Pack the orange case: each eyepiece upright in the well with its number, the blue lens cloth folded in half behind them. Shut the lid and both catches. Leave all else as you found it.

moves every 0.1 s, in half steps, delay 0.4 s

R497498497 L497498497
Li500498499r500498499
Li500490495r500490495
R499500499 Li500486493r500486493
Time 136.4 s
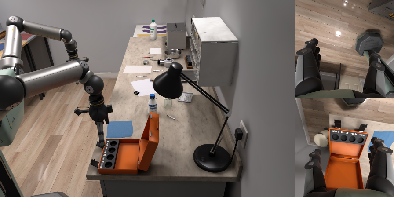C532 R438666455501600500484501599126t500425645i523574647m500574647r477574647e388581399 L366687626499600499516499401126t500576645i523426647m500426647r477426647e297589610

Li500480489r500480489
Li500484491r500484491
Li500487491r500487491
Li500491492r500491492
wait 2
Ri500503499r500503499
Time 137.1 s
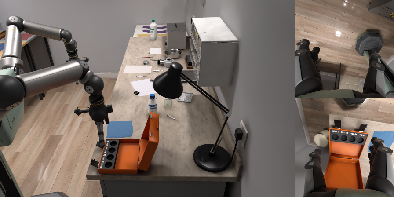C532 R438666455501600500484501599126t500425645i523574647m500574647r477574647e388582399 L366687626499600499516499401126t500576645i523403634m500426647r477403634e297589610

Ri500511495r500511495 Li500499500r500499500
Ri500517491r500517491
Ri500519489r500519489
Ri500514491r500514491
Ri500512491r500512491
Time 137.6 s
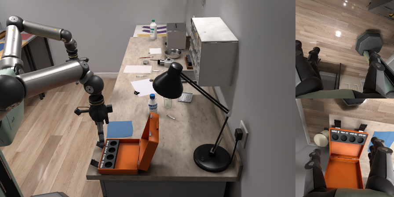C532 R438666455501600500484501599126t500425645i523575646m500574647r477575646e388582399 L366687626499600499516499401126t500576645i523398629m500426647r477398629e297589610

Ri500509493r500509493
hold
Ri500504497r500504497
R497498497503496497500t500504500m500496500 Lt500496500m500504500
R496496499504490496500t500507500m500493500 Lt500493500m500508500
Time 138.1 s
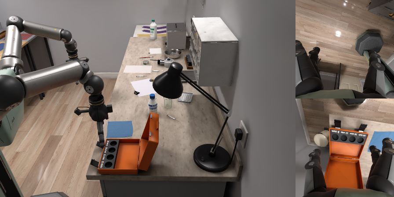C532 R438666455501600500484501599126t500424645i523597633m500574647r477597633e388582399 L366687626499600499516499401126t500576645i523397629m500426647r477397629e297589610

R494494497506486492500t500510500m500490500 Lt500490500m500510500
R494494497509482489500t500511500m500490500 Lt500489500m500510500
R494492497509478489500t500510500m500490500 Lt500491500m500510500
R494492497509476489500t500508500m500489500 Lt500492500m500511500
R494492497511476489500t500506499m500489499 Lt500494500m500511500
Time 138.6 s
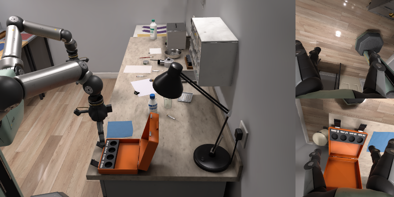C532 R438666455503600502479499598121t500429645i523603629m500568647r477603629e386582396 L366687626499600499516499401121t500571645i523397629m500432647r477397629e297589610

R494492497511476489500t500506499m500489499 Lt500494499m500511500
R494492497510476487500t500506500m500489500 Lt500494499m500511500
R493492498510478487500t500507500m500489500 Lt500493499m500511500
R493492498510476487500t500508500m500489500 L499498499t500492500m500511500
R494494497510476487500t500509500m500495500e483510469 Lt500491500m500505500
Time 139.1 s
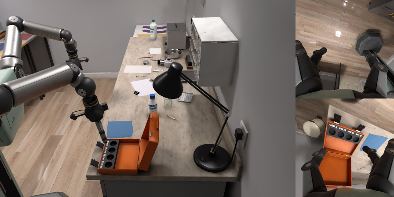C532 R437664455512599512458494591093t500442645i523603629m500552647r477603629e382584385 L366687626499600499516499401093t500559646i523397629m500448647r477397629e297589610

R496494499511478489500t500509499m500495500 Lt500491500m500505500
R494492497511476489500t500509499m500496500e496534462 Lt500491500m500504500
R494492497509476489500t500509500e499538462 Lt500491500
R496494496509478489500t500509500 Lt500491500
R496494499510478487500t500502500i500499501m500492499r500499501 Lt500498500m500508499
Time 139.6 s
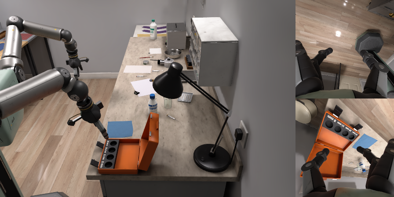C532 R436662456520595525438493578070t500451645i523603629m500539646r477603629e377587375 L366687626499600499516499401070t500549645i523397629m500461647r477397629e297589610

R494492500510476487500t500501500i500499500m500499500r500499500 Lm500501500
R493492498511476489500t500502500i500500499r500500499 Lt500498500
R494492497511476489500t500503500i500501499r500501499 Lt500497500
R497494497509478489500
R496494499509480489500m500501500
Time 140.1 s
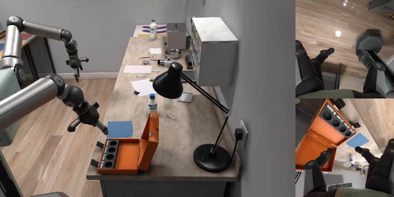C532 R435661456523590538422494562054t500461645i523602629m500533646r477602629e375595365 L366687626499600499516499401055t500539645i523397629m500467647r477397629e297589610

R496496499509482492500
R496496499506486494500
R496496499504492496500
hold
hold
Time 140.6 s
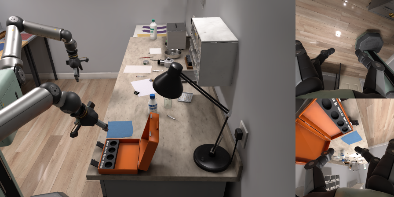C532 R434659456523583550410499544054t500463645i523603628m500534646r477603628e372602358 L366687626499600499516499401054t500537645i523397629m500466647r477397629e297589610

hold
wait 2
R497498497 L497496497
hold
R497498497
L496498499
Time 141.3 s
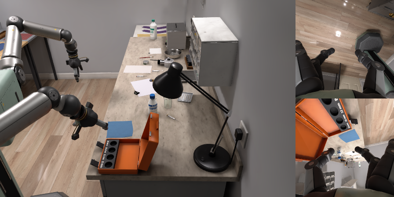C532 R434659456522582553408500539054t500463645i523603629m500534646r477603629e371603357 L366687626499600499516499401054t500537645i523397629m500466647r477397629e297589610

hold
hold
hold
L499500499499496499500
L497502497497492497500
L497502497496488496500
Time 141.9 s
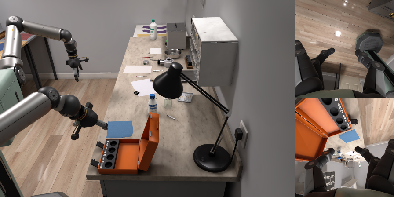C532 R434658456522582553408500539054t500463645i523603629m500534646r477603629e371603357 L365687626499600499516499401054t500537645i523397629m500466647r477397629e297589610

L497504497496484496500
L497506494494480494500
L499506493493478493500
L500508492492474491500
L503510489489470491500e476534515
L506512486486470491500e477540517
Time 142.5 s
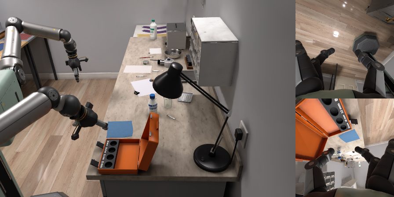C532 R434658456522582553408500539054t500463645i523603629m500534646r477603629e371603357 L365688625502600496526496404054t500537645i523397629m500466647r477397629e293592611

L509512483485468493500e480542517
L513514479483466491500e480544517
L517514475482464493500e483546517
L522514471479464493500e488552517
L526514464476462495500e493556518
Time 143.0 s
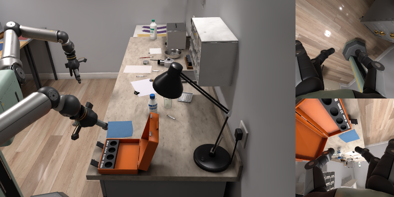C532 R434658456522582553408500539054t500463645i523603629m500534646r477603629e371603357 L367691622512598487550483415054t500537645i523397629m500466647r477397629e287601615

L535512458475464497500e500556520
L539508454475466497500e504558518
L543504450472466497500e508560517
L546500444472466500500e515556516
L550496440469468502500e522554517
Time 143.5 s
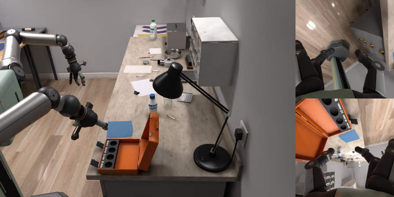C532 R434658456522582553408500539054t500463645i523603629m500534646r477603629e371603357 L375696613525593473576464446054t500537645i523397629m500466647r477397629e283615619

L552492438470470504500e531548515
L553486434472472505500e539546512
L555480430473476507500e546544513
L553472429474478508500
L552470427474478511500
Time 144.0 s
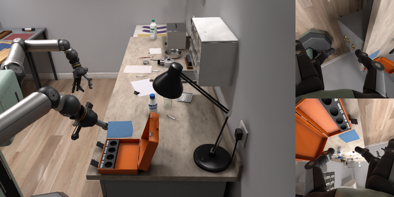C532 R434658456522582553408500539054t500463645i523603629m500534646r477603629e371603357 L387696599534585459587455479054t500537645i523397629m500466647r477397629e288630624

L548466426476478512500
L543464430480480514500e557512504
Re501496501 L539460431483482514500e558500502
L536458431484484513500e555490499
L532458435487484515500e558482497
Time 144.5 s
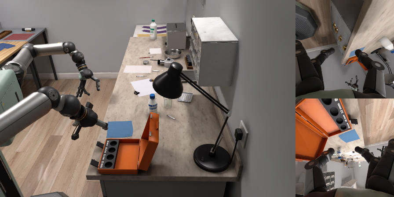C532 R434658456522582553408500539054t500463645i523603629m500534646r477603629e371603357 L402690579537577448592463510054t500537645i523397629m500466647r477397629e302638626

L528456440490484515500e557476495
L522458445491484514500e548476495
L518460449494482514500e545470492
L515462455496482513500e541462488
L512464461497484511500e536460488
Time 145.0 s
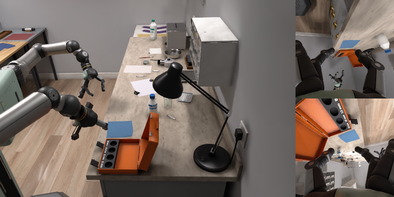C532 R434659456522582553408500539054t500463645i523603629m500534646r477603629e371603357 L413679561535575444593479530054t500537645i523397629m500466647r477397629e317635626

L510466465498484510500e533464488
L507468470500484511500e530464488
L505472473500484511500e526460486
L505472476500484508500e520460486
L503476483500486506500e514464486
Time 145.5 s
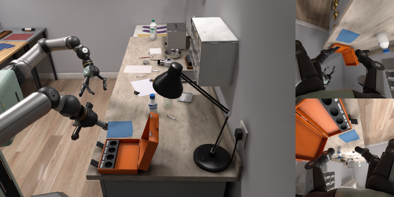C532 R434658456522582553408500539054t500463645i523603629m500534646r477603629e371603357 L418669549535577446588492546054t500537645i523397629m500466647r477397629e327625623

L502478487501488504500e513470487
L500482489501488504500e511474489
L500486492501490504500e509476489
L499486493503492503500e507478490
L500488494501492501500e507486493
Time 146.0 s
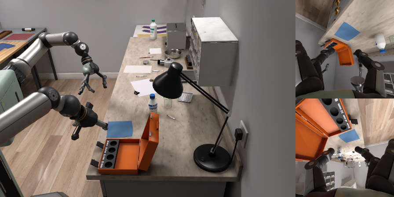C532 R434658456522582553408500539054t500463645i523603629m500534646r477603629e371603357 L419662543536580452581498559054t500537645i523397629m500466647r477397629e332615620

L499492496e506490494
L499496499500498500500e504494496
Le503496497
L497498500
L497498500500500500500
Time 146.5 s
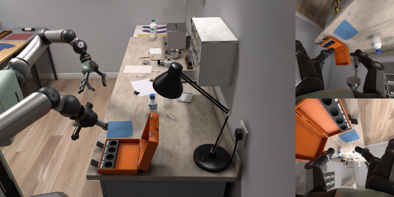C532 R434658456522582554408500539054t500463645i523603629m500534646r477603629e371603357 L420659541538582457576500565054t500537645i523397629m500466647r477397629e333610618

hold
hold
B501502500
B504506500
B507511500
B510515500
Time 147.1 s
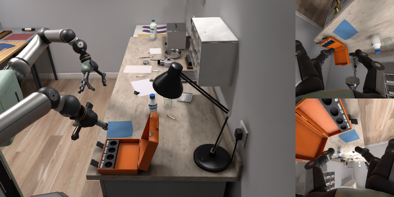C532 R434658456522582554408500539054t500463645i523603629m500534646r477603629e371603357 L420659541538582457575500566054t500537645i523397629m500466647r477397629e333610617

B512520500
B515525500
B518529500
B521532500
B523536499
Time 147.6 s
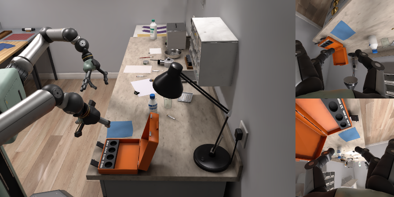C532 R437659463522581554408500539054t500463645i523603629m500534646r477603629e374603364 L423659548538582457575500566054t500537645i523397629m500466647r477397629e336610624

B525539499
B527543500
B529546500
B530550500
B532553500
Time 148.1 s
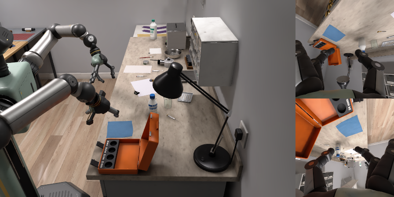C532 R445659483522581554408500539054t500463645i523603629m500534646r477603629e382603384 L432659568538582457575500566054t500537645i523397629m500466647r477397629e345610645

B534555500
B536557499
B537559499
B538560499
B538561500
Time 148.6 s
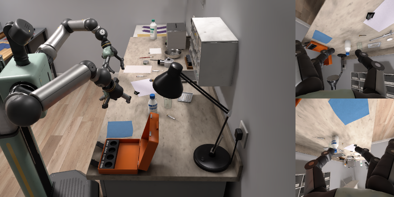C532 R458658513522581554408500539054t500463645i523603629m500534646r477603629e395603414 L444659598538582457575500566054t500537645i523397629m500466647r477397629e357610675

B538561500
B539562500
B539562499
B538561499
B539561500
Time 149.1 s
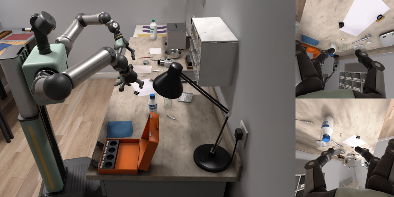C532 R473659549522582553408500539054t500463645i523603629m500534646r477603629e410603450 L460659634538582457575500566054t500537645i523397629m500466647r477397629e373610711

B538560500
B537559500
B535557499
B535556499
B533553500
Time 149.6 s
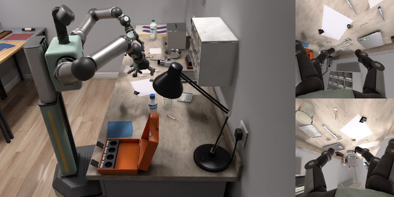C532 R489658586522582553408500539054t500463645i523603629m500534646r477603629e425603487 L476659671538582457576500565054t500537645i523397629m500466647r477397629e389610748

B532551500
B530547500
B528544499
B526541500
B523538500
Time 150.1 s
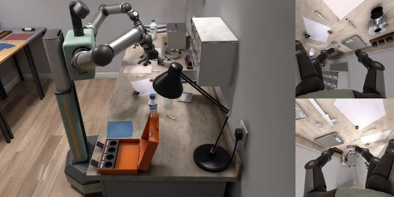C532 R503658618523582553408500539054t500463645i523603629m500534646r477603629e439603520 L490659704538582457576500565054t500537645i523397629m500466647r477397629e403610781

B521534500
B519531499
B516526500
B514522500
B511517500
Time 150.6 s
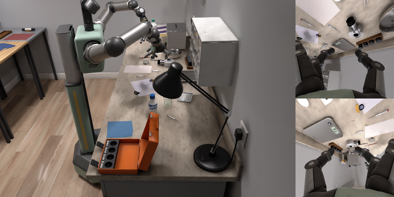C532 R513658642523582553408500540054t500463645i523603629m500534646r477603629e449603543 L500659727538582456576500565054t500537645i523397629m500466647r477397629e413610804

B508512500
B505508500
hold
hold
hold
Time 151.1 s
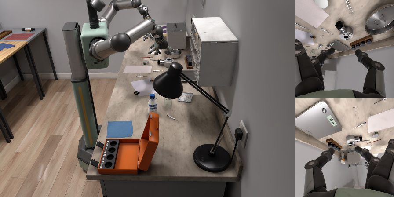C532 R518659655523582553408500540054t500463645i523603629m500534646r477603629e454603555 L506659740537582456576500565054t500537645i523397629m500466647r477397629e419610817

hold
hold
hold
hold
hold
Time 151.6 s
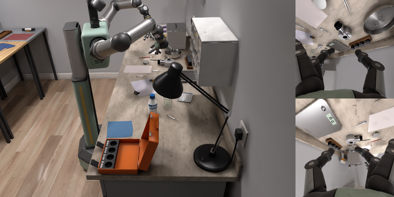C532 R518658655523581553408500540054t500463645i523603629m500534646r477603629e455603556 L506658740538582457576500565054t500537645i523397629m500466647r477397629e419610817

hold
L521506485500502500500
L550516468500506500500
L571524453500508500500
L580526447500508500500
L586526445500508500500
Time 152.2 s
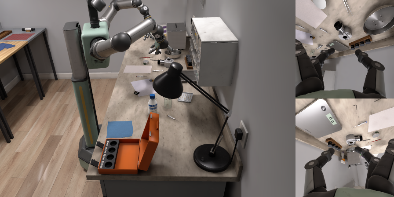C532 R518658655523582553408500540054t500463645i523603629m500534646r477603629e455603556 L506659740538582456576500565054t500537645i523397629m500466647r477397629e421609817

L586526445500508497500e583492439
L583526445500508497500
L584524446500508497500
L586526445499508499500
L587528446500508500500
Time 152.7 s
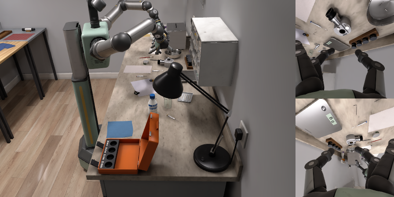C532 R519659655523582553408500540054t500463645i523603629m500534646r477603629e455603556 L530667725533582453581500558054t500537645i523397629m500466647r477397629e443607803

L586526447501508499500
L583526447500508497500
L580530447500508497500
L574534453499508499500
L550538468
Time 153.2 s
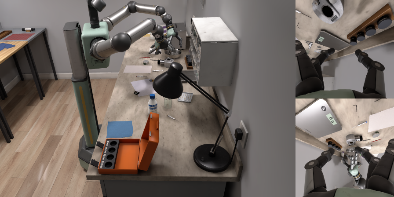C532 R519659655523582553408500540054t500463645i523603629m500534646r477603629e455603556 L552674711529582451585501552054t500537645i523397629m500466647r477397629e464609781

L523540486500502497500
L506524500
hold
L497496503
hold
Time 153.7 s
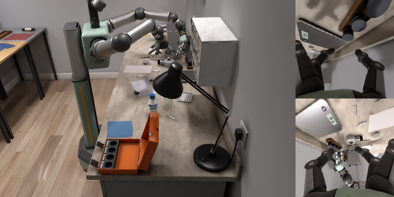C532 R519659654523581553408500540054t500463645i523603629m500534646r477603629e455603556 L570684698526582449589501546054t500537645i523397629m500466647r477397629e476618759

hold
hold
L496498504
hold
L496498504
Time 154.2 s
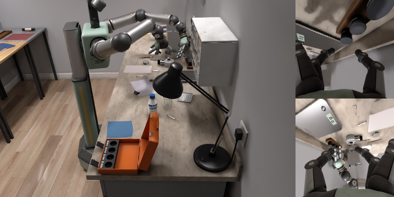C532 R519658655523581553408500540054t500463645i523603629m500534646r477603629e455603556 L571686698526582449589500546054t500537645i523397629m500466647r477397629e476619759

L497498503
hold
hold
hold
hold
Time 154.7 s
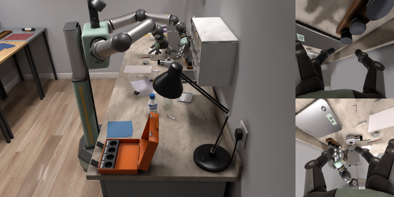C532 R519659655523581553408500540054t500463645i523603629m500534646r477603629e455603556 L571686698527582449589500546054t500537645i523397629m500466647r477397629e476619759

hold
L500524497
L504550496
L501560499
L499550501
L496528501
hold
L497498503
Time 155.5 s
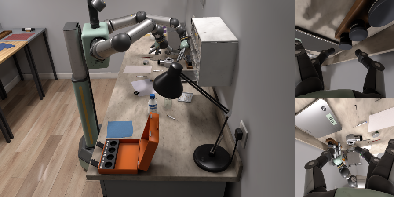C532 R519659655523581553408500540054t500463645i523603629m500534646r477603629e455603556 L572696697526582449589500546054t500537645i523397629m500466647r477397629e477624758

hold
hold
Lt500498500m500502500
Lt500495500m500506500
Lt500491500m500509500
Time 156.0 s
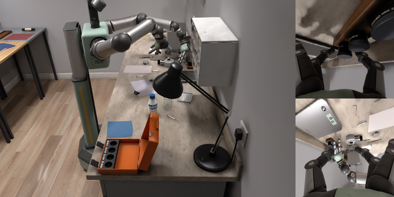C532 R519658655523581553408500540054t500463645i523603629m500534646r477603629e455603556 L571699698526582449589500546054t500537645i523397629m500466647r477397629e478626758

Lt500489500m500511500
Lt500488500m500506500
L496498501t500494500m500506500
Lt500499500m500502500
Lt500495498i500501501m500512497r500501501
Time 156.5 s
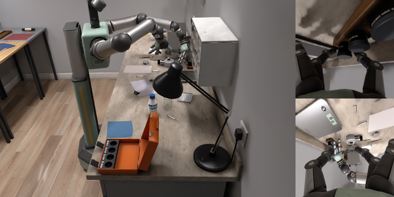C532 R519659655523581553408500540054t500463645i523603629m500534646r477603629e455603556 L572699698526582449589500546040t500531645i523397629m500473647r477397629e478626758

Lt500488496i500504504m500520493r500504504
Lt500483494i500507506m500526489r500507506
L497494503i500508506m500524490r500508506
L496480501t500483494i500507505m500525490r500507505
L496466501i500506505r500506505
L496458501i500507504r500507504
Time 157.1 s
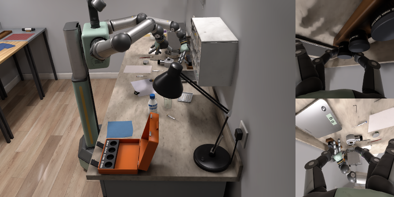C532 R519659655523581553408500540054t500463645i523603629m500534646r477603629e455603556 L571699698526582449589500546030t500526645i523401632m500478647r477401632e477626758

L496452501i500507504r500507504
L496436501i500507504r500507504
L491422506i500507504r500507504
L474416517500498500500i500507504r500507504e481446518
R500500506 L451426530500494500500
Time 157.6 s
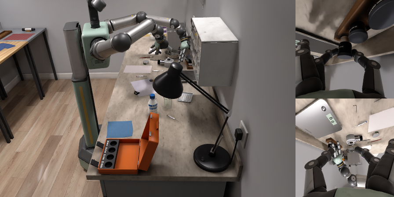C532 R519659655523581553408500540054t500463645i523603629m500534646r477603629e455603556 L571690698527582449589500546030t500525645i523412640m500478646r477412640e477622758

R512506524 L431448544500492500500
R530512546 L419468554499492501500
R549520564500502500500 L414480558499492501500
R557524573 L414482555500492500500
R558526577499502499500 L414480553501494501500
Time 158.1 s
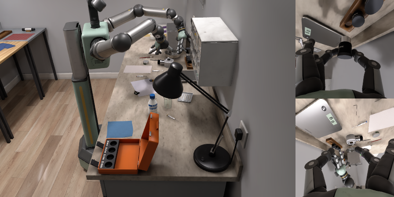C532 R520659656523581554408500540054t500463645i523603629m500534646r477603629e456602558 L562672703529582450587499549030t500525645i523420644m500478646r477420644e469609770

R560526579499502499500e564488586 L412478553500494503500e434490573
R560524579e558492589 L413478554499492501500
R558524577501504499500 L414480555500492500500
R560526579 L413478554500492500500
R561526577 L414478553500492503500
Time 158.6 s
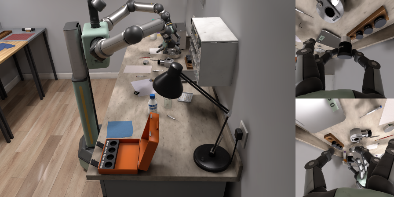C532 R536666676523582552409499541054t500463645i523603629m500535646r477603629e473598577 L540666719532582453583500556030t500525645i523420645m500478646r477420645e451606795

R563524576500502497500 L417480550500492503500
R561524574499504499500 L423482547500494500500
R558526574 L436484537501494501500e444510529
R560526576501502499500 L452488528500496503500e457504519
R560530570501504499500 L476494512
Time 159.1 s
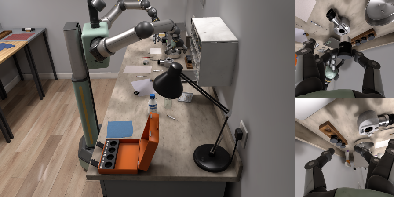C532 R554674698524582552409500542054t500463645i523603629m500535646r477603629e487602602 L517661734537582455578500563030t500525645i523420645m500478646r477420645e430608812

R554534562 L491498503
R535538542
R515538519 L499496496
R503524500
R499506496
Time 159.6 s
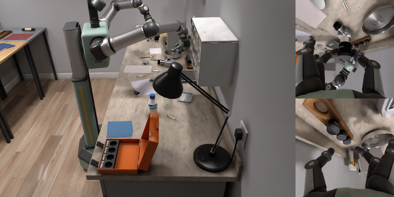C532 R570682718525582551410499545054t500463645i523603629m500535646r477603629e494612630 L507659741537582456576500565030t500525645i523420645m500478646r477420645e419610818

hold
hold
hold
R497498497
L499498496
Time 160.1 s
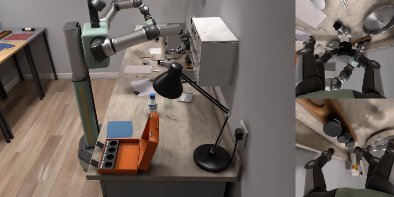C532 R573688721525582551411500545054t500463645i523603629m500535646r477603629e495616634 L506659741537582456576500565030t500525645i523420645m500478646r477420645e419610817

L499496493
hold
hold
hold
hold
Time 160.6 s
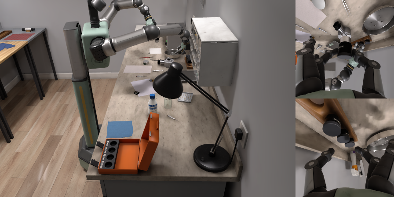C532 R573688721526582551411500545054t500463645i523603629m500535646r477603629e495616634 L507659741537582456576500565030t500525645i523420645m500478646r477420645e420610817

L497498497
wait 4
R497496497
hold
hold
hold
R500524497
R501548499
R501554499
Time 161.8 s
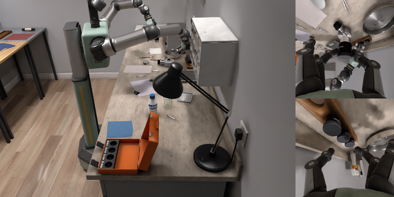C532 R573687721526582551411500545054t500463645i523603629m500535646r477603629e495616634 L507659741537582456576500565030t500525645i523420645m500478646r477420645e420610817

R499546499
R497526497
R496506496
R496498496
hold
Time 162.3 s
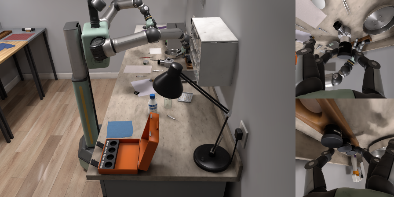C532 R573698721525582551411500545054t500463645i523603629m500535646r477603629e496622635 L507659741537582456576500565030t500525645i523420645m500478646r477420645e420610817

Rt500502500m500499500
Rt500505500m500495500
Rt500508500m500492500
Rt500511500m500489500
Rt500512500m500489500
Rt500504499i500499501m500494499r500499501
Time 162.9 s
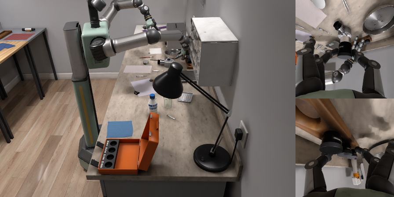C532 R573699721526582551411500545052t500464645i523603629m500534646r477603629e496623635 L507659741537582456576500565030t500525645i523420645m500478646r477420645e420610817

Rt500499500m500501500
Rt500505498i500498502m500491497r500498502
Rt500513496i500494505m500482494r500494505
Rt500517495i500494505m500475491r500494505
R497494497i500494505m500477492r500494505
R497480497t500516495i500494505r500494505
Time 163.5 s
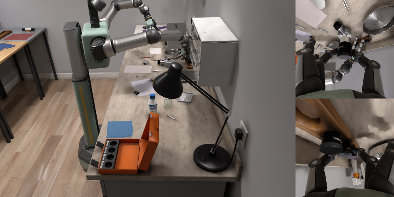C532 R573699721526582551411500545035t500472645i523602629m500525646r477602629e496623635 L507659741537582456576500565030t500525645i523420645m500478646r477420645e420610817

R497464497i500494505r500494505
R497454497i500493505r500493505e493474507
R497446497
R497428497
R493416490i500497502r500497502
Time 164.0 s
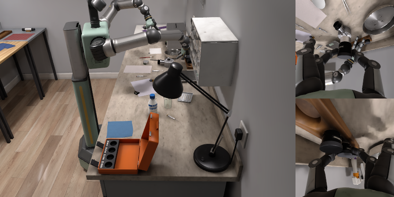C532 R573697721525582551411500545030t500474644i523595636m500522646r477595636e496621635 L507659741537582456576500565030t500525645i523420645m500478646r477420645e420610817

R476418470
R456432446500498500500
R442452426
R433468417500498500500
R432478416e475470399
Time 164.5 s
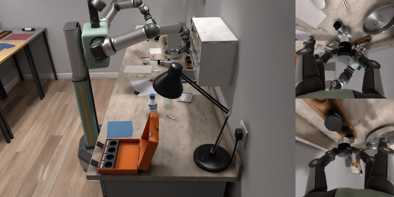C532 R572679720526582551411500545030t500474644i523588640m500522646r477588640e493609631 L507659741537582456576500565030t500525645i523420645m500478646r477420645e420610817

R432478416501496501500e467474403
R432480418
R433480417499496501500
R432478416
R432480416
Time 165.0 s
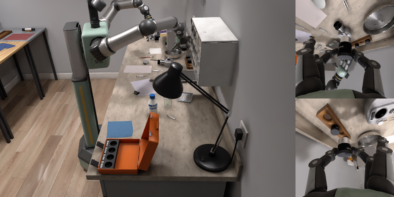C532 R556669700526582552410501544030t500475644i523587641m500522646r477587641e486599602 L507659740537582456576500565030t500525645i523420645m500478646r477420645e420610817

R432480416501498501500e446500416
R433478417501496501500
R435480418499496501500
R440482424
R450484437499498501500
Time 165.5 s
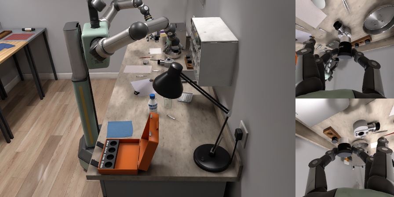C532 R537664677524582552409500542030t500475644i523587641m500522646r477587641e472597576 L507659741537582456576500565030t500525645i523420645m500478646r477420645e420610817

R462488456
R479492476
hold
hold
hold
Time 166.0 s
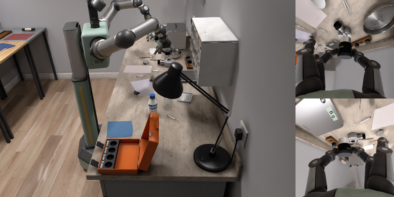C532 R521659658523582553408500540030t500475644i523587641m500522646r477587641e457602559 L507659740537582456576500565030t500525645i523420645m500478646r477420645e420610817

hold
hold
B499498499
B495491497
B490482494
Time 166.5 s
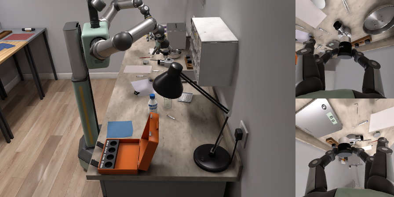C532 R520659656523582552408500540030t500475644i523587641m500522646r477587641e456602558 L507659740537582456576500565030t500525645i523420645m500478646r477420645e420610817

B486473490
B481465487
B477457484
B474451482
B471446480
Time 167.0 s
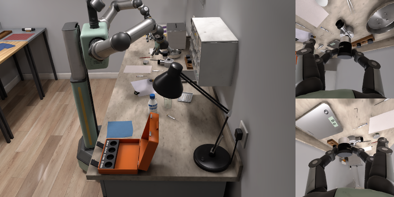C532 R517659647523582552409500541030t500475644i523587641m500522646r477587641e451603549 L505659732536582455577501564030t500525645i523420645m500478646r477420645e420610809

B468443479
B467442479
R496498496 B468442479
B469443479
B470446479
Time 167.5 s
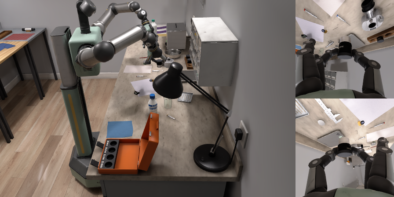C532 R504659608527582550412500548030t500475644i523587641m500522646r477587641e431602516 L498659693533582453581501558030t500525645i523420645m500478646r477420645e418610777

B472450481
B476455483
B480462486
B484470489
B489479493
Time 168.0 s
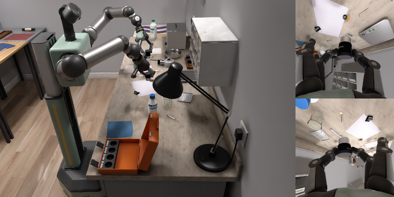C532 R485659566531582548416500554030t500475644i523587641m500522646r477587641e406603480 L486659651529582451586500552030t500525645i523420645m500478646r477420645e413610742

B493488495
B498495498
B499492497
B498482494
B495471490
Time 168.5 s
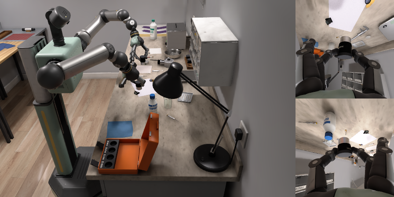C532 R475659546533582547418500557030t500475644i523587641m500522646r477587641e393602464 L479658632528582450587500548030t500525645i523420645m500478646r477420645e409610725

B494461486
B493452483
L497498497 B491445481
B490442480
B490438478
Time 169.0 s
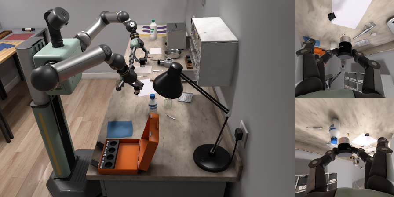C532 R471659532534582546420500560030t500475644i523587641m500522646r477587641e386603451 L478659617526582449589501546030t500525645i523420645m500478646r477420645e411610712

B490435476
B490436476
B490437477
B490439478
B491446481
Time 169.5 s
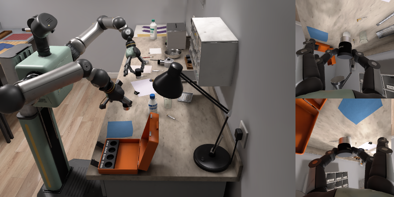C532 R458659490538582543425500566030t500475644i523587641m500522646r477587641e367602416 L471659574522582447592501538030t500525645i523420645m500478646r477420645e412610674

B493453483
B494461486
B495469489
B497480493
B499491496
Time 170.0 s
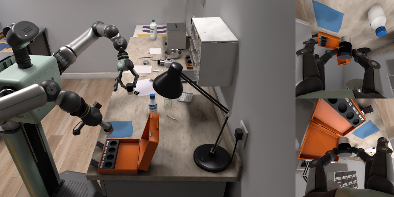C532 R440659446541582540431500572030t500475644i523587641m500522646r477587641e345603384 L460658529517582446595500530030t500525645i523420645m500478646r477420645e411610637

hold
hold
hold
hold
hold
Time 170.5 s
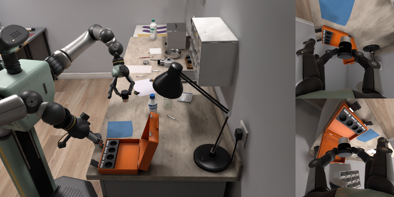C532 R436659437542582539432500574030t500475644i523587641m500522646r477587641e338602374 L458659520516582445596500529030t500525645i523420645m500478646r477420645e410610626

hold
hold
hold
R504524516500498500500 L493510484500510500500
R509554530 L485524462500520500500
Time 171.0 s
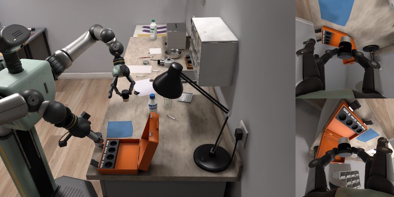C532 R436659438542582539432500574030t500475644i523587641m500522646r477587641e338603374 L458659520516582445596500529030t500525645i523420645m500478646r477420645e410610626

R515578538499496501500 L481534446500526500500
R516588545499494501500e556510512 L480540439500530500500
R515588547501494501500e559512515 L478542435499534499500
R512582544501496501500 L475540435499536499500
R508568528500498500500 L474540433500534500500
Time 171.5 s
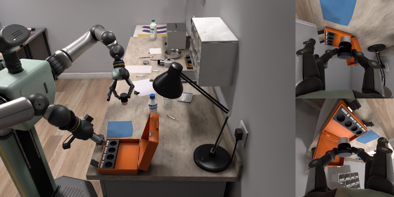C532 R438669443541583539431500572030t500475644i523587641m500522646r477587641e344604375 L455663513509582444599501516030t500525645i523420645m500478646r477420645e414610622

R503554514 L474542430500534500500e543500433
R499528504 L475542432499534499500e539500431
L475540435499534499500
L475540437500532500500
L480540445500528500500
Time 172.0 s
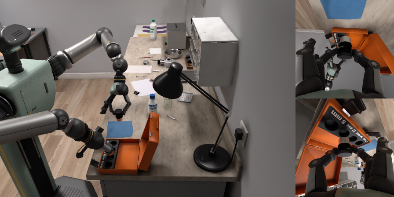C532 R442690453538583541429499570030t500475644i523587641m500522646r477587641e357609378 L449676495490582444599501483030t500525645i523420645m500478646r477420645e426610606

L486540463499520499500
L492538483499510499500
L496522496
hold
L497498503
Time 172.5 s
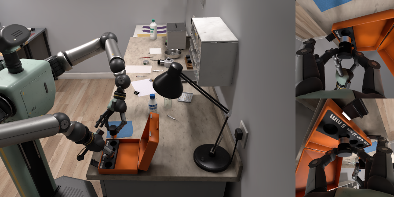C532 R442692453538583541429499570030t500475644i523587641m500522646r477587641e358609378 L443688479475582449590501457030t500525645i523420645m500478646r477420645e434613588

hold
hold
hold
L500498503
R500500503 L499498504
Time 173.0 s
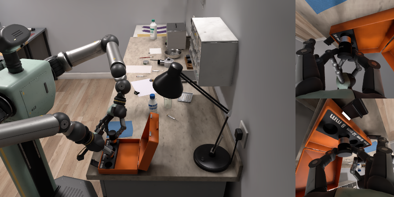C532 R442691453538583541429499570030t500475644i523587641m500522646r477587641e357609378 L443691478475582449590500456030t500525645i523420645m500478646r477420645e435614587

L499498504
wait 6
R497500503 L497500500
R497504503 L496504499
R499508504499498501500 L497508497
R499508504 L497510497
R497508503500500500500 L497510500501500499500
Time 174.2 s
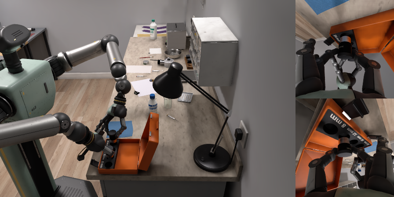C532 R442692453538583541429499570030t500475644i523587641m500522646r477587641e358609378 L443691479475582449590500456030t500525645i523420645m500478646r477420645e435614587

R497508500 L497508500
R497508500 L497508500500500500500
R499508501 L499510501
R499510501 L499510501
R499510501 L497510503
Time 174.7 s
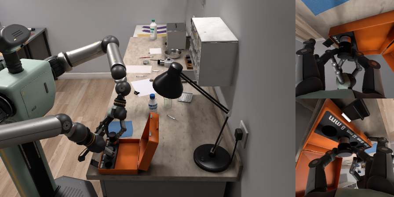C532 R442694454538583541428498570030t500475644i523587641m500522646r477587641e359610378 L443694478475582449590500456030t500525645i523420645m500478646r477420645e436616586

R497510503 L497510503
R497508503 L499510501
R499506501 L499508501
hold
R497500500
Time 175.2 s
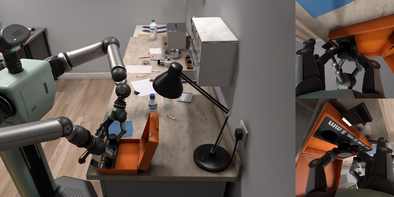C532 R442697453538583541428498570030t500475644i523587641m500522646r477587641e360612378 L443697478475582449590500456030t500525645i523420645m500478646r477420645e436617586

hold
hold
Rt500509497m500486495 Lt500489497m500515495
Rt500502500m500497500 Lt500498500m500503500
Rt500499500m500501500 Lt500501500m500499500
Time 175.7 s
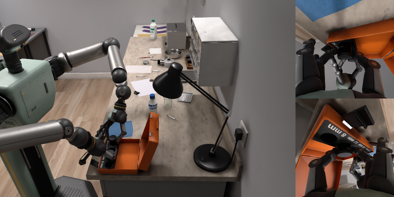C532 R442699453538583541428498570030t500475644i523587641m500522646r477587641e360613378 L443698478475582449590500456030t500525645i523420645m500478646r477420645e436618586

hold
Rt500499500 Lt500501499m500500499
Rt500499500m500500499 Lt500501500m500500499
Rt500496500m500503500 Lt500504500m500497500
Rt500491500i500507495m500509500r500507495 Lt500508500i500490494m500491500r500490494
Rt500490500i500508494m500511500r500508494 Lt500510500i500486492m500489500r500486492
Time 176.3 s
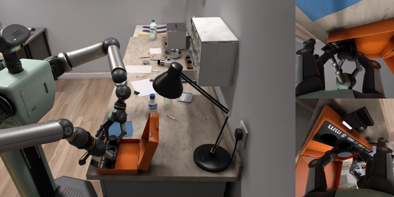C532 R442699453538583541428498570034t500473645i523587641m500525646r477587641e360613378 L443698478475582449590500456034t500527645i523420645m500475647r477420645e436618586

Rt500493500i500508494m500508500r500508494 Lt500507500i500486492m500492500r500486492
Rt500497500i500509493r500509493 Li500487491r500487491
Ri500509493r500509493 Li500491493r500491493
R499488501 L499488501i500495496r500495496
R499464501 L499464501i500496496r500496496
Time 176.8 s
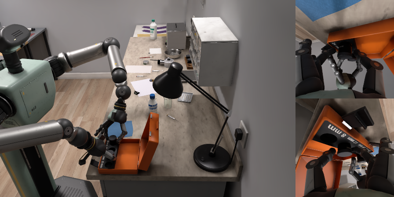C532 R442699453538583541428498570052t500464645i523593637m500534646r477593637e360613378 L443698478475582449590500456051t500535645i523408638m500466646r477408638e436618586

R497436500e486470505 L497440506500498500500i500497497r500497497e489466505
R494414494i500501499r500501499e475464502 L500422514500494500500i500497497r500497497
R489406483500502500500e462466498 L505418531500486500500
R482406467501504499500e446472491 L512434552500476500500
R477412456500504497500e441484485 L517452567500470500500
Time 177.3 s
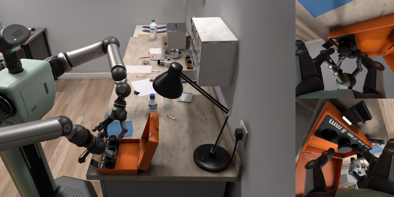C532 R442692453538583541428498570054t500464645i523602630m500535646r477602630e358609378 L443691478475582449590500456054t500536645i523401632m500465646r477401632e435614587

R477418453500504497500 L519460571500466500500
R478426457500504497500 L520462570499466501500
R482442467499504499500 L520462570500468500500
R488460476500504500500 L520462570500466500500
R493480490 L520462570500466500500
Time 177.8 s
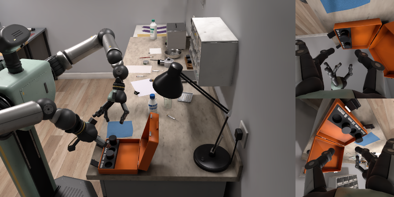C532 R437667444541582540430500572054t500464645i523601630m500535646r477601630e343604375 L447675492488582445598500478054t500536645i523401632m500465646r477401632e427609604

L517462567500468500500
R499500501 L516462565500468500500e461498540
L515468558500472500500e466498533
L512474547500476500500
L508480531500484500500
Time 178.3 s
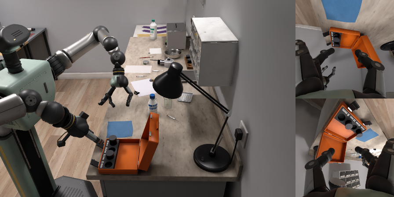C532 R435658438542582539432500573054t500464645i523601630m500535646r477601630e337603374 L454665510506582443599500510054t500536645i523401632m500465646r477401632e416610620

L503490514
hold
hold
hold
L499498501
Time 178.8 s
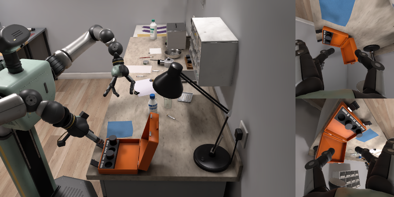C532 R435658438542582539432500573054t500464645i523601630m500535646r477601630e337604374 L457659521517582445596500529054t500536645i523401632m500465646r477401632e409611627

hold
B501504501
B502513504
B503524508
B504534512
B506543515
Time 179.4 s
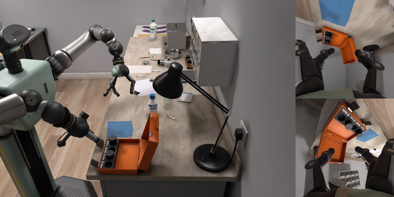C532 R435659438542582539432500573054t500464645i523601630m500535646r477601630e337604374 L457659522517582445596500528054t500536645i523401632m500465646r477401632e410611627

B507550517
B508557519
B508561520
B508564522
B508566523
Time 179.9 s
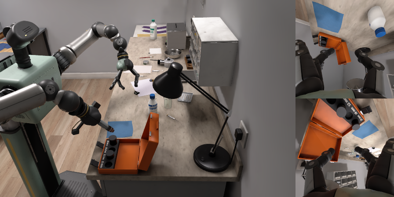C532 R446659463540582541429500570054t500464645i523601630m500535646r477601630e352603394 L465659547519582446594500533054t500536645i523401632m500465646r477401632e411611650

B508565522
B508563522
B508559520
B507552518
B507547516
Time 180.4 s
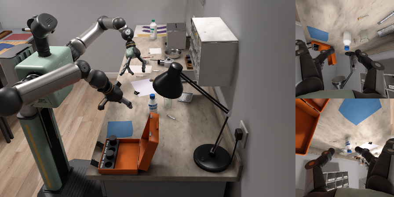C532 R463659506537582544423500564054t500464645i523601630m500535646r477601630e374604429 L474659591523582447591500541054t500536645i523401632m500465646r477401632e413611690

B505537513
B504527510
B502518506
hold
B502505502
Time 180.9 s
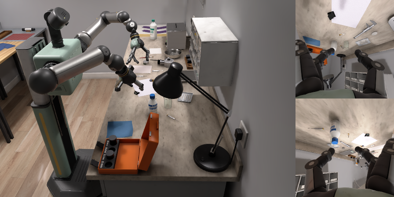C532 R474658542534582546419500559054t500464645i523601630m500535646r477601630e390604459 L480659628527582449588500547054t500536645i523401632m500465646r477401632e412611722

B507511505
B511521507
L504504513 B516530510
B520539513
B523546516
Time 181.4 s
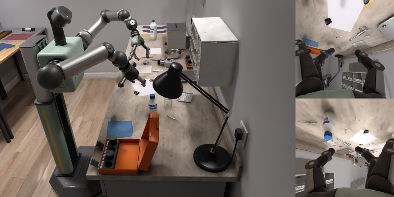C532 R476658549533581548418500557054t500464645i523601630m500535646r477601630e395604466 L480658635528582450588499548054t500536645i523401632m500465646r477401632e412611729

L496498501500500500500 B525551518
B527555519
B529557520
B530560521
B530559521
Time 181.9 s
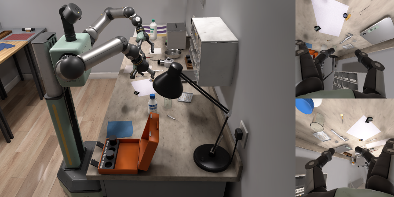C532 R491659579530582549415500553054t500464645i523601630m500535646r477601630e414604491 L491659665530582451585500553054t500536645i523401632m500465646r477401632e417611754

B529558520
B528554519
B525550518
B523546517
B520539514
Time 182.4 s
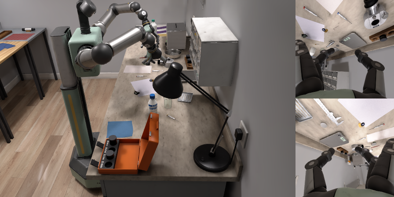C532 R510659622526582551411500546054t500464645i523601630m500535646r477601630e440604528 L503659708534582454580500559054t500536645i523401632m500465646r477401632e422611791

B516531511
B511523508
B507514505
hold
hold
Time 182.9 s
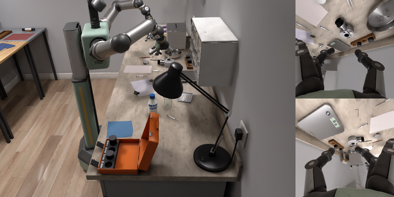C532 R521659655523582552409500541054t500464645i523601630m500535646r477601630e456604556 L509659740537582456577500564054t500536645i523401632m500465646r477401632e423611817

hold
hold
hold
hold
hold
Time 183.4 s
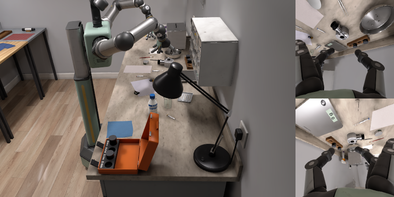C532 R522658658523582553408500540054t500464645i523601630m500535646r477601630e459604560 L509658743537582456576500565054t500536645i523401632m500465646r477401632e423610821

hold
R500500500 L503500497
R517506517500496500500 L526510495500502500500
R536516537500492500500 L552520494500506500500
R553524554500488500500 L578530491500508500500
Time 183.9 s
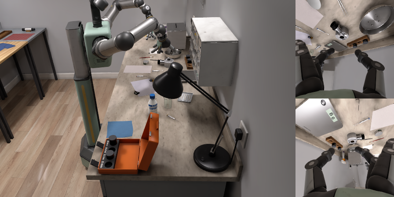C532 R522659659523582553408500540054t500464645i523601630m500535646r477601630e459604560 L510659744537582456576500565054t500536645i523401632m500465646r477401632e423611821

R564528563500486500500 L595536489500510500500
R567528566501486499500 L596536487501510499500e577496456
R566526567501486499500 L595536486500510497500e579498449
R563526567501486499500 L596534484500510497500e581504443
R564528569500486497500 L596534487500510497500e583510436
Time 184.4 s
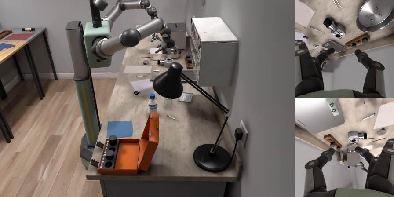C532 R533664669518582554405499532054t500464645i523601630m500535646r477601630e471601572 L526665741534582454580501560054t500536645i523401632m500465646r477401632e437610815

R567530569500486497500 L599536487501510499500e582512426
R567528566501486499500 L596538487500508500500
R566526565501488499500 L591540487499508499500
R564528566501488499500 L581540488500508497500
R560532564501486499500 L554544492i500496496
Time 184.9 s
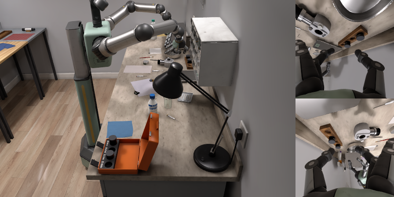C532 R552672689510582556402500518054t500464645i523601630m500535646r477601630e487603595 L553676737529582451586500551054t500536645i523401632m500465646r477401632e458611798

R556534557500488497500 L527542496501502499500
R535538539499494499500 L506526500
R512538519
R503522503501500499500 L496496499
hold
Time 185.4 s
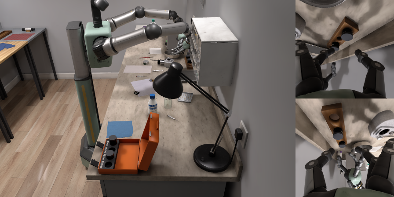C532 R570681706503582557400499505054t500464645i523601630m500535646r477601630e497612625 L572688734526582449589501546054t500536645i523401632m500465646r477401632e473619780

hold
R497500497
hold
hold
hold
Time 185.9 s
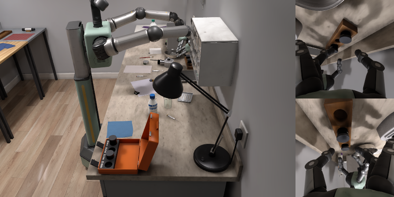C532 R573686709502582557400500504054t500464645i523601630m500535646r477601630e499617629 L572689734526582449589500546054t500536645i523401632m500465646r477401632e474619780

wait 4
L496498499
hold
hold
R497514497 L499522493
R500534497 L500546492
R500544497 L499556493r500496496
R499544499 L500548497
R497538497 L497528500
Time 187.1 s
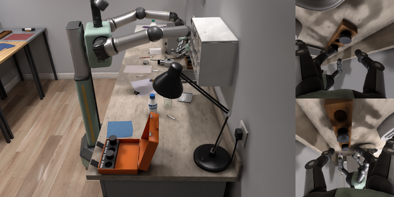C532 R572688709502582557400500504054t500464645i523601630m500535646r477601630e499617629 L572691734526582449589500546054t500536645i523401632m500465646r477401632e474620780

R496532499
R496516499 L496498499
R496504499
hold
hold
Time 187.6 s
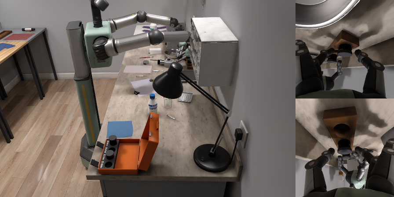C532 R573698708502582557400500504054t500464645i523601630m500535646r477601630e500624630 L573701733526582449589500546054t500536645i523401632m500465646r477401632e475626779

Rt500502500m500499500 Lt500498500i500497497m500502500r500497497
Rt500505500m500495500 Lt500495500m500505500
Rt500508500m500492500 Lt500491500m500508500
Rt500511500m500489500 Lt500489500m500511500
Rt500511500m500489500 Lm500508500
Rt500504499i500501499m500494499r500501499 Lt500495499i500497497m500507499r500497497
Rt500509497i500498502m500486496r500498502 Lt500490497i500499499m500515495r500499499
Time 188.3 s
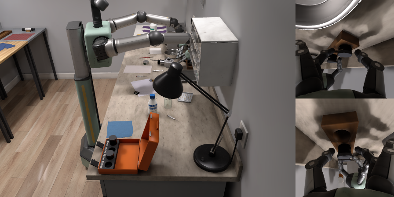C532 R573700708502582557400500504047t500467645i523601630m500531646r477601630e500624630 L573701733526582449589500546047t500533645i523401633m500469647r477401633e475626779

Rt500515495i500495504m500478492r500495504 Lt500485495i500502502m500524491r500502502
R496496499t500516495i500493506m500477492r500493506 L496494499t500485495i500504503r500504503
R496482499t500517495i500493506r500493506 L496480499t500484495i500505504m500523492r500505504
R497464497i500494505m500478492r500494505 L496464499i500505504r500505504
R497452497i500495504r500495504 L496452499i500505504r500505504
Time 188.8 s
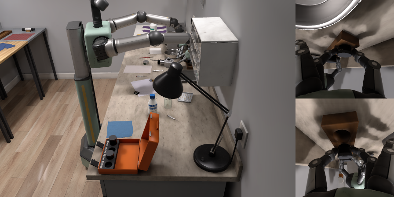C532 R573700708502582557400500504032t500474644i523600632m500523646r477600632e500624630 L573701733526582449589500546031t500526645i523403634m500477646r477403634e475626779

R496446499i500496503m500477491r500496503 L494442500t500489497m500516495
R496430499 L493424498t500494499m500510498
R492416494 L483410500500498500500t500492498m500513496
R472418474500504500500e484444463 L453416504500496500500t500490497m500516495
R451428453500510500500 L423428510500492500500t500488497m500518494
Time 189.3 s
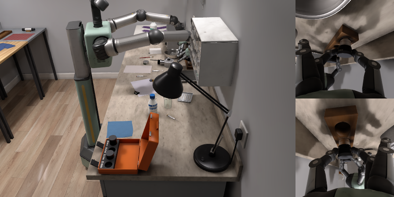C532 R573692708503582557400500504030t500475644i523591639m500523646r477591639e499619629 L572693733526582449589500546030t500525644i523409639m500477646r477409639e474621779

R433448437500514500500 L401448513500490500500t500487496m500520493e429472585
R425464428500514500500 L392462513500490500500t500485495m500523491e422480584
R423474427500514500500 L392470513499490501500t500485495m500524491
R425476425499514501500 L394470514499490501500
R425476428500514503500 L394472514499490501500
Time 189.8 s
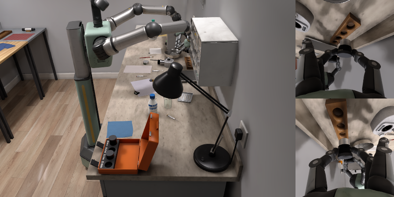C532 R566673702506582557400500510030t500475644i523589640m500523646r477589640e493604612 L561673735529582451587500550031t500525645i523413641m500477646r477413641e461609794

R423476427500514500500e445492409 L391470514499490501500
R423474427500514500500e442494417 L394470514501492501500
R425474428499514501500e440502421 L398472513501492501500
R429476430499514501500e439508428 L418476510500492503500
R433478434500514503500e440512436 L440484508500494503500
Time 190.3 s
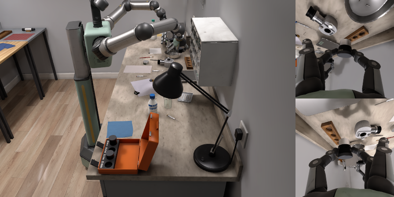C532 R546666681514582556403500524030t500475644i523589640m500523646r477589640e479600583 L532665740535581454581500559030t500525645i523413641m500477646r477413641e438609814

R444482445500512503500 L467490504
R458488460499508501500
R479494478
R493496493
hold
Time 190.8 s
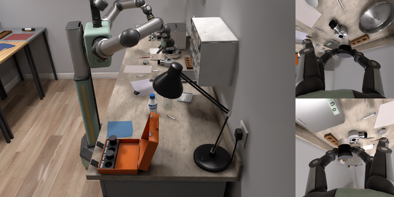C532 R526660662522582554407500538030t500475644i523589640m500523646r477589640e462603563 L510658743538582457576499565030t500525645i523413641m500477646r477413641e424611821

hold
hold
hold
B499498499
B496492497
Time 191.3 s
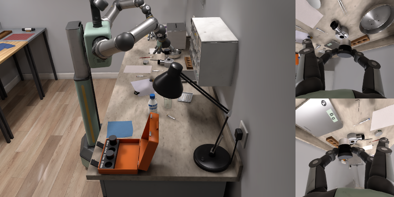C532 R522659659523582553408500540030t500475644i523589640m500523646r477589640e459604560 L510659744537582457576500565030t500525645i523413641m500477646r477413641e424611821

B491482494
B486473491
B482465488
B478457485
B475452484
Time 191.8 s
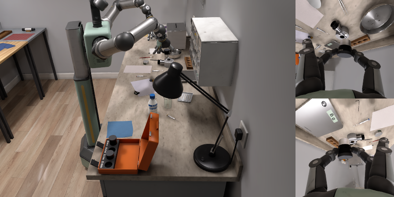C532 R522659656523582552408500540030t500475644i523589640m500523646r477589640e457604556 L510659741537582456577500564030t500525645i523413641m500477646r477413641e424611817

B472448482
B470444480
B469442479
B468441479
B469442480
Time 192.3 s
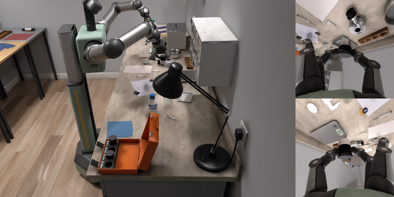C532 R511659624526582551411500545030t500475644i523589640m500523646r477589640e440604527 L504658710534582455580500560030t500525645i523413641m500477646r477413641e422611789

B471444481
B473448481
B476454483
B479460486
R498498507 B482466489
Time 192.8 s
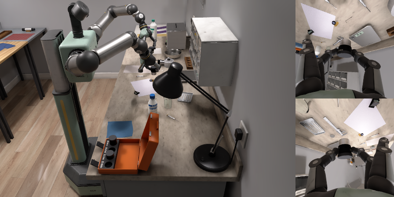C532 R493658581530582549415500552030t500475644i523589640m500523646r477589640e415604489 L493658667531582452584500554030t500525645i523413641m500477646r477413641e418611752

B487475491
B492484494
B496492497
B498494498
B498488496
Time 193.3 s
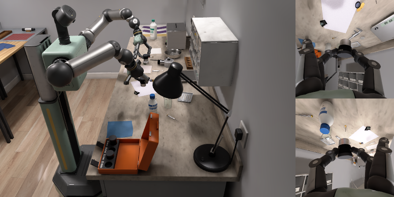C532 R479659551532582547418500557030t500475644i523589640m500523646r477589640e397604466 L483658637528582451587500549030t500525645i523413641m500477646r477413641e413611729

B497477493
B495466489
B493457486
B491449483
B490444481
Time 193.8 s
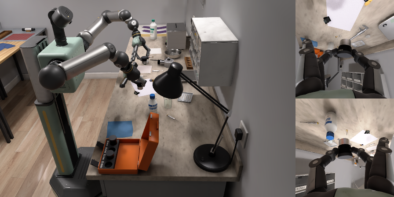C532 R476659545533582546418500558030t500475644i523589640m500523646r477589640e393604458 L482659631527582449588500548030t500525645i523413641m500477646r477413641e414611721

B489440480
B489437479
B489435478
B488435478
B489438479
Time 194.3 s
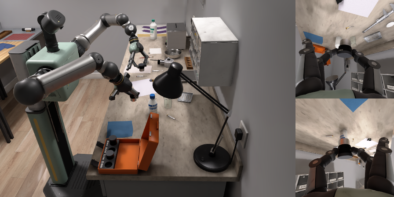C532 R466659509536582545422500563030t500475644i523589640m500523646r477589640e376604428 L476658594524582448591500542030t500525645i523413641m500477646r477413641e415611688

B490443481
B491447482
B492455485
B494464488
B496473491
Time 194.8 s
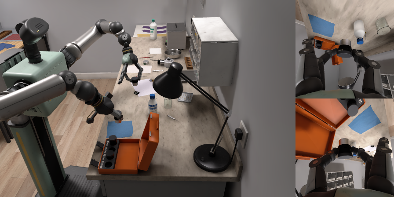C532 R449659465540582542428500569030t500475644i523589640m500523646r477589640e354604392 L467658549520582447594500534030t500525645i523413641m500477646r477413641e413611649

B497483494
B499493497
hold
hold
hold
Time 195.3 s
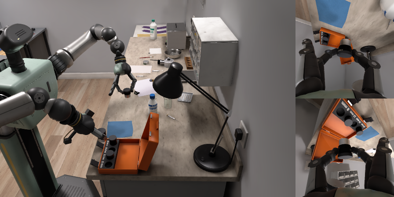C532 R438659440542582540431500572030t500475644i523589640m500523646r477589640e341604374 L459658523517582446595500530030t500525645i523413641m500477646r477413641e411611628

hold
hold
R493498473 L490506473500508500500
R491498450 L488514448500516500500
R491500442 L484520423500524500500
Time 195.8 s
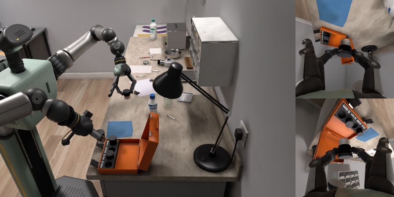C532 R438659440541582539431500573030t500475644i523589640m500523646r477589640e341604374 L460659523517582445595500530030t500525645i523413641m500477646r477413641e411611628

R491500448 L480526408501528501500
R492500472 L477526405501530501500e551484426
R496498493 L477526405500530500500e548486420
L479526406499530499500e546492416
R497496503 L479526406500530500500
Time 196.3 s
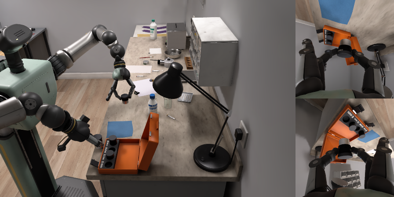C532 R436659430542582540431500573030t500475644i523589640m500523646r477589640e335608371 L457662510509582444599500516030t500525645i523413641m500477646r477413641e420609617

L477526405500530500500
L477528402500530500500
L479528404500530500500
L479526406499530501500
L479526406499530501500e513504390
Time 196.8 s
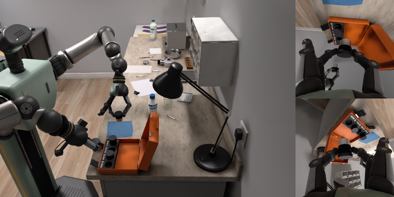C532 R435659427542582539431500573030t500475644i523589640m500523646r477589640e335609371 L450670483492583445599501487030t500525645i523413641m500477646r477413641e432606593

L479526406500528500500
L479526412499526499500
L481532426500524500500
L489540457500514500500
L496544484
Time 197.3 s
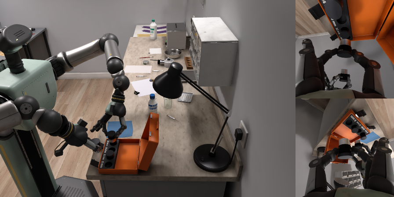C532 R435659427542582539431500573030t500475644i523589640m500523646r477589640e335609371 L444679456475583450591503459030t500525645i523413641m500477646r477413641e437608563

L499544501499500499500
L499538504
L497522503
hold
hold
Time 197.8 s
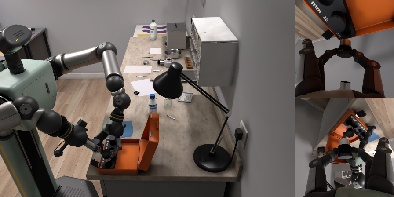C532 R435659427542582539431500573030t500475644i523589640m500523646r477589640e335609371 L441689442468583454585503447030t500525645i523413641m500477646r477413641e437614549

L499498504
hold
hold
R501498504 L499498504
R501498507 L500498506
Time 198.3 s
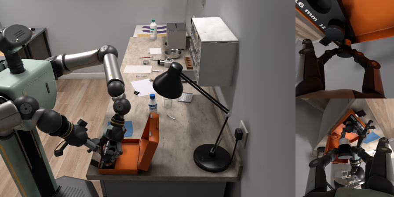C532 R435659427542582539431500573030t500475644i523589640m500523646r477589640e335609371 L441694442469583454585503447030t500525645i523413641m500477646r477413641e438616548

hold
hold
hold
hold
hold
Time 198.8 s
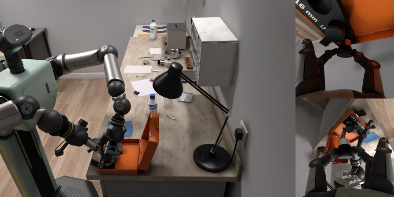C532 R436659427542582539431500573030t500475644i523589640m500523646r477589640e335608371 L441694443469583454585503447030t500525645i523413641m500477646r477413641e438616549

hold
L497500503
L497504503499500501500
L497508503
L497510503
L497510503
L497510503
L497508503
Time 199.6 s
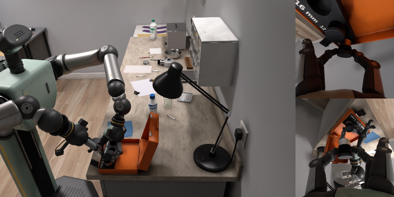C532 R436659427542582539431500573030t500475644i523589640m500523646r477589640e335608371 L441695443468583454585503447030t500525645i523413641m500477646r477413641e438617549

L499508501
L499508501
L499510504
L499510504
L499508504
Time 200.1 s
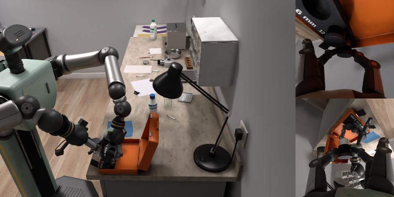C532 R436659427542582539431500573030t500475644i523589640m500523646r477589640e335608371 L441698443468583454585503447030t500525645i523413641m500477646r477413641e438618549

L499504501
hold
hold
hold
Lt500492498i500499499m500512496r500499499
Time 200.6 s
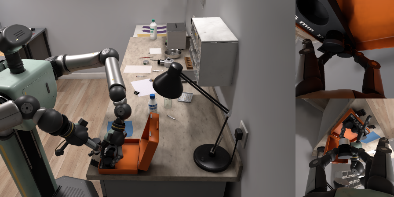C532 R436659428542582539431500573030t500475644i523589640m500523646r477589640e335608371 L441701443468583454585503447030t500525645i523413641m500477646r477413641e439620548

Lt500499500i500499500m500501500r500499500
Lt500501500m500499500
Lt500501500i500499499r500499499
Lt500501500m500500499
Lt500501500i500501501r500501501
Lt500505500m500496500
Lt500510500i500492494m500491500r500492494
Lt500513499m500490500
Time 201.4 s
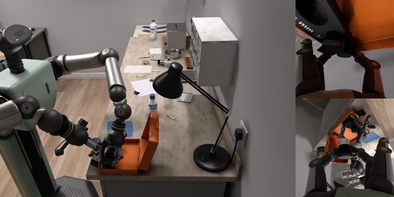C532 R436659427542582539431500573030t500475644i523589640m500523646r477589640e335608371 L441701443468583454585503447034t500526645i523413641m500474647r477413641e439620548

Lt500508500i500487490m500493500r500487490
Lt500503500m500497500
Li500490492
L497484503i500493494r500494494
L497458503
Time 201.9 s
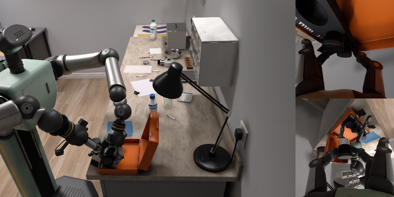C532 R436659427542582539431500573030t500475644i523589640m500523646r477589640e335608371 L441701443468583454585503447051t500535645i523410639m500466646r477410639e439620548

L500434511500498500500r500497497
L502420525500494500500
R500504514500496500500 L508424548500486500500
R505516537500488500500 L515444575500478500500e499470585
R512530561500480500500 L520462592500474500500e497480603
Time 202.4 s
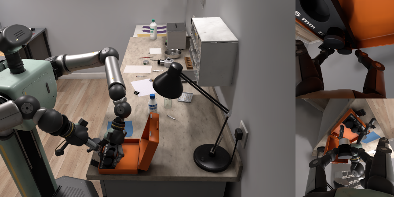C532 R436659427541582539431500573030t500475644i523589640m500523646r477589640e335608371 L441695443468583454585503447054t500537645i523398630m500465646r477401633e438616550

R516540577500474500500 L520466598499472499500e491488606
R516546582500472500500e565486521 L518468596499472499500e486492603
R514548584500470500500e570488526 L518468596500472500500e480494600
R514546584501470501500e576494529 L518468594500472500500e475496592
R516548585501470501500e582498535 L517468595500470500500e469498591
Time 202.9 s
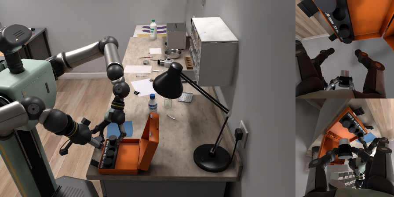C532 R438664437537582544424500565030t500475644i523589640m500523646r477589640e343607373 L445679460478583449593502463054t500537645i523397629m500465646r477401632e437609574

R512546572501474499500e570504532 L518468594500472500500e465498587
R506548550501482499500 L518468594500472500500
R502548525501490499500 L518466594500472500500
R500542508t500515495m500476490 L517468592501472499500
R497530500500500500500 L517470589501472499500
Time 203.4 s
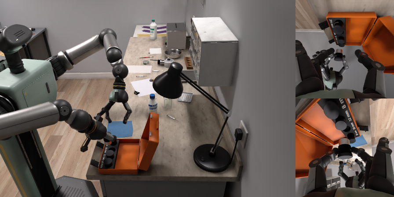C532 R442678459522582552409498541030t500475644i523589640m500523646r477589640e363605381 L452671486494582444600501491054t500537645i523397629m500465646r477401632e429607601

L516470585500474500500e455506557
R497500500 L515474575500476500500e460504548
R497498500 L512478561500482500500
L508486540500488500500
L503494514
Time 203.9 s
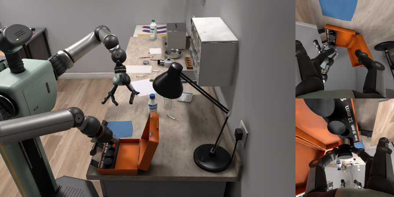C532 R443689464518582554406498534030t500475644i523589640m500523646r477589640e368609383 L458662511510582444598500518054t500537645i523397629m500465646r477401632e416610622

L499498501501498499500
L497498497
hold
hold
hold
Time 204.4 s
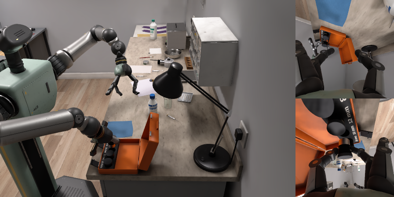C532 R443689465519582554406498535030t500475644i523589640m500523646r477589640e368609383 L461659523517582445596500529054t500537645i523397629m500465646r477401632e411611627

R497498497 L496498499
L496498496
hold
hold
hold
hold
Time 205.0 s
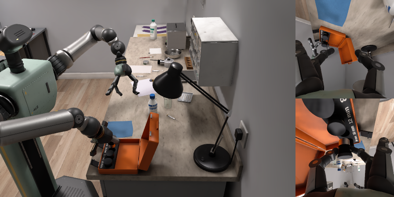C532 R443689464519582554406498535030t500475644i523589640m500523646r477589640e368609382 L461659522517582445595500530054t500537645i523397629m500465646r477401632e412611627

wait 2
R497500500
R496506499
R496510499
R496510499
R497508500
R497508500
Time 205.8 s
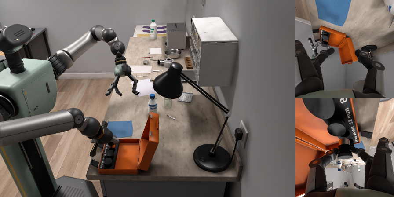C532 R443689464519582554406498535030t500475644i523589640m500523646r477589640e368609382 L461659522517582445595500530054t500537645i523397629m500465646r477401632e412611627

R496510499
R496510499
R496510499
R497508500
R499508499
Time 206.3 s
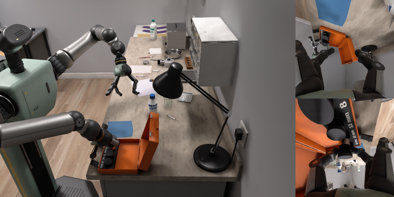C532 R443692464519582554406498535030t500475644i523589640m500523646r477589640e369611382 L461659522517582445595500530054t500537645i523397629m500465646r477401632e412611627

R499508499
R497510500
R497510500
R497510500
R499508501
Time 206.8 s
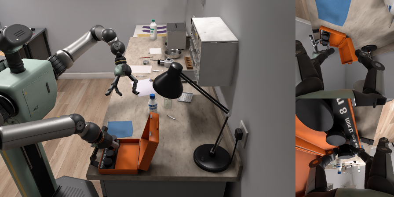C532 R443695464519582554406498535030t500475644i523589640m500523646r477589640e369612382 L461659522517582445595500530054t500537645i523397629m500465646r477401632e412611627

R499508501
R497508500e506496506
Re504496504
hold
hold
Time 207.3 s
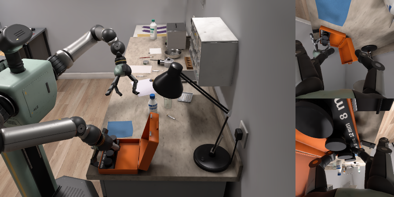C532 R443699464519582554406498535030t500475644i523589640m500523646r477589640e370614382 L461659522517582445595500530054t500537645i523397629m500465646r477401632e412611627

hold
Rt500509498m500485495
Rt500502500m500497500
Rt500499500m500501500
hold
Rt500499499m500500499
Rm500500499
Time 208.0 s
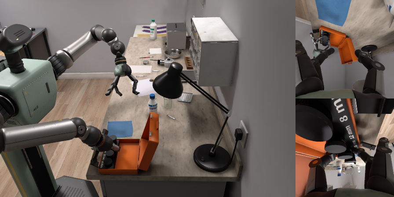C532 R442699464519582554406498535031t500475645i523589640m500523646r477589640e370613382 L461659522517582445595500530054t500537645i523397629m500465646r477401632e412611627

Rt500496500m500503500
Rt500491500i500506496m500509500r500506496
Rt500490500m500510500
Rt500493500i500511491m500507500r500511491
Ri500508493r500508493
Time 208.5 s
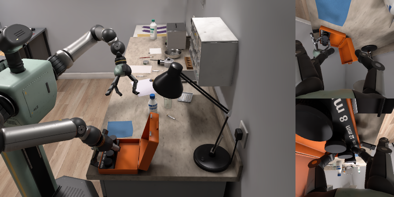C532 R442699464519582554406498535036t500472644i523589640m500526646r477589640e370613382 L461659522517582445595500530054t500537645i523397629m500465646r477401632e412611627

Ri500507494r500507494
R497488500i500507494r500507494 L494502497503502500500
R497460500 L486510488510504502500
R499434499497498500500 L475518477518508505500
R499424499490494501500 L466524468527510505500
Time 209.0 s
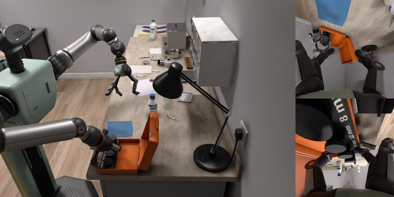C532 R442699464519582554406498535053t500464644i523596635m500534646r477596635e370613382 L461659522517582445595500530054t500537645i523397629m500465646r477401632e412611627

R500430500482488504500i500504496r500504496 L462528464531512506500
R499456501473482504500e528436554 L462530464531512506500
R500476503470480504500e533438563 L464532466531512506500
R500482503467478504500 L459532464531512506500e530456401
R499484501467478504500 L459532464531512506500e516450398
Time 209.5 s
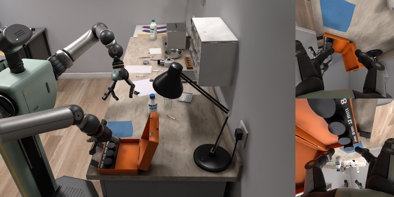C532 R442684463515586549405500530053t500464644i523600632m500534646r477600632e369604386 L454664516510592461598498522054t500537645i523397629m500465646r477401632e419603614

R496484501470480504500 L461530466530512505500e510454395
R496484501470480504500 L465526470527510505500e507466404
R499484501469480502500 L472522474521508505500e500470417
R499488504472482502500 L482514484514506503500e492476440
R497490503477484503500 L490504493e495488472
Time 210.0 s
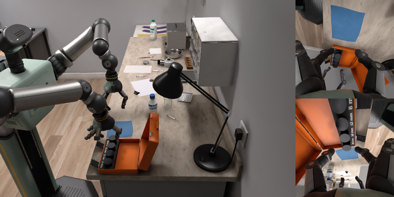C532 R442679463504597524401502510053t500464644i523600632m500534646r477600632e377588404 L444674507503599489599499510054t500537645i523397629m500465646r477401632e425590588

R497492503484490501500 Le500498492
R499494501493496501500
L499500501
hold
R497500500
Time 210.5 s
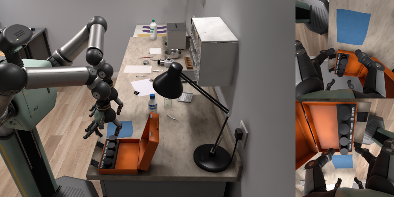C532 R442676463500600501400500495053t500464644i523600632m500534646r477600632e381580421 L440677504500600500600500506054t500537645i523397629m500465646r477401632e424585575

hold
hold
hold
R497500500
hold
hold
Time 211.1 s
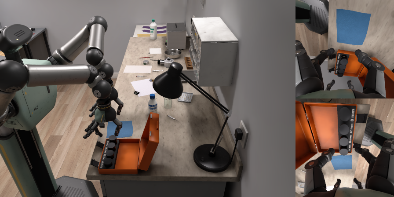C532 R442676463500600500400500494053t500464644i523600632m500534646r477600632e381579422 L440677504500600500600500506054t500537645i523397629m500465646r477401632e424585576

hold
Lt500501501i500501501m500499501r500497497
Lt500509503i500506505m500491503r500502502
Lt500523504i500515511m500479503r500512508
Lt500533501i500521514m500468501r500516511
Lt500531498i500523513m500470498r500521511
Lm500480497
Lt500511497r500510504
hold
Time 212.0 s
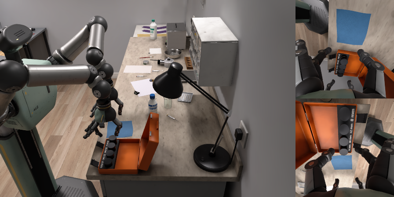C532 R442676463500600500400500494053t500464644i523600632m500534646r477600632e381580421 L440677504500600500600500506091t500554649i523410639m500446650r477410639e424585576

hold
Rt500498501i500503497m500502501r500503497
Rt500490503i500498502m500510503r500498502
Rt500477504i500487509m500522503r500487509
Rt500467501i500483511m500532501r500483511
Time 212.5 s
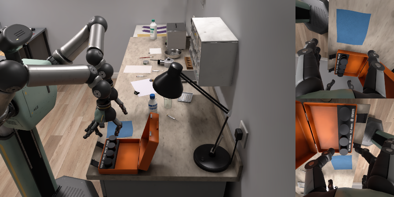C532 R442676463500600500400500494053t500464644i523600632m500534646r477600632e381580421 L440677504500600500600500506126t500575645i523425647m500427647r477425646e424585576

Rt500470498i500479512m500530498r500479512
Ri500484508m500520497r500484508
Rt500488497i500490504r500490504
hold
hold
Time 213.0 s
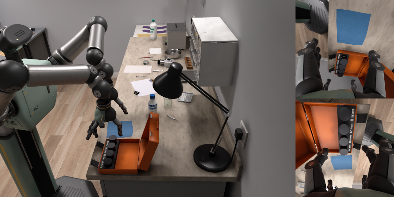C532 R442676463500600500400500494111t500436648i523584642m500565649r477584642e381580421 L440677504500600500600500506126t500576645i523426647m500427647r477425646e424585576

R498500510t500502499i500497500m500498499r500497500 L498500507t500497500i500503500m500502500r500503500
R501502518t500507500i500494500m500494500r500494500 L501502516t500494500i500507500m500506500r500507500
R502504525t500510500i500491500m500491500r500491500 L504504521t500491500i500509500m500509500r500510500
R502502528t500511500i500490500m500490500r500490500 L504504524t500490500i500510500m500510500r500510500
R502504531t500509500i500489500m500489500r500489500 L502504525t500490499i500510499m500510499r500510499
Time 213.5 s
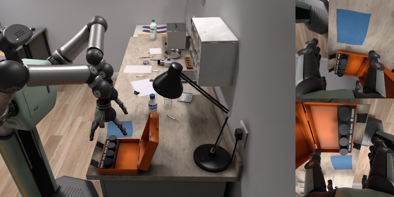C532 R442676464500600500400500494126t500425645i523573647m500573647r477573647e382580422 L440677504500600500600500506126t500575645i523426647m500427647r477426647e424585576

R501504533t500508500i500489500m500489500r500489500 L502504528t500492499i500510499m500510499r500511499
R504506535t500506500i500489500m500489500r500489500 L504506530t500494499i500510499m500510499r500511500
R504506538t500505500i500489500m500489500r500489500 L507506533t500494500i500510500m500510500r500511500
R505506540t500506500i500488500m500489500r500488500 L505508534t500493500i500511500m500511500r500511500
R505506540t500507499i500488500m500489500r500488500 L505508534t500492500i500512500m500511500r500512500
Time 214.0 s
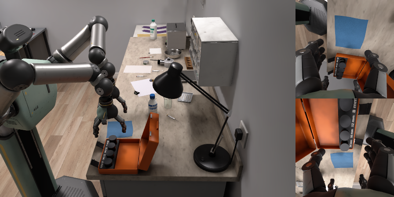C532 R444678472500600500400500494099t500440646i523556647m500556647r477556647e385581427 L442679512500600500600500506099t500561645i523444647m500444647r477444646e424587582

R504506538t500508499i500488500m500489500r500488500 L505508534t500491500i500512500m500512500r500512500
R502506540t500509499i500489500m500489500r500489500 L505508534t500491500i500512500m500512500r500512500e494504523
R504508538t500510500i500488500m500488500r500488500 L505512531t500490500i500512500m500512500r500512500
R504510535t500510500i500494500m500489500r500494500 L504514527t500490500i500511500m500511500r500510500
R502516531t500510500i500495500m500495500r500495500 L503520523t500490500i500505500m500505500r500505500
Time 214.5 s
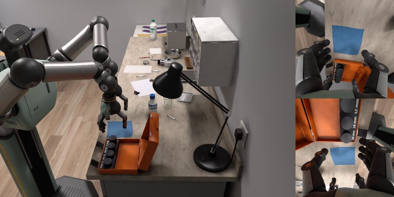C532 R446680482499600500400499494077t500447645i523541647m500542647r477541647e390583434 L444681520500600500600500506078t500553645i523458646m500458646r477459646e423589590

R502520528t500510500i500496500m500496500r500496500 L503524517t500490500i500504500m500504500r500503500
R501524524t500511500 L501528513t500489500
R500526520t500501500i500499500r500499500 L498528507t500496500i500501500m500501500r500500501
R498528513t500506499i500495499m500495499r500495499e512514519 L499528501t500496499i500504500m500504500r500504500
R497530508t500502500i500499500m500499500r500499500 L499528499t500499500i500501500m500501500r500501500
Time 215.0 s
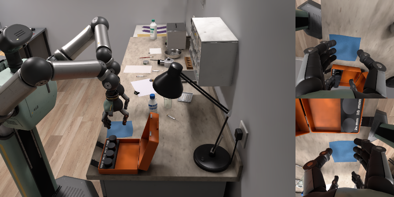C532 R447684492499600500400499494053t500460645i523531647m500530647r477531647e394586441 L446686528500600500600500506053t500540645i523470646m500470647r477471646e423592596

R497532506t500505500 L499528496t500495500
R497532503t500501500m500501500 L499528496t500495499i500501499m500502499r500502499
R499530501t500507499i500497499m500497499r500497499 L499526496t500489498i500505499m500505499r500505499
R497530500t500503500i500501500m500501500r500501500 L497524497t500498500i500499500m500499500r500499500
R497524500i500501500r500501500 L497520497e507506490
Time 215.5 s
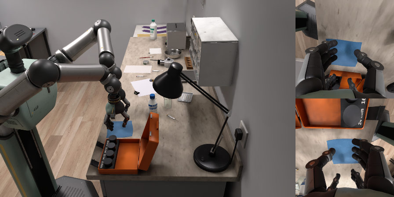C532 R448693496499600500400499494043t500467645i523527647m500527647r477527647e398591445 L446695529500600500600500506043t500534645i523473646m500473647r477473647e426596596

R496520501 L496518496
R496518501 L497514497
R497514500 L499512499
R497508500
L497500497
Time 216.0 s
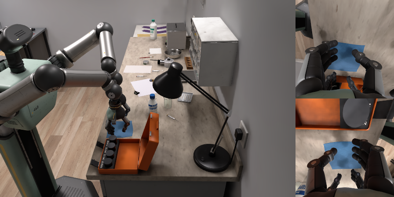C532 R448700497499600500400499494040t500470645i523528647m500527647r477528647e401595445 L446702528500600500600500506039t500529645i523473646m500473646r477473646e428599594

hold
hold
hold
hold
R500498497
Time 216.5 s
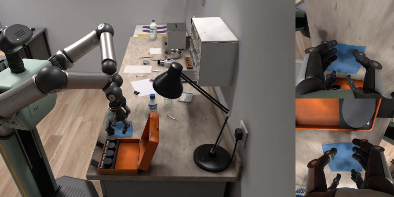C532 R448703497500600500400500494040t500470645i523528647m500528647r477528647e401596445 L446703528500600500600500506040t500529645i523472646m500472646r477472646e429600593

R499498496
hold
hold
hold
hold
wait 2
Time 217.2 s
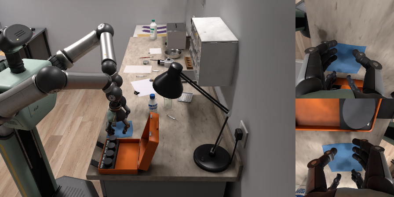C532 R448702497500600500400500494040t500470645i523528647m500528647r477528647e401596445 L446703528500600500600500506040t500529645i523472646m500472646r477472646e429600594

R497502500 L496502499
R500510503 L494510497
R500516503 L496516496
R500518500 L497518497
R499516499 L499516499
R499516499 L497514500
R496514499 L497512500
R496512499 L497510500501500501500
R499508499499500501500 L499508499i500499501
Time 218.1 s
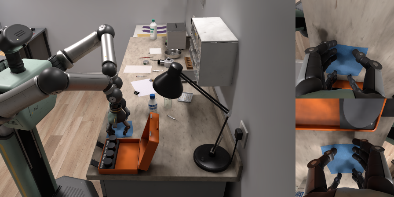C532 R448706497500600500400500494040t500470645i523528647m500528647r477528647e403599446 L446707527500600500600500506040t500530645i523472646m500472646r477472646e430602593

L499506499m500499501
R497506497 Li500499501
L497504500
hold
R496504499 Lm500499501
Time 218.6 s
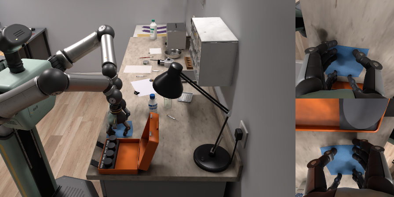C532 R448707497500600500400500494040t500471645i523528647m500528646r477528646e403599447 L446708527500600500600500506040t500530645i523473646m500472646r477472646e430602592

Li500498501
Rt500499501 Lt500501501
L497504500
hold
Rm500501501
Li500498500
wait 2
R497506497500500500500m500502500 L497504500
hold
R497504497501500499500 Lm500498500
hold
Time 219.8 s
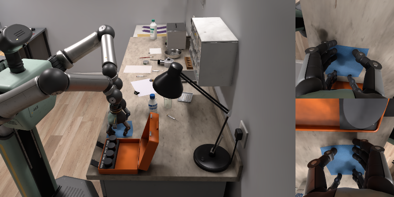C532 R448707497500600500400500494040t500470645i523528647m500527647r477528647e403599446 L446707527500600500600500506039t500529645i523471647m500472647r477472646e430602592

R499506499
Li500501500
Rt500499500
hold
Lt500502500
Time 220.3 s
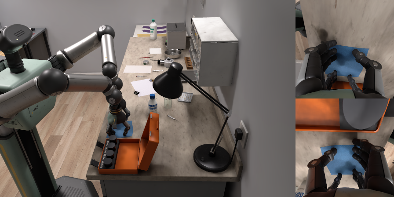C532 R448707497501600501400501494040t500471645i523528647m500528646r477528647e403599446 L446707527500600500600500506040t500529645i523471647m500472647r477472646e430602592

hold
Rt500504500i500497500m500497500r500496500 Lt500497500i500504500m500503500r500503500
Rt500505500i500495500m500496500r500495500 Lt500495500i500505500m500505500r500505500
Li500505500
R496504499t500505500i500495500m500496500r500495500 L497506500t500495500i500505500m500505500r500504500
Rt500505500i500495500m500496500r500495500 Lt500495500i500505500m500505500r500504500
R497506497t500505500i500495500m500496500r500495500 L497504500i500505500r500504500
Rt500505500i500495500m500496500r500495500 Lt500496500i500505500m500504500r500504500
Rt500505500i500496500m500496500r500495500 Lt500496500i500505500m500504500r500504500
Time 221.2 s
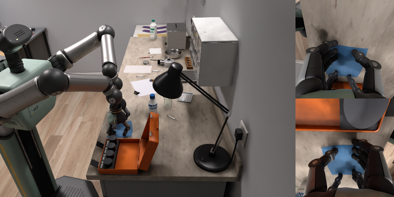C532 R448707498501600501400501494033t500474645i523525646m500525646r477524646e403599446 L446707527500600500600500506033t500526645i523475647m500476646r477476646e430602592

Rt500504500i500496500m500496500r500496500 Lt500496500i500505500m500504500r500504500
Rt500504500i500496500r500496500 Lt500496500i500505500m500504500r500504500
Rt500504500i500496500m500496500r500496500 L497506500t500496500i500505500m500504500r500504500
Rt500504500i500496500r500496500 Li500505500m500504500r500504500
Rt500504501i500496501m500497501r500496501 L497504500t500497500i500505500m500504500r500504500
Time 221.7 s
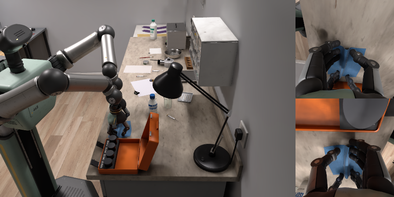C532 R448707498501600501400501494021t500481645i523519646m500519646r477517646e403599446 L446707527500600500600500506021t500521644i523481647m500482646r477482646e430602592

Ri500496501m500497501r500496501 Lt500497500i500505500m500504500r500504500
Rt500504500i500496500m500496500r500496500 Li500505500m500504500r500504500
Rt500505500i500495500m500495500r500494500 Lt500497501i500504500m500504500r500504500
Rt500505500i500494500m500495500r500494500 Lt500497501i500504500m500504500r500504500
R497504497r500495500 Lt500497501i500504501m500504501r500504501
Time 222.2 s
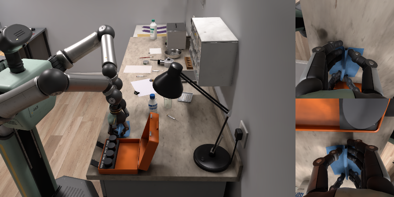C532 R448707497501600501400501494011t500486645i523514647m500515646r477512647e403599446 L446708527500600500600500506011t500516644i523488646m500488646r477487646e430602592

Rt500504500i500495500m500496500r500495500 L497506500t500497500i500504500r500504500
Rt500504500i500495500m500495500r500495500 Lt500496500i500505500m500504500r500505500
R497506497t500505500i500495500 L497506500i500505500m500505500r500505500
Rt500500499i500495500m500499500 L497504500t500501500i500505500m500503500r500505500
Rt500505498i500498499m500496499r500497499 Lt500498499i500501499m500502499r500501499
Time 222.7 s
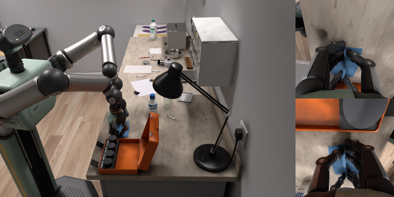C532 R448707497501600501400501494000t500491645i523507647m500509647r477505647e403599446 L446707527500600500600500506001t500512644i523494647m500493646r477493647e430602592

R497506497499500501500t500508496i500497498m500494497r500495497 Lt500494498i500502499m500504499r500502499
Rt500510496m500494498r500494497 L499506501501500499500t500491497i500502498m500505498r500503498
L499504501
hold
hold
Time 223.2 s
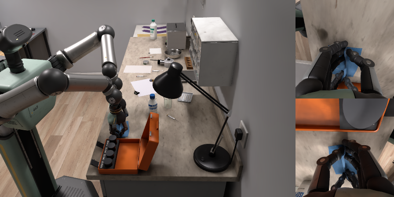C532 R448706498501600501400501494000t500491645i523501646m500508647r477502647e403599446 L446707527500600500600500506000t500512645i523499646m500494647r477498646e430602592

hold
R497478497t500513494i500497499m500491497r500494497 L497478500t500488495i500503499m500508497r500504498
R497452497t500517492i500495498m500489496r500492496 L497450500t500484493i500505498m500510496r500506497
R496432496501500499500r500492496 L496432501499500501500
R492426494503502500500t500516492 L493428498497502500500
R483420486503506500500 L490420490497506500500m500512495e474462505
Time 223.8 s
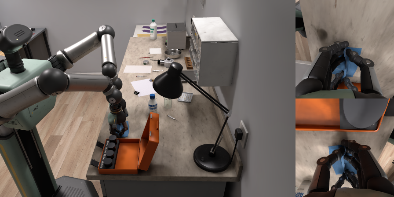C532 R448706498501600500400501494000t500492645i523500645m500509647r477500646e402598446 L446707527500600500600500506000t500511645i523501645m500493647r477499646e430601592

R478414474503512500500 L488414479497510500500t500486493r500505498e475456494
R470418449503516500500 L484418455499514499500e483458471
R466432425503516500500 L481432429499516499500e494464445
R473458401501512501500 L484458406500512500500e507474421
R482480389 L490480395e514486405
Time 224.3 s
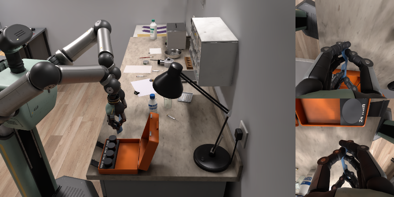C532 R446685496501600502400501498000t500494645i523495643m500510648r477499646e395587440 L445686525500600498600500502000t500508644i523505643m500492648r477500645e423592595

R489494385 L493494390e516494396
R492500385499502501500 L493500390m500513495e511500394
R492500388 L493502392e506504394
R492500394 L492502399e500508400
R493500412 L494502416500500500500e497510417
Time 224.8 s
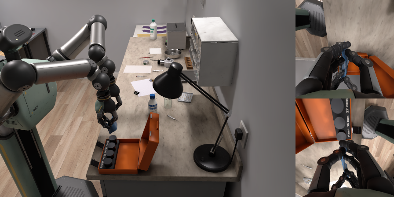C532 R440675474501600504400501506000t500494645i523495643m500510648r477499646e383581420 L442676503500600497600499493000t500508644i523505643m500492648r477500645e424585574

R494500433e484518460 L495502438e495510435
R496500465e496520473 L498502469
hold
R500498500
L498498507
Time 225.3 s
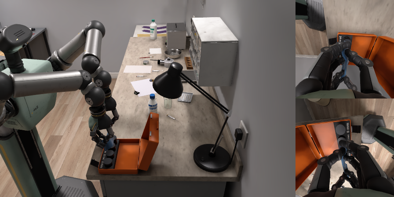C532 R439675447501600504400501507000t500494645i523495643m500511648r477499646e374583406 L440676476500600498600500493000t500508644i523505643m500492648r477500645e423586549

hold
hold
L499500504500500500500
hold
hold
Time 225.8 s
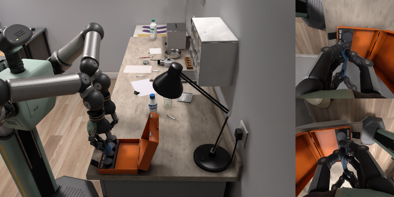C532 R439675444501600504400500507000t500494645i523495643m500511648r477499646e374584405 L440676474500600497600500493000t500508644i523505643m500492648r477500645e423587548

hold
R497498500 L499500504
hold
hold
hold
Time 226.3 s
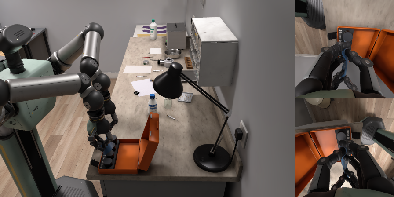C532 R439675444501600504400500507000t500494645i523495643m500511648r477499646e374584405 L440676473500600497600500493000t500508644i523505643m500492648r477500645e423587548

R527500499500500503500 L527502505500498506500
R555504499500498508500 L555506505500498511500
R572518500500496514500 L575520505500498514500
R575530500500496514500 L575536505501496513500
R550546499498498510500 L549550505500496508500
R518558499 L518560505
R501560499500500500500e527548490 L501560504500500500500
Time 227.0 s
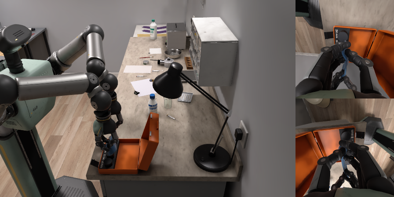C532 R448677444494600504400494505000t500494645i523495643m500511648r477499646e383586413 L450678473493600497600507494000t500508644i523505643m500492648r477500645e425590545

R497554497e521546485 L496554504
R497544497 L499544504
R501534499 L503534506
R507522499 L508524506
R513514499 L514516506
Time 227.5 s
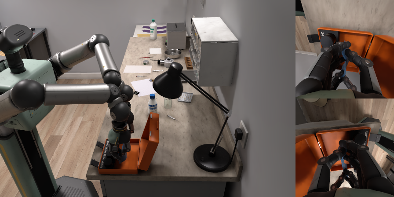C532 R455692444489599504401489504000t500494645i523495643m500511648r477499646e393597417 L456693473489599497599511495000t500508644i523505643m500492648r477500645e429600541

R516514499499500499500 L518514505500498497500
R516516496499500496500 L517516503
R514518497500502494500e513528496 L514520503500500494500
R511520497500502494500e513532493 L513522504500500494500
R513520496497502494500e511526497 L513522504500500494500
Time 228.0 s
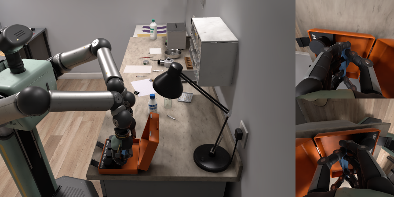C532 R458698444490599504401490504000t500494645i523495643m500511648r477499646e396601418 L459699473489599497599510495000t500508644i523505643m500492648r477500645e431604540

R511518497497500494500e510518502 L513520504500500494500
R507512499 L508514506
hold
hold
hold
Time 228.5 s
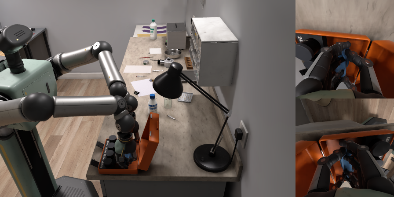C532 R463704443494600503400494504000t500494645i523495643m500511648r477499646e398607417 L463705473494600497600506495000t500508644i523505643m500492648r477500645e432607539

hold
R499498501500500500500 L499498501500500500500
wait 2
Lt500486493
L499498501
R499498501
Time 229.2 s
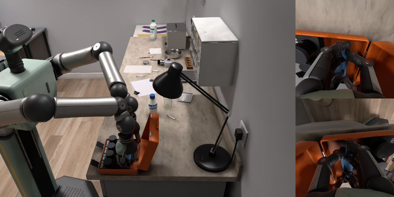C532 R463704444495600504400495504000t500494645i523495643m500511648r477499646e399607417 L464705472494600497600506494000t500508644i523505643m500492648r477501645e432608539

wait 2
Lm500513495
Rt500508495i500506501m500492496r500501499 Lt500493496i500494502m500507497r500498500
Rt500496499i500515503m500500498r500511501 Lt500503499i500485503m500498498r500489501
Rt500488500i500520503m500505498r500517501 Lt500509501i500479504m500492499r500483502
Rt500487501i500517502m500506499r500517501 Lt500511501i500483502m500491499r500484501
Rt500489501i500510501r500511501 Lr500490501
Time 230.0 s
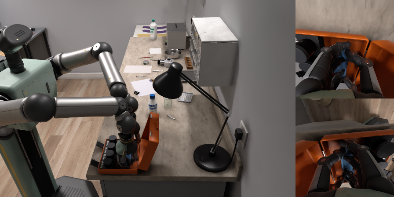C532 R463704444495600503400495504000t500494645i523496643m500511648r477499645e399607417 L464705472494600497600506495000t500508644i523505643m500492648r477501645e432608538

Rt500495501 Lt500505500m500497500
hold
R497492503 L497494503
R500472500 L500472506
R501450496501502499500 L504452510499498499500
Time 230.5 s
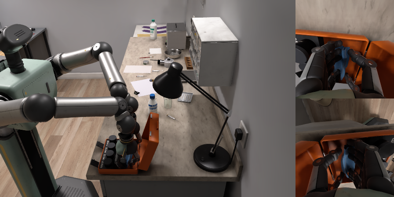C532 R463704443495600503400495504017t500482645i523516646m500516646r477516646e399607417 L464705472494600497600506495017t500518645i523484646m500483647r477484647e432608539

R503442483509504494500 L505442523492496494500
R505442468519506490500 L507442535483494491500
R505454456524508488500 L509452547476492490500
R505464451527510485500 L511464554472490488500
R505468445530512485500 L511468557469488488500
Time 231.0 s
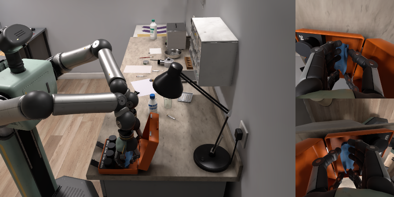C532 R464695442497600506400496505018t500482645i523516646m500517646r477517647e396603415 L465697475496600494600504496018t500518645i523484646m500483647r477484647e432603544

R506468446530510485500 L511468554469490488500
R513466448529510483500 L519464554468490487500e486514620
R528466454526510486500 L530464549472490488500
R549464470519506490500 L552464530482494493500
R568466487509504494500 L569466511490498496500
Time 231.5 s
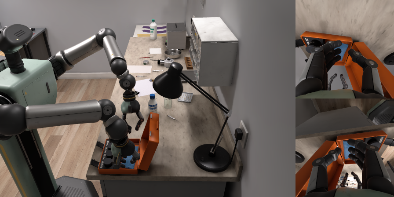C532 R466685428512594531401507515018t500482645i523516646m500517646r477517647e382605395 L469686488508594468600493506018t500519645i523484646m500483647r477484647e433601579

R579470498 L579468498
R573472504 L574472495
R561474505500500500500 L559474495
R545478503 L544478496
R520484503500500497500 L520488497
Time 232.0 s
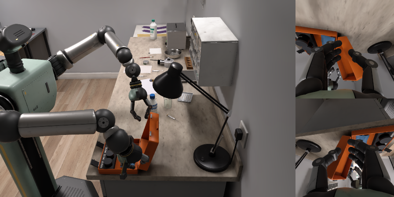C532 R481676421521588543403512521018t500482645i523516646m500517646r477517647e388608399 L484677493516588454599488512018t500519645i523484646m500483647r477483647e431603590

hold
R494498500
hold
L499498501
hold
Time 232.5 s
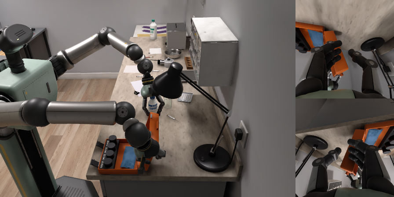C532 R492671422521588544403512521018t500482645i523516646m500517646r477517647e398609414 L495673492516588455599488512018t500519645i523484646m500483647r477483647e433602584

R496502504 L499498501
L499498501
hold
hold
hold
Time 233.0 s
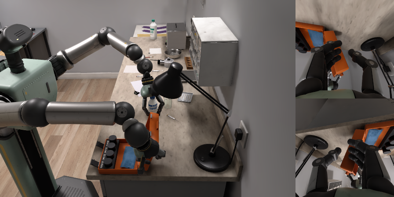C532 R492672422521587544403513521018t500482645i523516646m500517646r477517647e398609414 L495673492516588455599488512018t500519645i523484646m500483647r477483647e433602584

R496498507 L497498494
R496498515 L497496486
R495498518 L497496483
R496500515 L496498484
R497498517 L496498484
R498498513 L496496490
R480492511 L479490495r500496502
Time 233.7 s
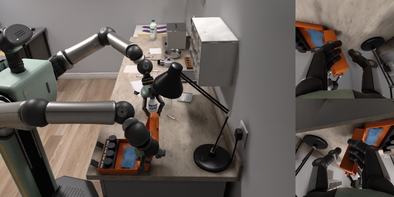C532 R492672424521588543403513521018t500482645i523516646m500517646r477516646e397609413 L495673490516588455599488512018t500519645i523484646m500483647r477484647e433602582

R452482511r500504502 L451480498r500495502
R423478510r500506502 L422476500r500493502
R407482510r500507503 L405480500r500492503
R402494509r500508503 L402494500r500491503
R404508510r500509503 L404510499
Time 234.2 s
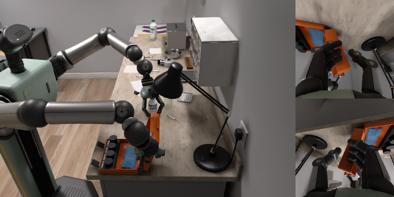C532 R490671424521588543403513521018t500482645i523516646m500517646r477512645e393606407 L493672490516588455599488512018t500519645i523484646m500483647r477488645e432601584

R408524511r500509503 L408524497r500492503
R412536510 L412536499r500492503
R418548510r500509503 L418548499
R425558509 L425558498
R439558509 L438558496499500501500
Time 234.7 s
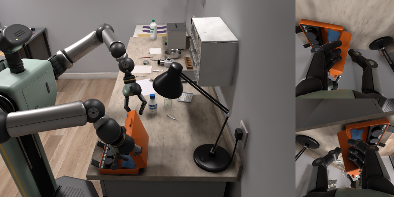C532 R465670425522588543403513522018t500482645i523516646m500517646r477514646e371607385 L468671492517588455598487512018t500519645i523484646m500483647r477485646e429601595

R453556509r500508502 L452556496r500493502
R467546509 L466546497
R477534508 L476534495
R484520507 L485520496r500491502
R490512507 L487512496r500491503
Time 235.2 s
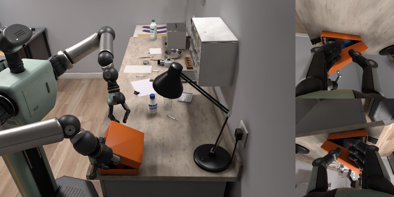C532 R447685426522588543403513522018t500482645i523516646m500517646r477516647e357617374 L450686493516588455598488512018t500519645i523484646m500483647r477485646e431608598

R493508507 L490508496
R494508508 L493506496r500491503
R496506507r500506502 L494504494
R496504507 L494502494
R496504507 L496502496
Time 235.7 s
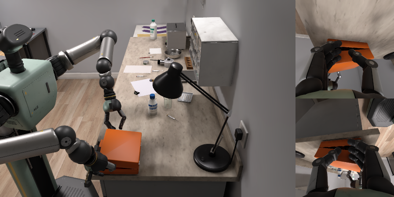C532 R443693426521588543403513522018t500482645i523516646m500517646r477518647e355620372 L446694493516588455599488512018t500519645i523484646m500483647r477484646e432611598

R496504507r500505502 L496502496
R496504507 L494502494
R496502507 L494502494
R496502507
R497502506r500505501 L496500496
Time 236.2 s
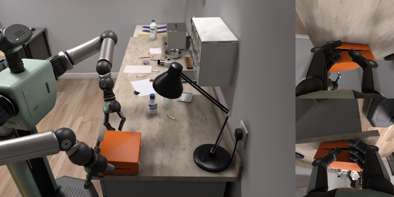C532 R443694426521588544403513522018t500482645i523516646m500517646r477518647e355621372 L445695493516588455599488512018t500519645i523484646m500483647r477483647e432612598

R497502506 L496502496
R497502506 L496502496r500493501
R497502506r500504501 L496502496
R497502506 L496502496
R496502507 L496502496
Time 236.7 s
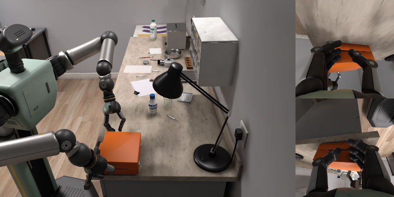C532 R442696426521587544403513521018t500482645i523516646m500517646r477517647e355622372 L445697493516588455599488512018t500519645i523484646m500483647r477483647e433613598

R496502507r500503501 Lr500494502
R497502506 L496500496
R497504506 L496502496r500495502
L496504496
R496506504 L496504496
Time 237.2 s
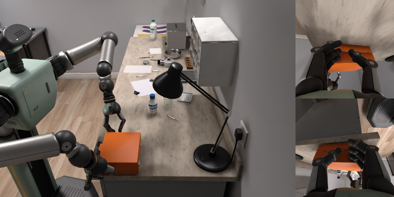C532 R442697426521588543403513521018t500482645i523516646m500517646r477517647e355622372 L445698493516588455599488512018t500519645i523484646m500483647r477482646e433613598

L496504496
hold
hold
R497500503499500501500 L499496499
R487500490499506501500 L508480503
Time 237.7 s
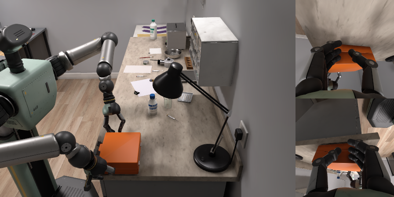C532 R442698426521587544403513521018t500482645i523516646m500517646r477517646e355623372 L445699493516588454599488512018t500519645i523484646m500483647r477483646e433614598

R478500477497512503500 L521458507
R463496483494522503500r500499500 L538434499
R451496495490530504500r500497499 L550424485r500503499
R448496501489534505500 L542440454501502504500r500505498
R449498502490534507500 L525462425501504507500e517472417
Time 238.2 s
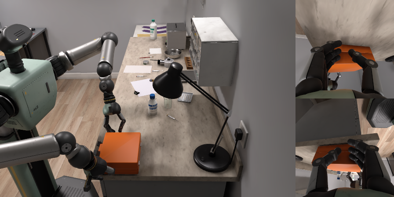C532 R440698424522588543404512524018t500482645i523516646m500517646r477520648e352623371 L446696493516588454599488512018t500519645i523484646m500483647r477479648e432612599

R448500501490534507500 L511480403501504507500r500503499
R449498502490534507500 L500492397501504507500
R453498509490534507500 L494498400503504509500r500501500
R462500518490532507500r500499500e513484504 L494500408501504510500
R473502526490534507500e532474510 L495510426501504507500
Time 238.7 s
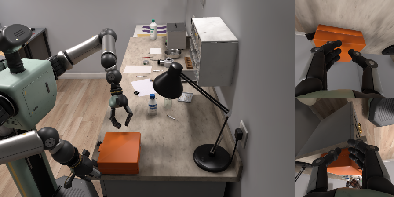C532 R428698422528592528414511550018t500482645i523516646m500517646r477517647e341624368 L456681481512588455599492510018t500519645i523484646m500483647r477482647e434605584

R481504532490534507500e551468518 L496520450500502503500
R485506537489534505500e565470524 L499526476
R485506539489534505500e575468531 L500526497
R485506539491534506500e574456542 L500522506
R485506539491534506500e577446553 L499518504
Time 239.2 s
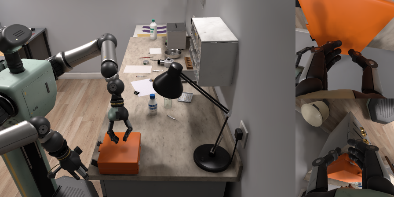C532 R418699425529595510434512574018t500482645i523516646m500517646r477517647e346620370 L455683456503590457600499506018t500519645i523484646m500483647r477483646e436607560

R487506535490534507500e577444562 L499524504500500500500
R490506535490534507500e574444570 L501528504i500498502
R505506528493528504500e558454566 L504528507i500496504
R518506521496520504500e543462556 Li500495505
R528494512497510503500e524476536 Li500494506
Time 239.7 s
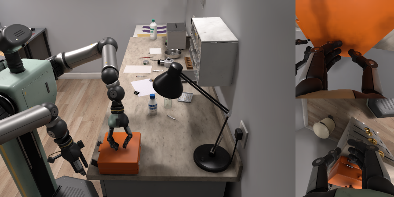C532 R413701435524597492460517590018t500482645i523516646m500517646r477516647e366607382 L454687454503590456600500506018t500519645i523486644m500483647r477483646e437609558

R534482506e510488516 Li500493507
R533480502e501492504 Li500492507
R527484499e500494503 Li500492507
R524492499e503496506 Li500491507
R520498500 Li500490507
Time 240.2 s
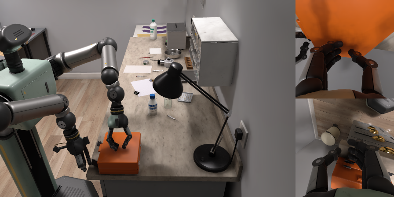C532 R417701440518597483477521595018t500482645i523516646m500517646r477516647e376598395 L454688454502590456600500506018t500519645i523487643m500483647r477483646e437609558

R518498502 Li500489507
R520498500 Li500488507
hold
Li500486506
R517500503r500498499 Li500484506
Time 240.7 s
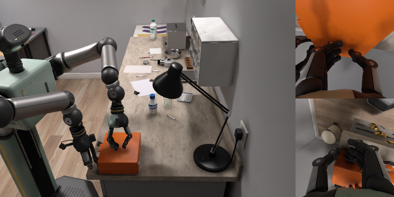C532 R423698440518597483476521595018t500482645i523516646m500517646r477517647e377597396 L454687454502590456600500506018t500519645i523487645m500483647r477483646e437609558

hold
Rr500498499 Li500483506
R518498502r500497500 Li500482506
R521498502
R523498503 Li500481506
R524500505 L503534506
R523500503r500496499 Li500480507
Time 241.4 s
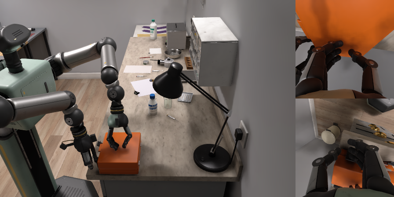C532 R423698440517597483475521595018t500482645i523516646m500517646r477518646e378597396 L454687454503590457600500506018t500519645i523487646m500483647r477483646e437609558

R523500503501504496500r500495499 Li500479507
hold
Rr500495500 Li500478507
R517500503 Li500477507
R494502508r500494500
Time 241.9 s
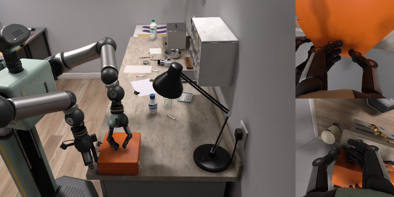C532 R423698440517597483475521595018t500482645i523516646m500517646r477518647e378597396 L454687454503590457600500506018t500519645i523486645m500483647r477483646e437609558

R466506519 Li500476507
R450510546
R452510574r500502500 L497534506
R469510594r500504500e557484579
R487510602e561486594
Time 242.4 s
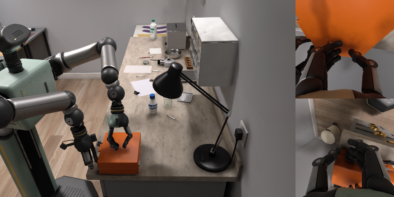C532 R422699441518597483476521595018t500482645i523516646m500517646r477514647e378597396 L455687454503590456600500506018t500519645i523484646m500483647r477483646e437609558

R502508591
R515506572 Li500480507
R526496539
R535486510e496482515
R533482496e483468511
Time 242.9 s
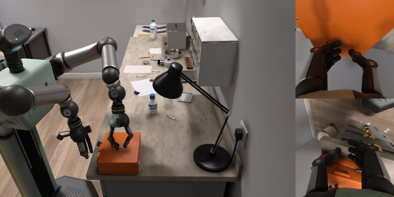C532 R414702464518597483477521595018t500482645i523516646m500517646r477516646e392594416 L455687454502590456600500506018t500519645i523483646m500483647r477483646e437609558

R528484498e487478507
R523490497
R523496497
R520500497
R517500497
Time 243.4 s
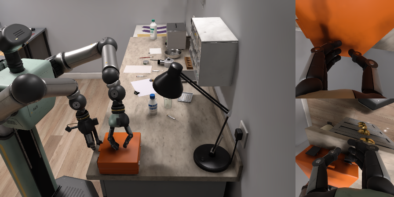C532 R421699471518597483477521595018t500482645i523516646m500517646r477516646e392590423 L455687454502590456600500506018t500519645i523484646m500483647r477483646e437609558

R517500497
Li500478506
Rr500498500 Li500477506
hold
R508500500t500498499i500502500m500502500r500499500 L499530504t500502500i500474506m500498500r500498500
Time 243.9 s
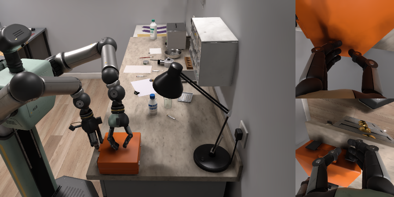C532 R425698470518597483476521595018t500482645i523516646m500517646r477518647e392591423 L455687454503590456600500506018t500519645i523485646m500483647r477483646e437609558

R487500501t500495499i500506500m500505500r500503500 L497508503t500506500i500469505m500494500r500494500
R465496498500500497500t500491500i500509500m500508500r500508500 L496478507t500509500i500464503m500491500r500491500
R452478482500490500500t500490500i500510500m500510500r500512500 L488446520t500510500i500463500m500490500r500490500
R454456467500478500500r500508500 L483418537i500493497m500493500r500493500e485456542
R465446456500472500500 L477420556i500514497e484458561
R481446449500470500500 L476442568i500521498e485472568
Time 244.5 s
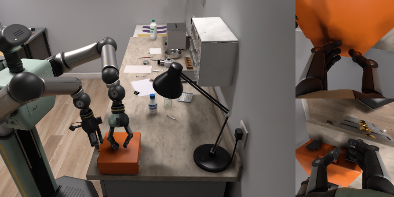C532 R423698470518597484476521595023t500479645i523519646m500519646r477519646e391590422 L456686454502590457600500506023t500521645i523473650m500480647r477480646e437608558

R492444446500468500500 L484460563i500516498
R494446448500468500500e423490435 L489472547
R492448449500470500500e424494442 L495486524
R491450453500472500500 L497496508i500502500
R491460462500476500500
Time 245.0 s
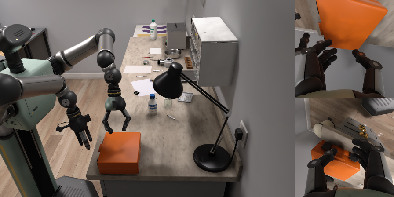C532 R415686459522597488455521587040t500471645i523528646m500528646r477528647e373584404 L452669467504590456600499507040t500530645i523466647m500472647r477472647e432599574

R493472473499482501500
R496484487 L499500501
R499494499500498500500
hold
hold
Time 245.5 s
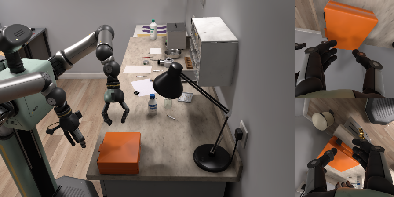C532 R413673447524597495434520572040t500471645i523528646m500528646r477528647e355585391 L451666472503590456600500506040t500530645i523472647m500472647r477472647e432598578

hold
hold
R499498501
R500498500 L497498500
hold
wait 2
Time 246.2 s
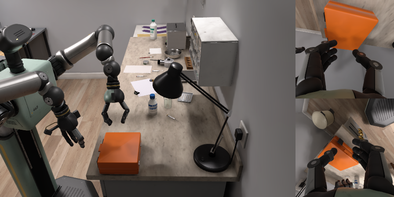C532 R413672446524597495432520571040t500471645i523528646m500528646r477528647e355585390 L451666472503590457600500506040t500530645i523472647m500472647r477472647e432598577

hold
hold
hold
hold
hold
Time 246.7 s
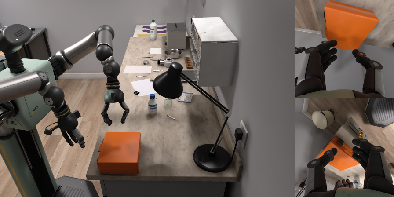C532 R413672445524597495432520571040t500471645i523528646m500528646r477528647e355585390 L451666472503590457600500506040t500530645i523472647m500472647r477472647e432598577

hold
hold
hold
hold
hold
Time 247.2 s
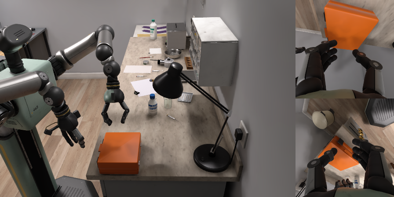C532 R413672445524597495432520571040t500471645i523528646m500528646r477528647e355585390 L451666472503590457600500506040t500530645i523472647m500472647r477472647e432598577

done
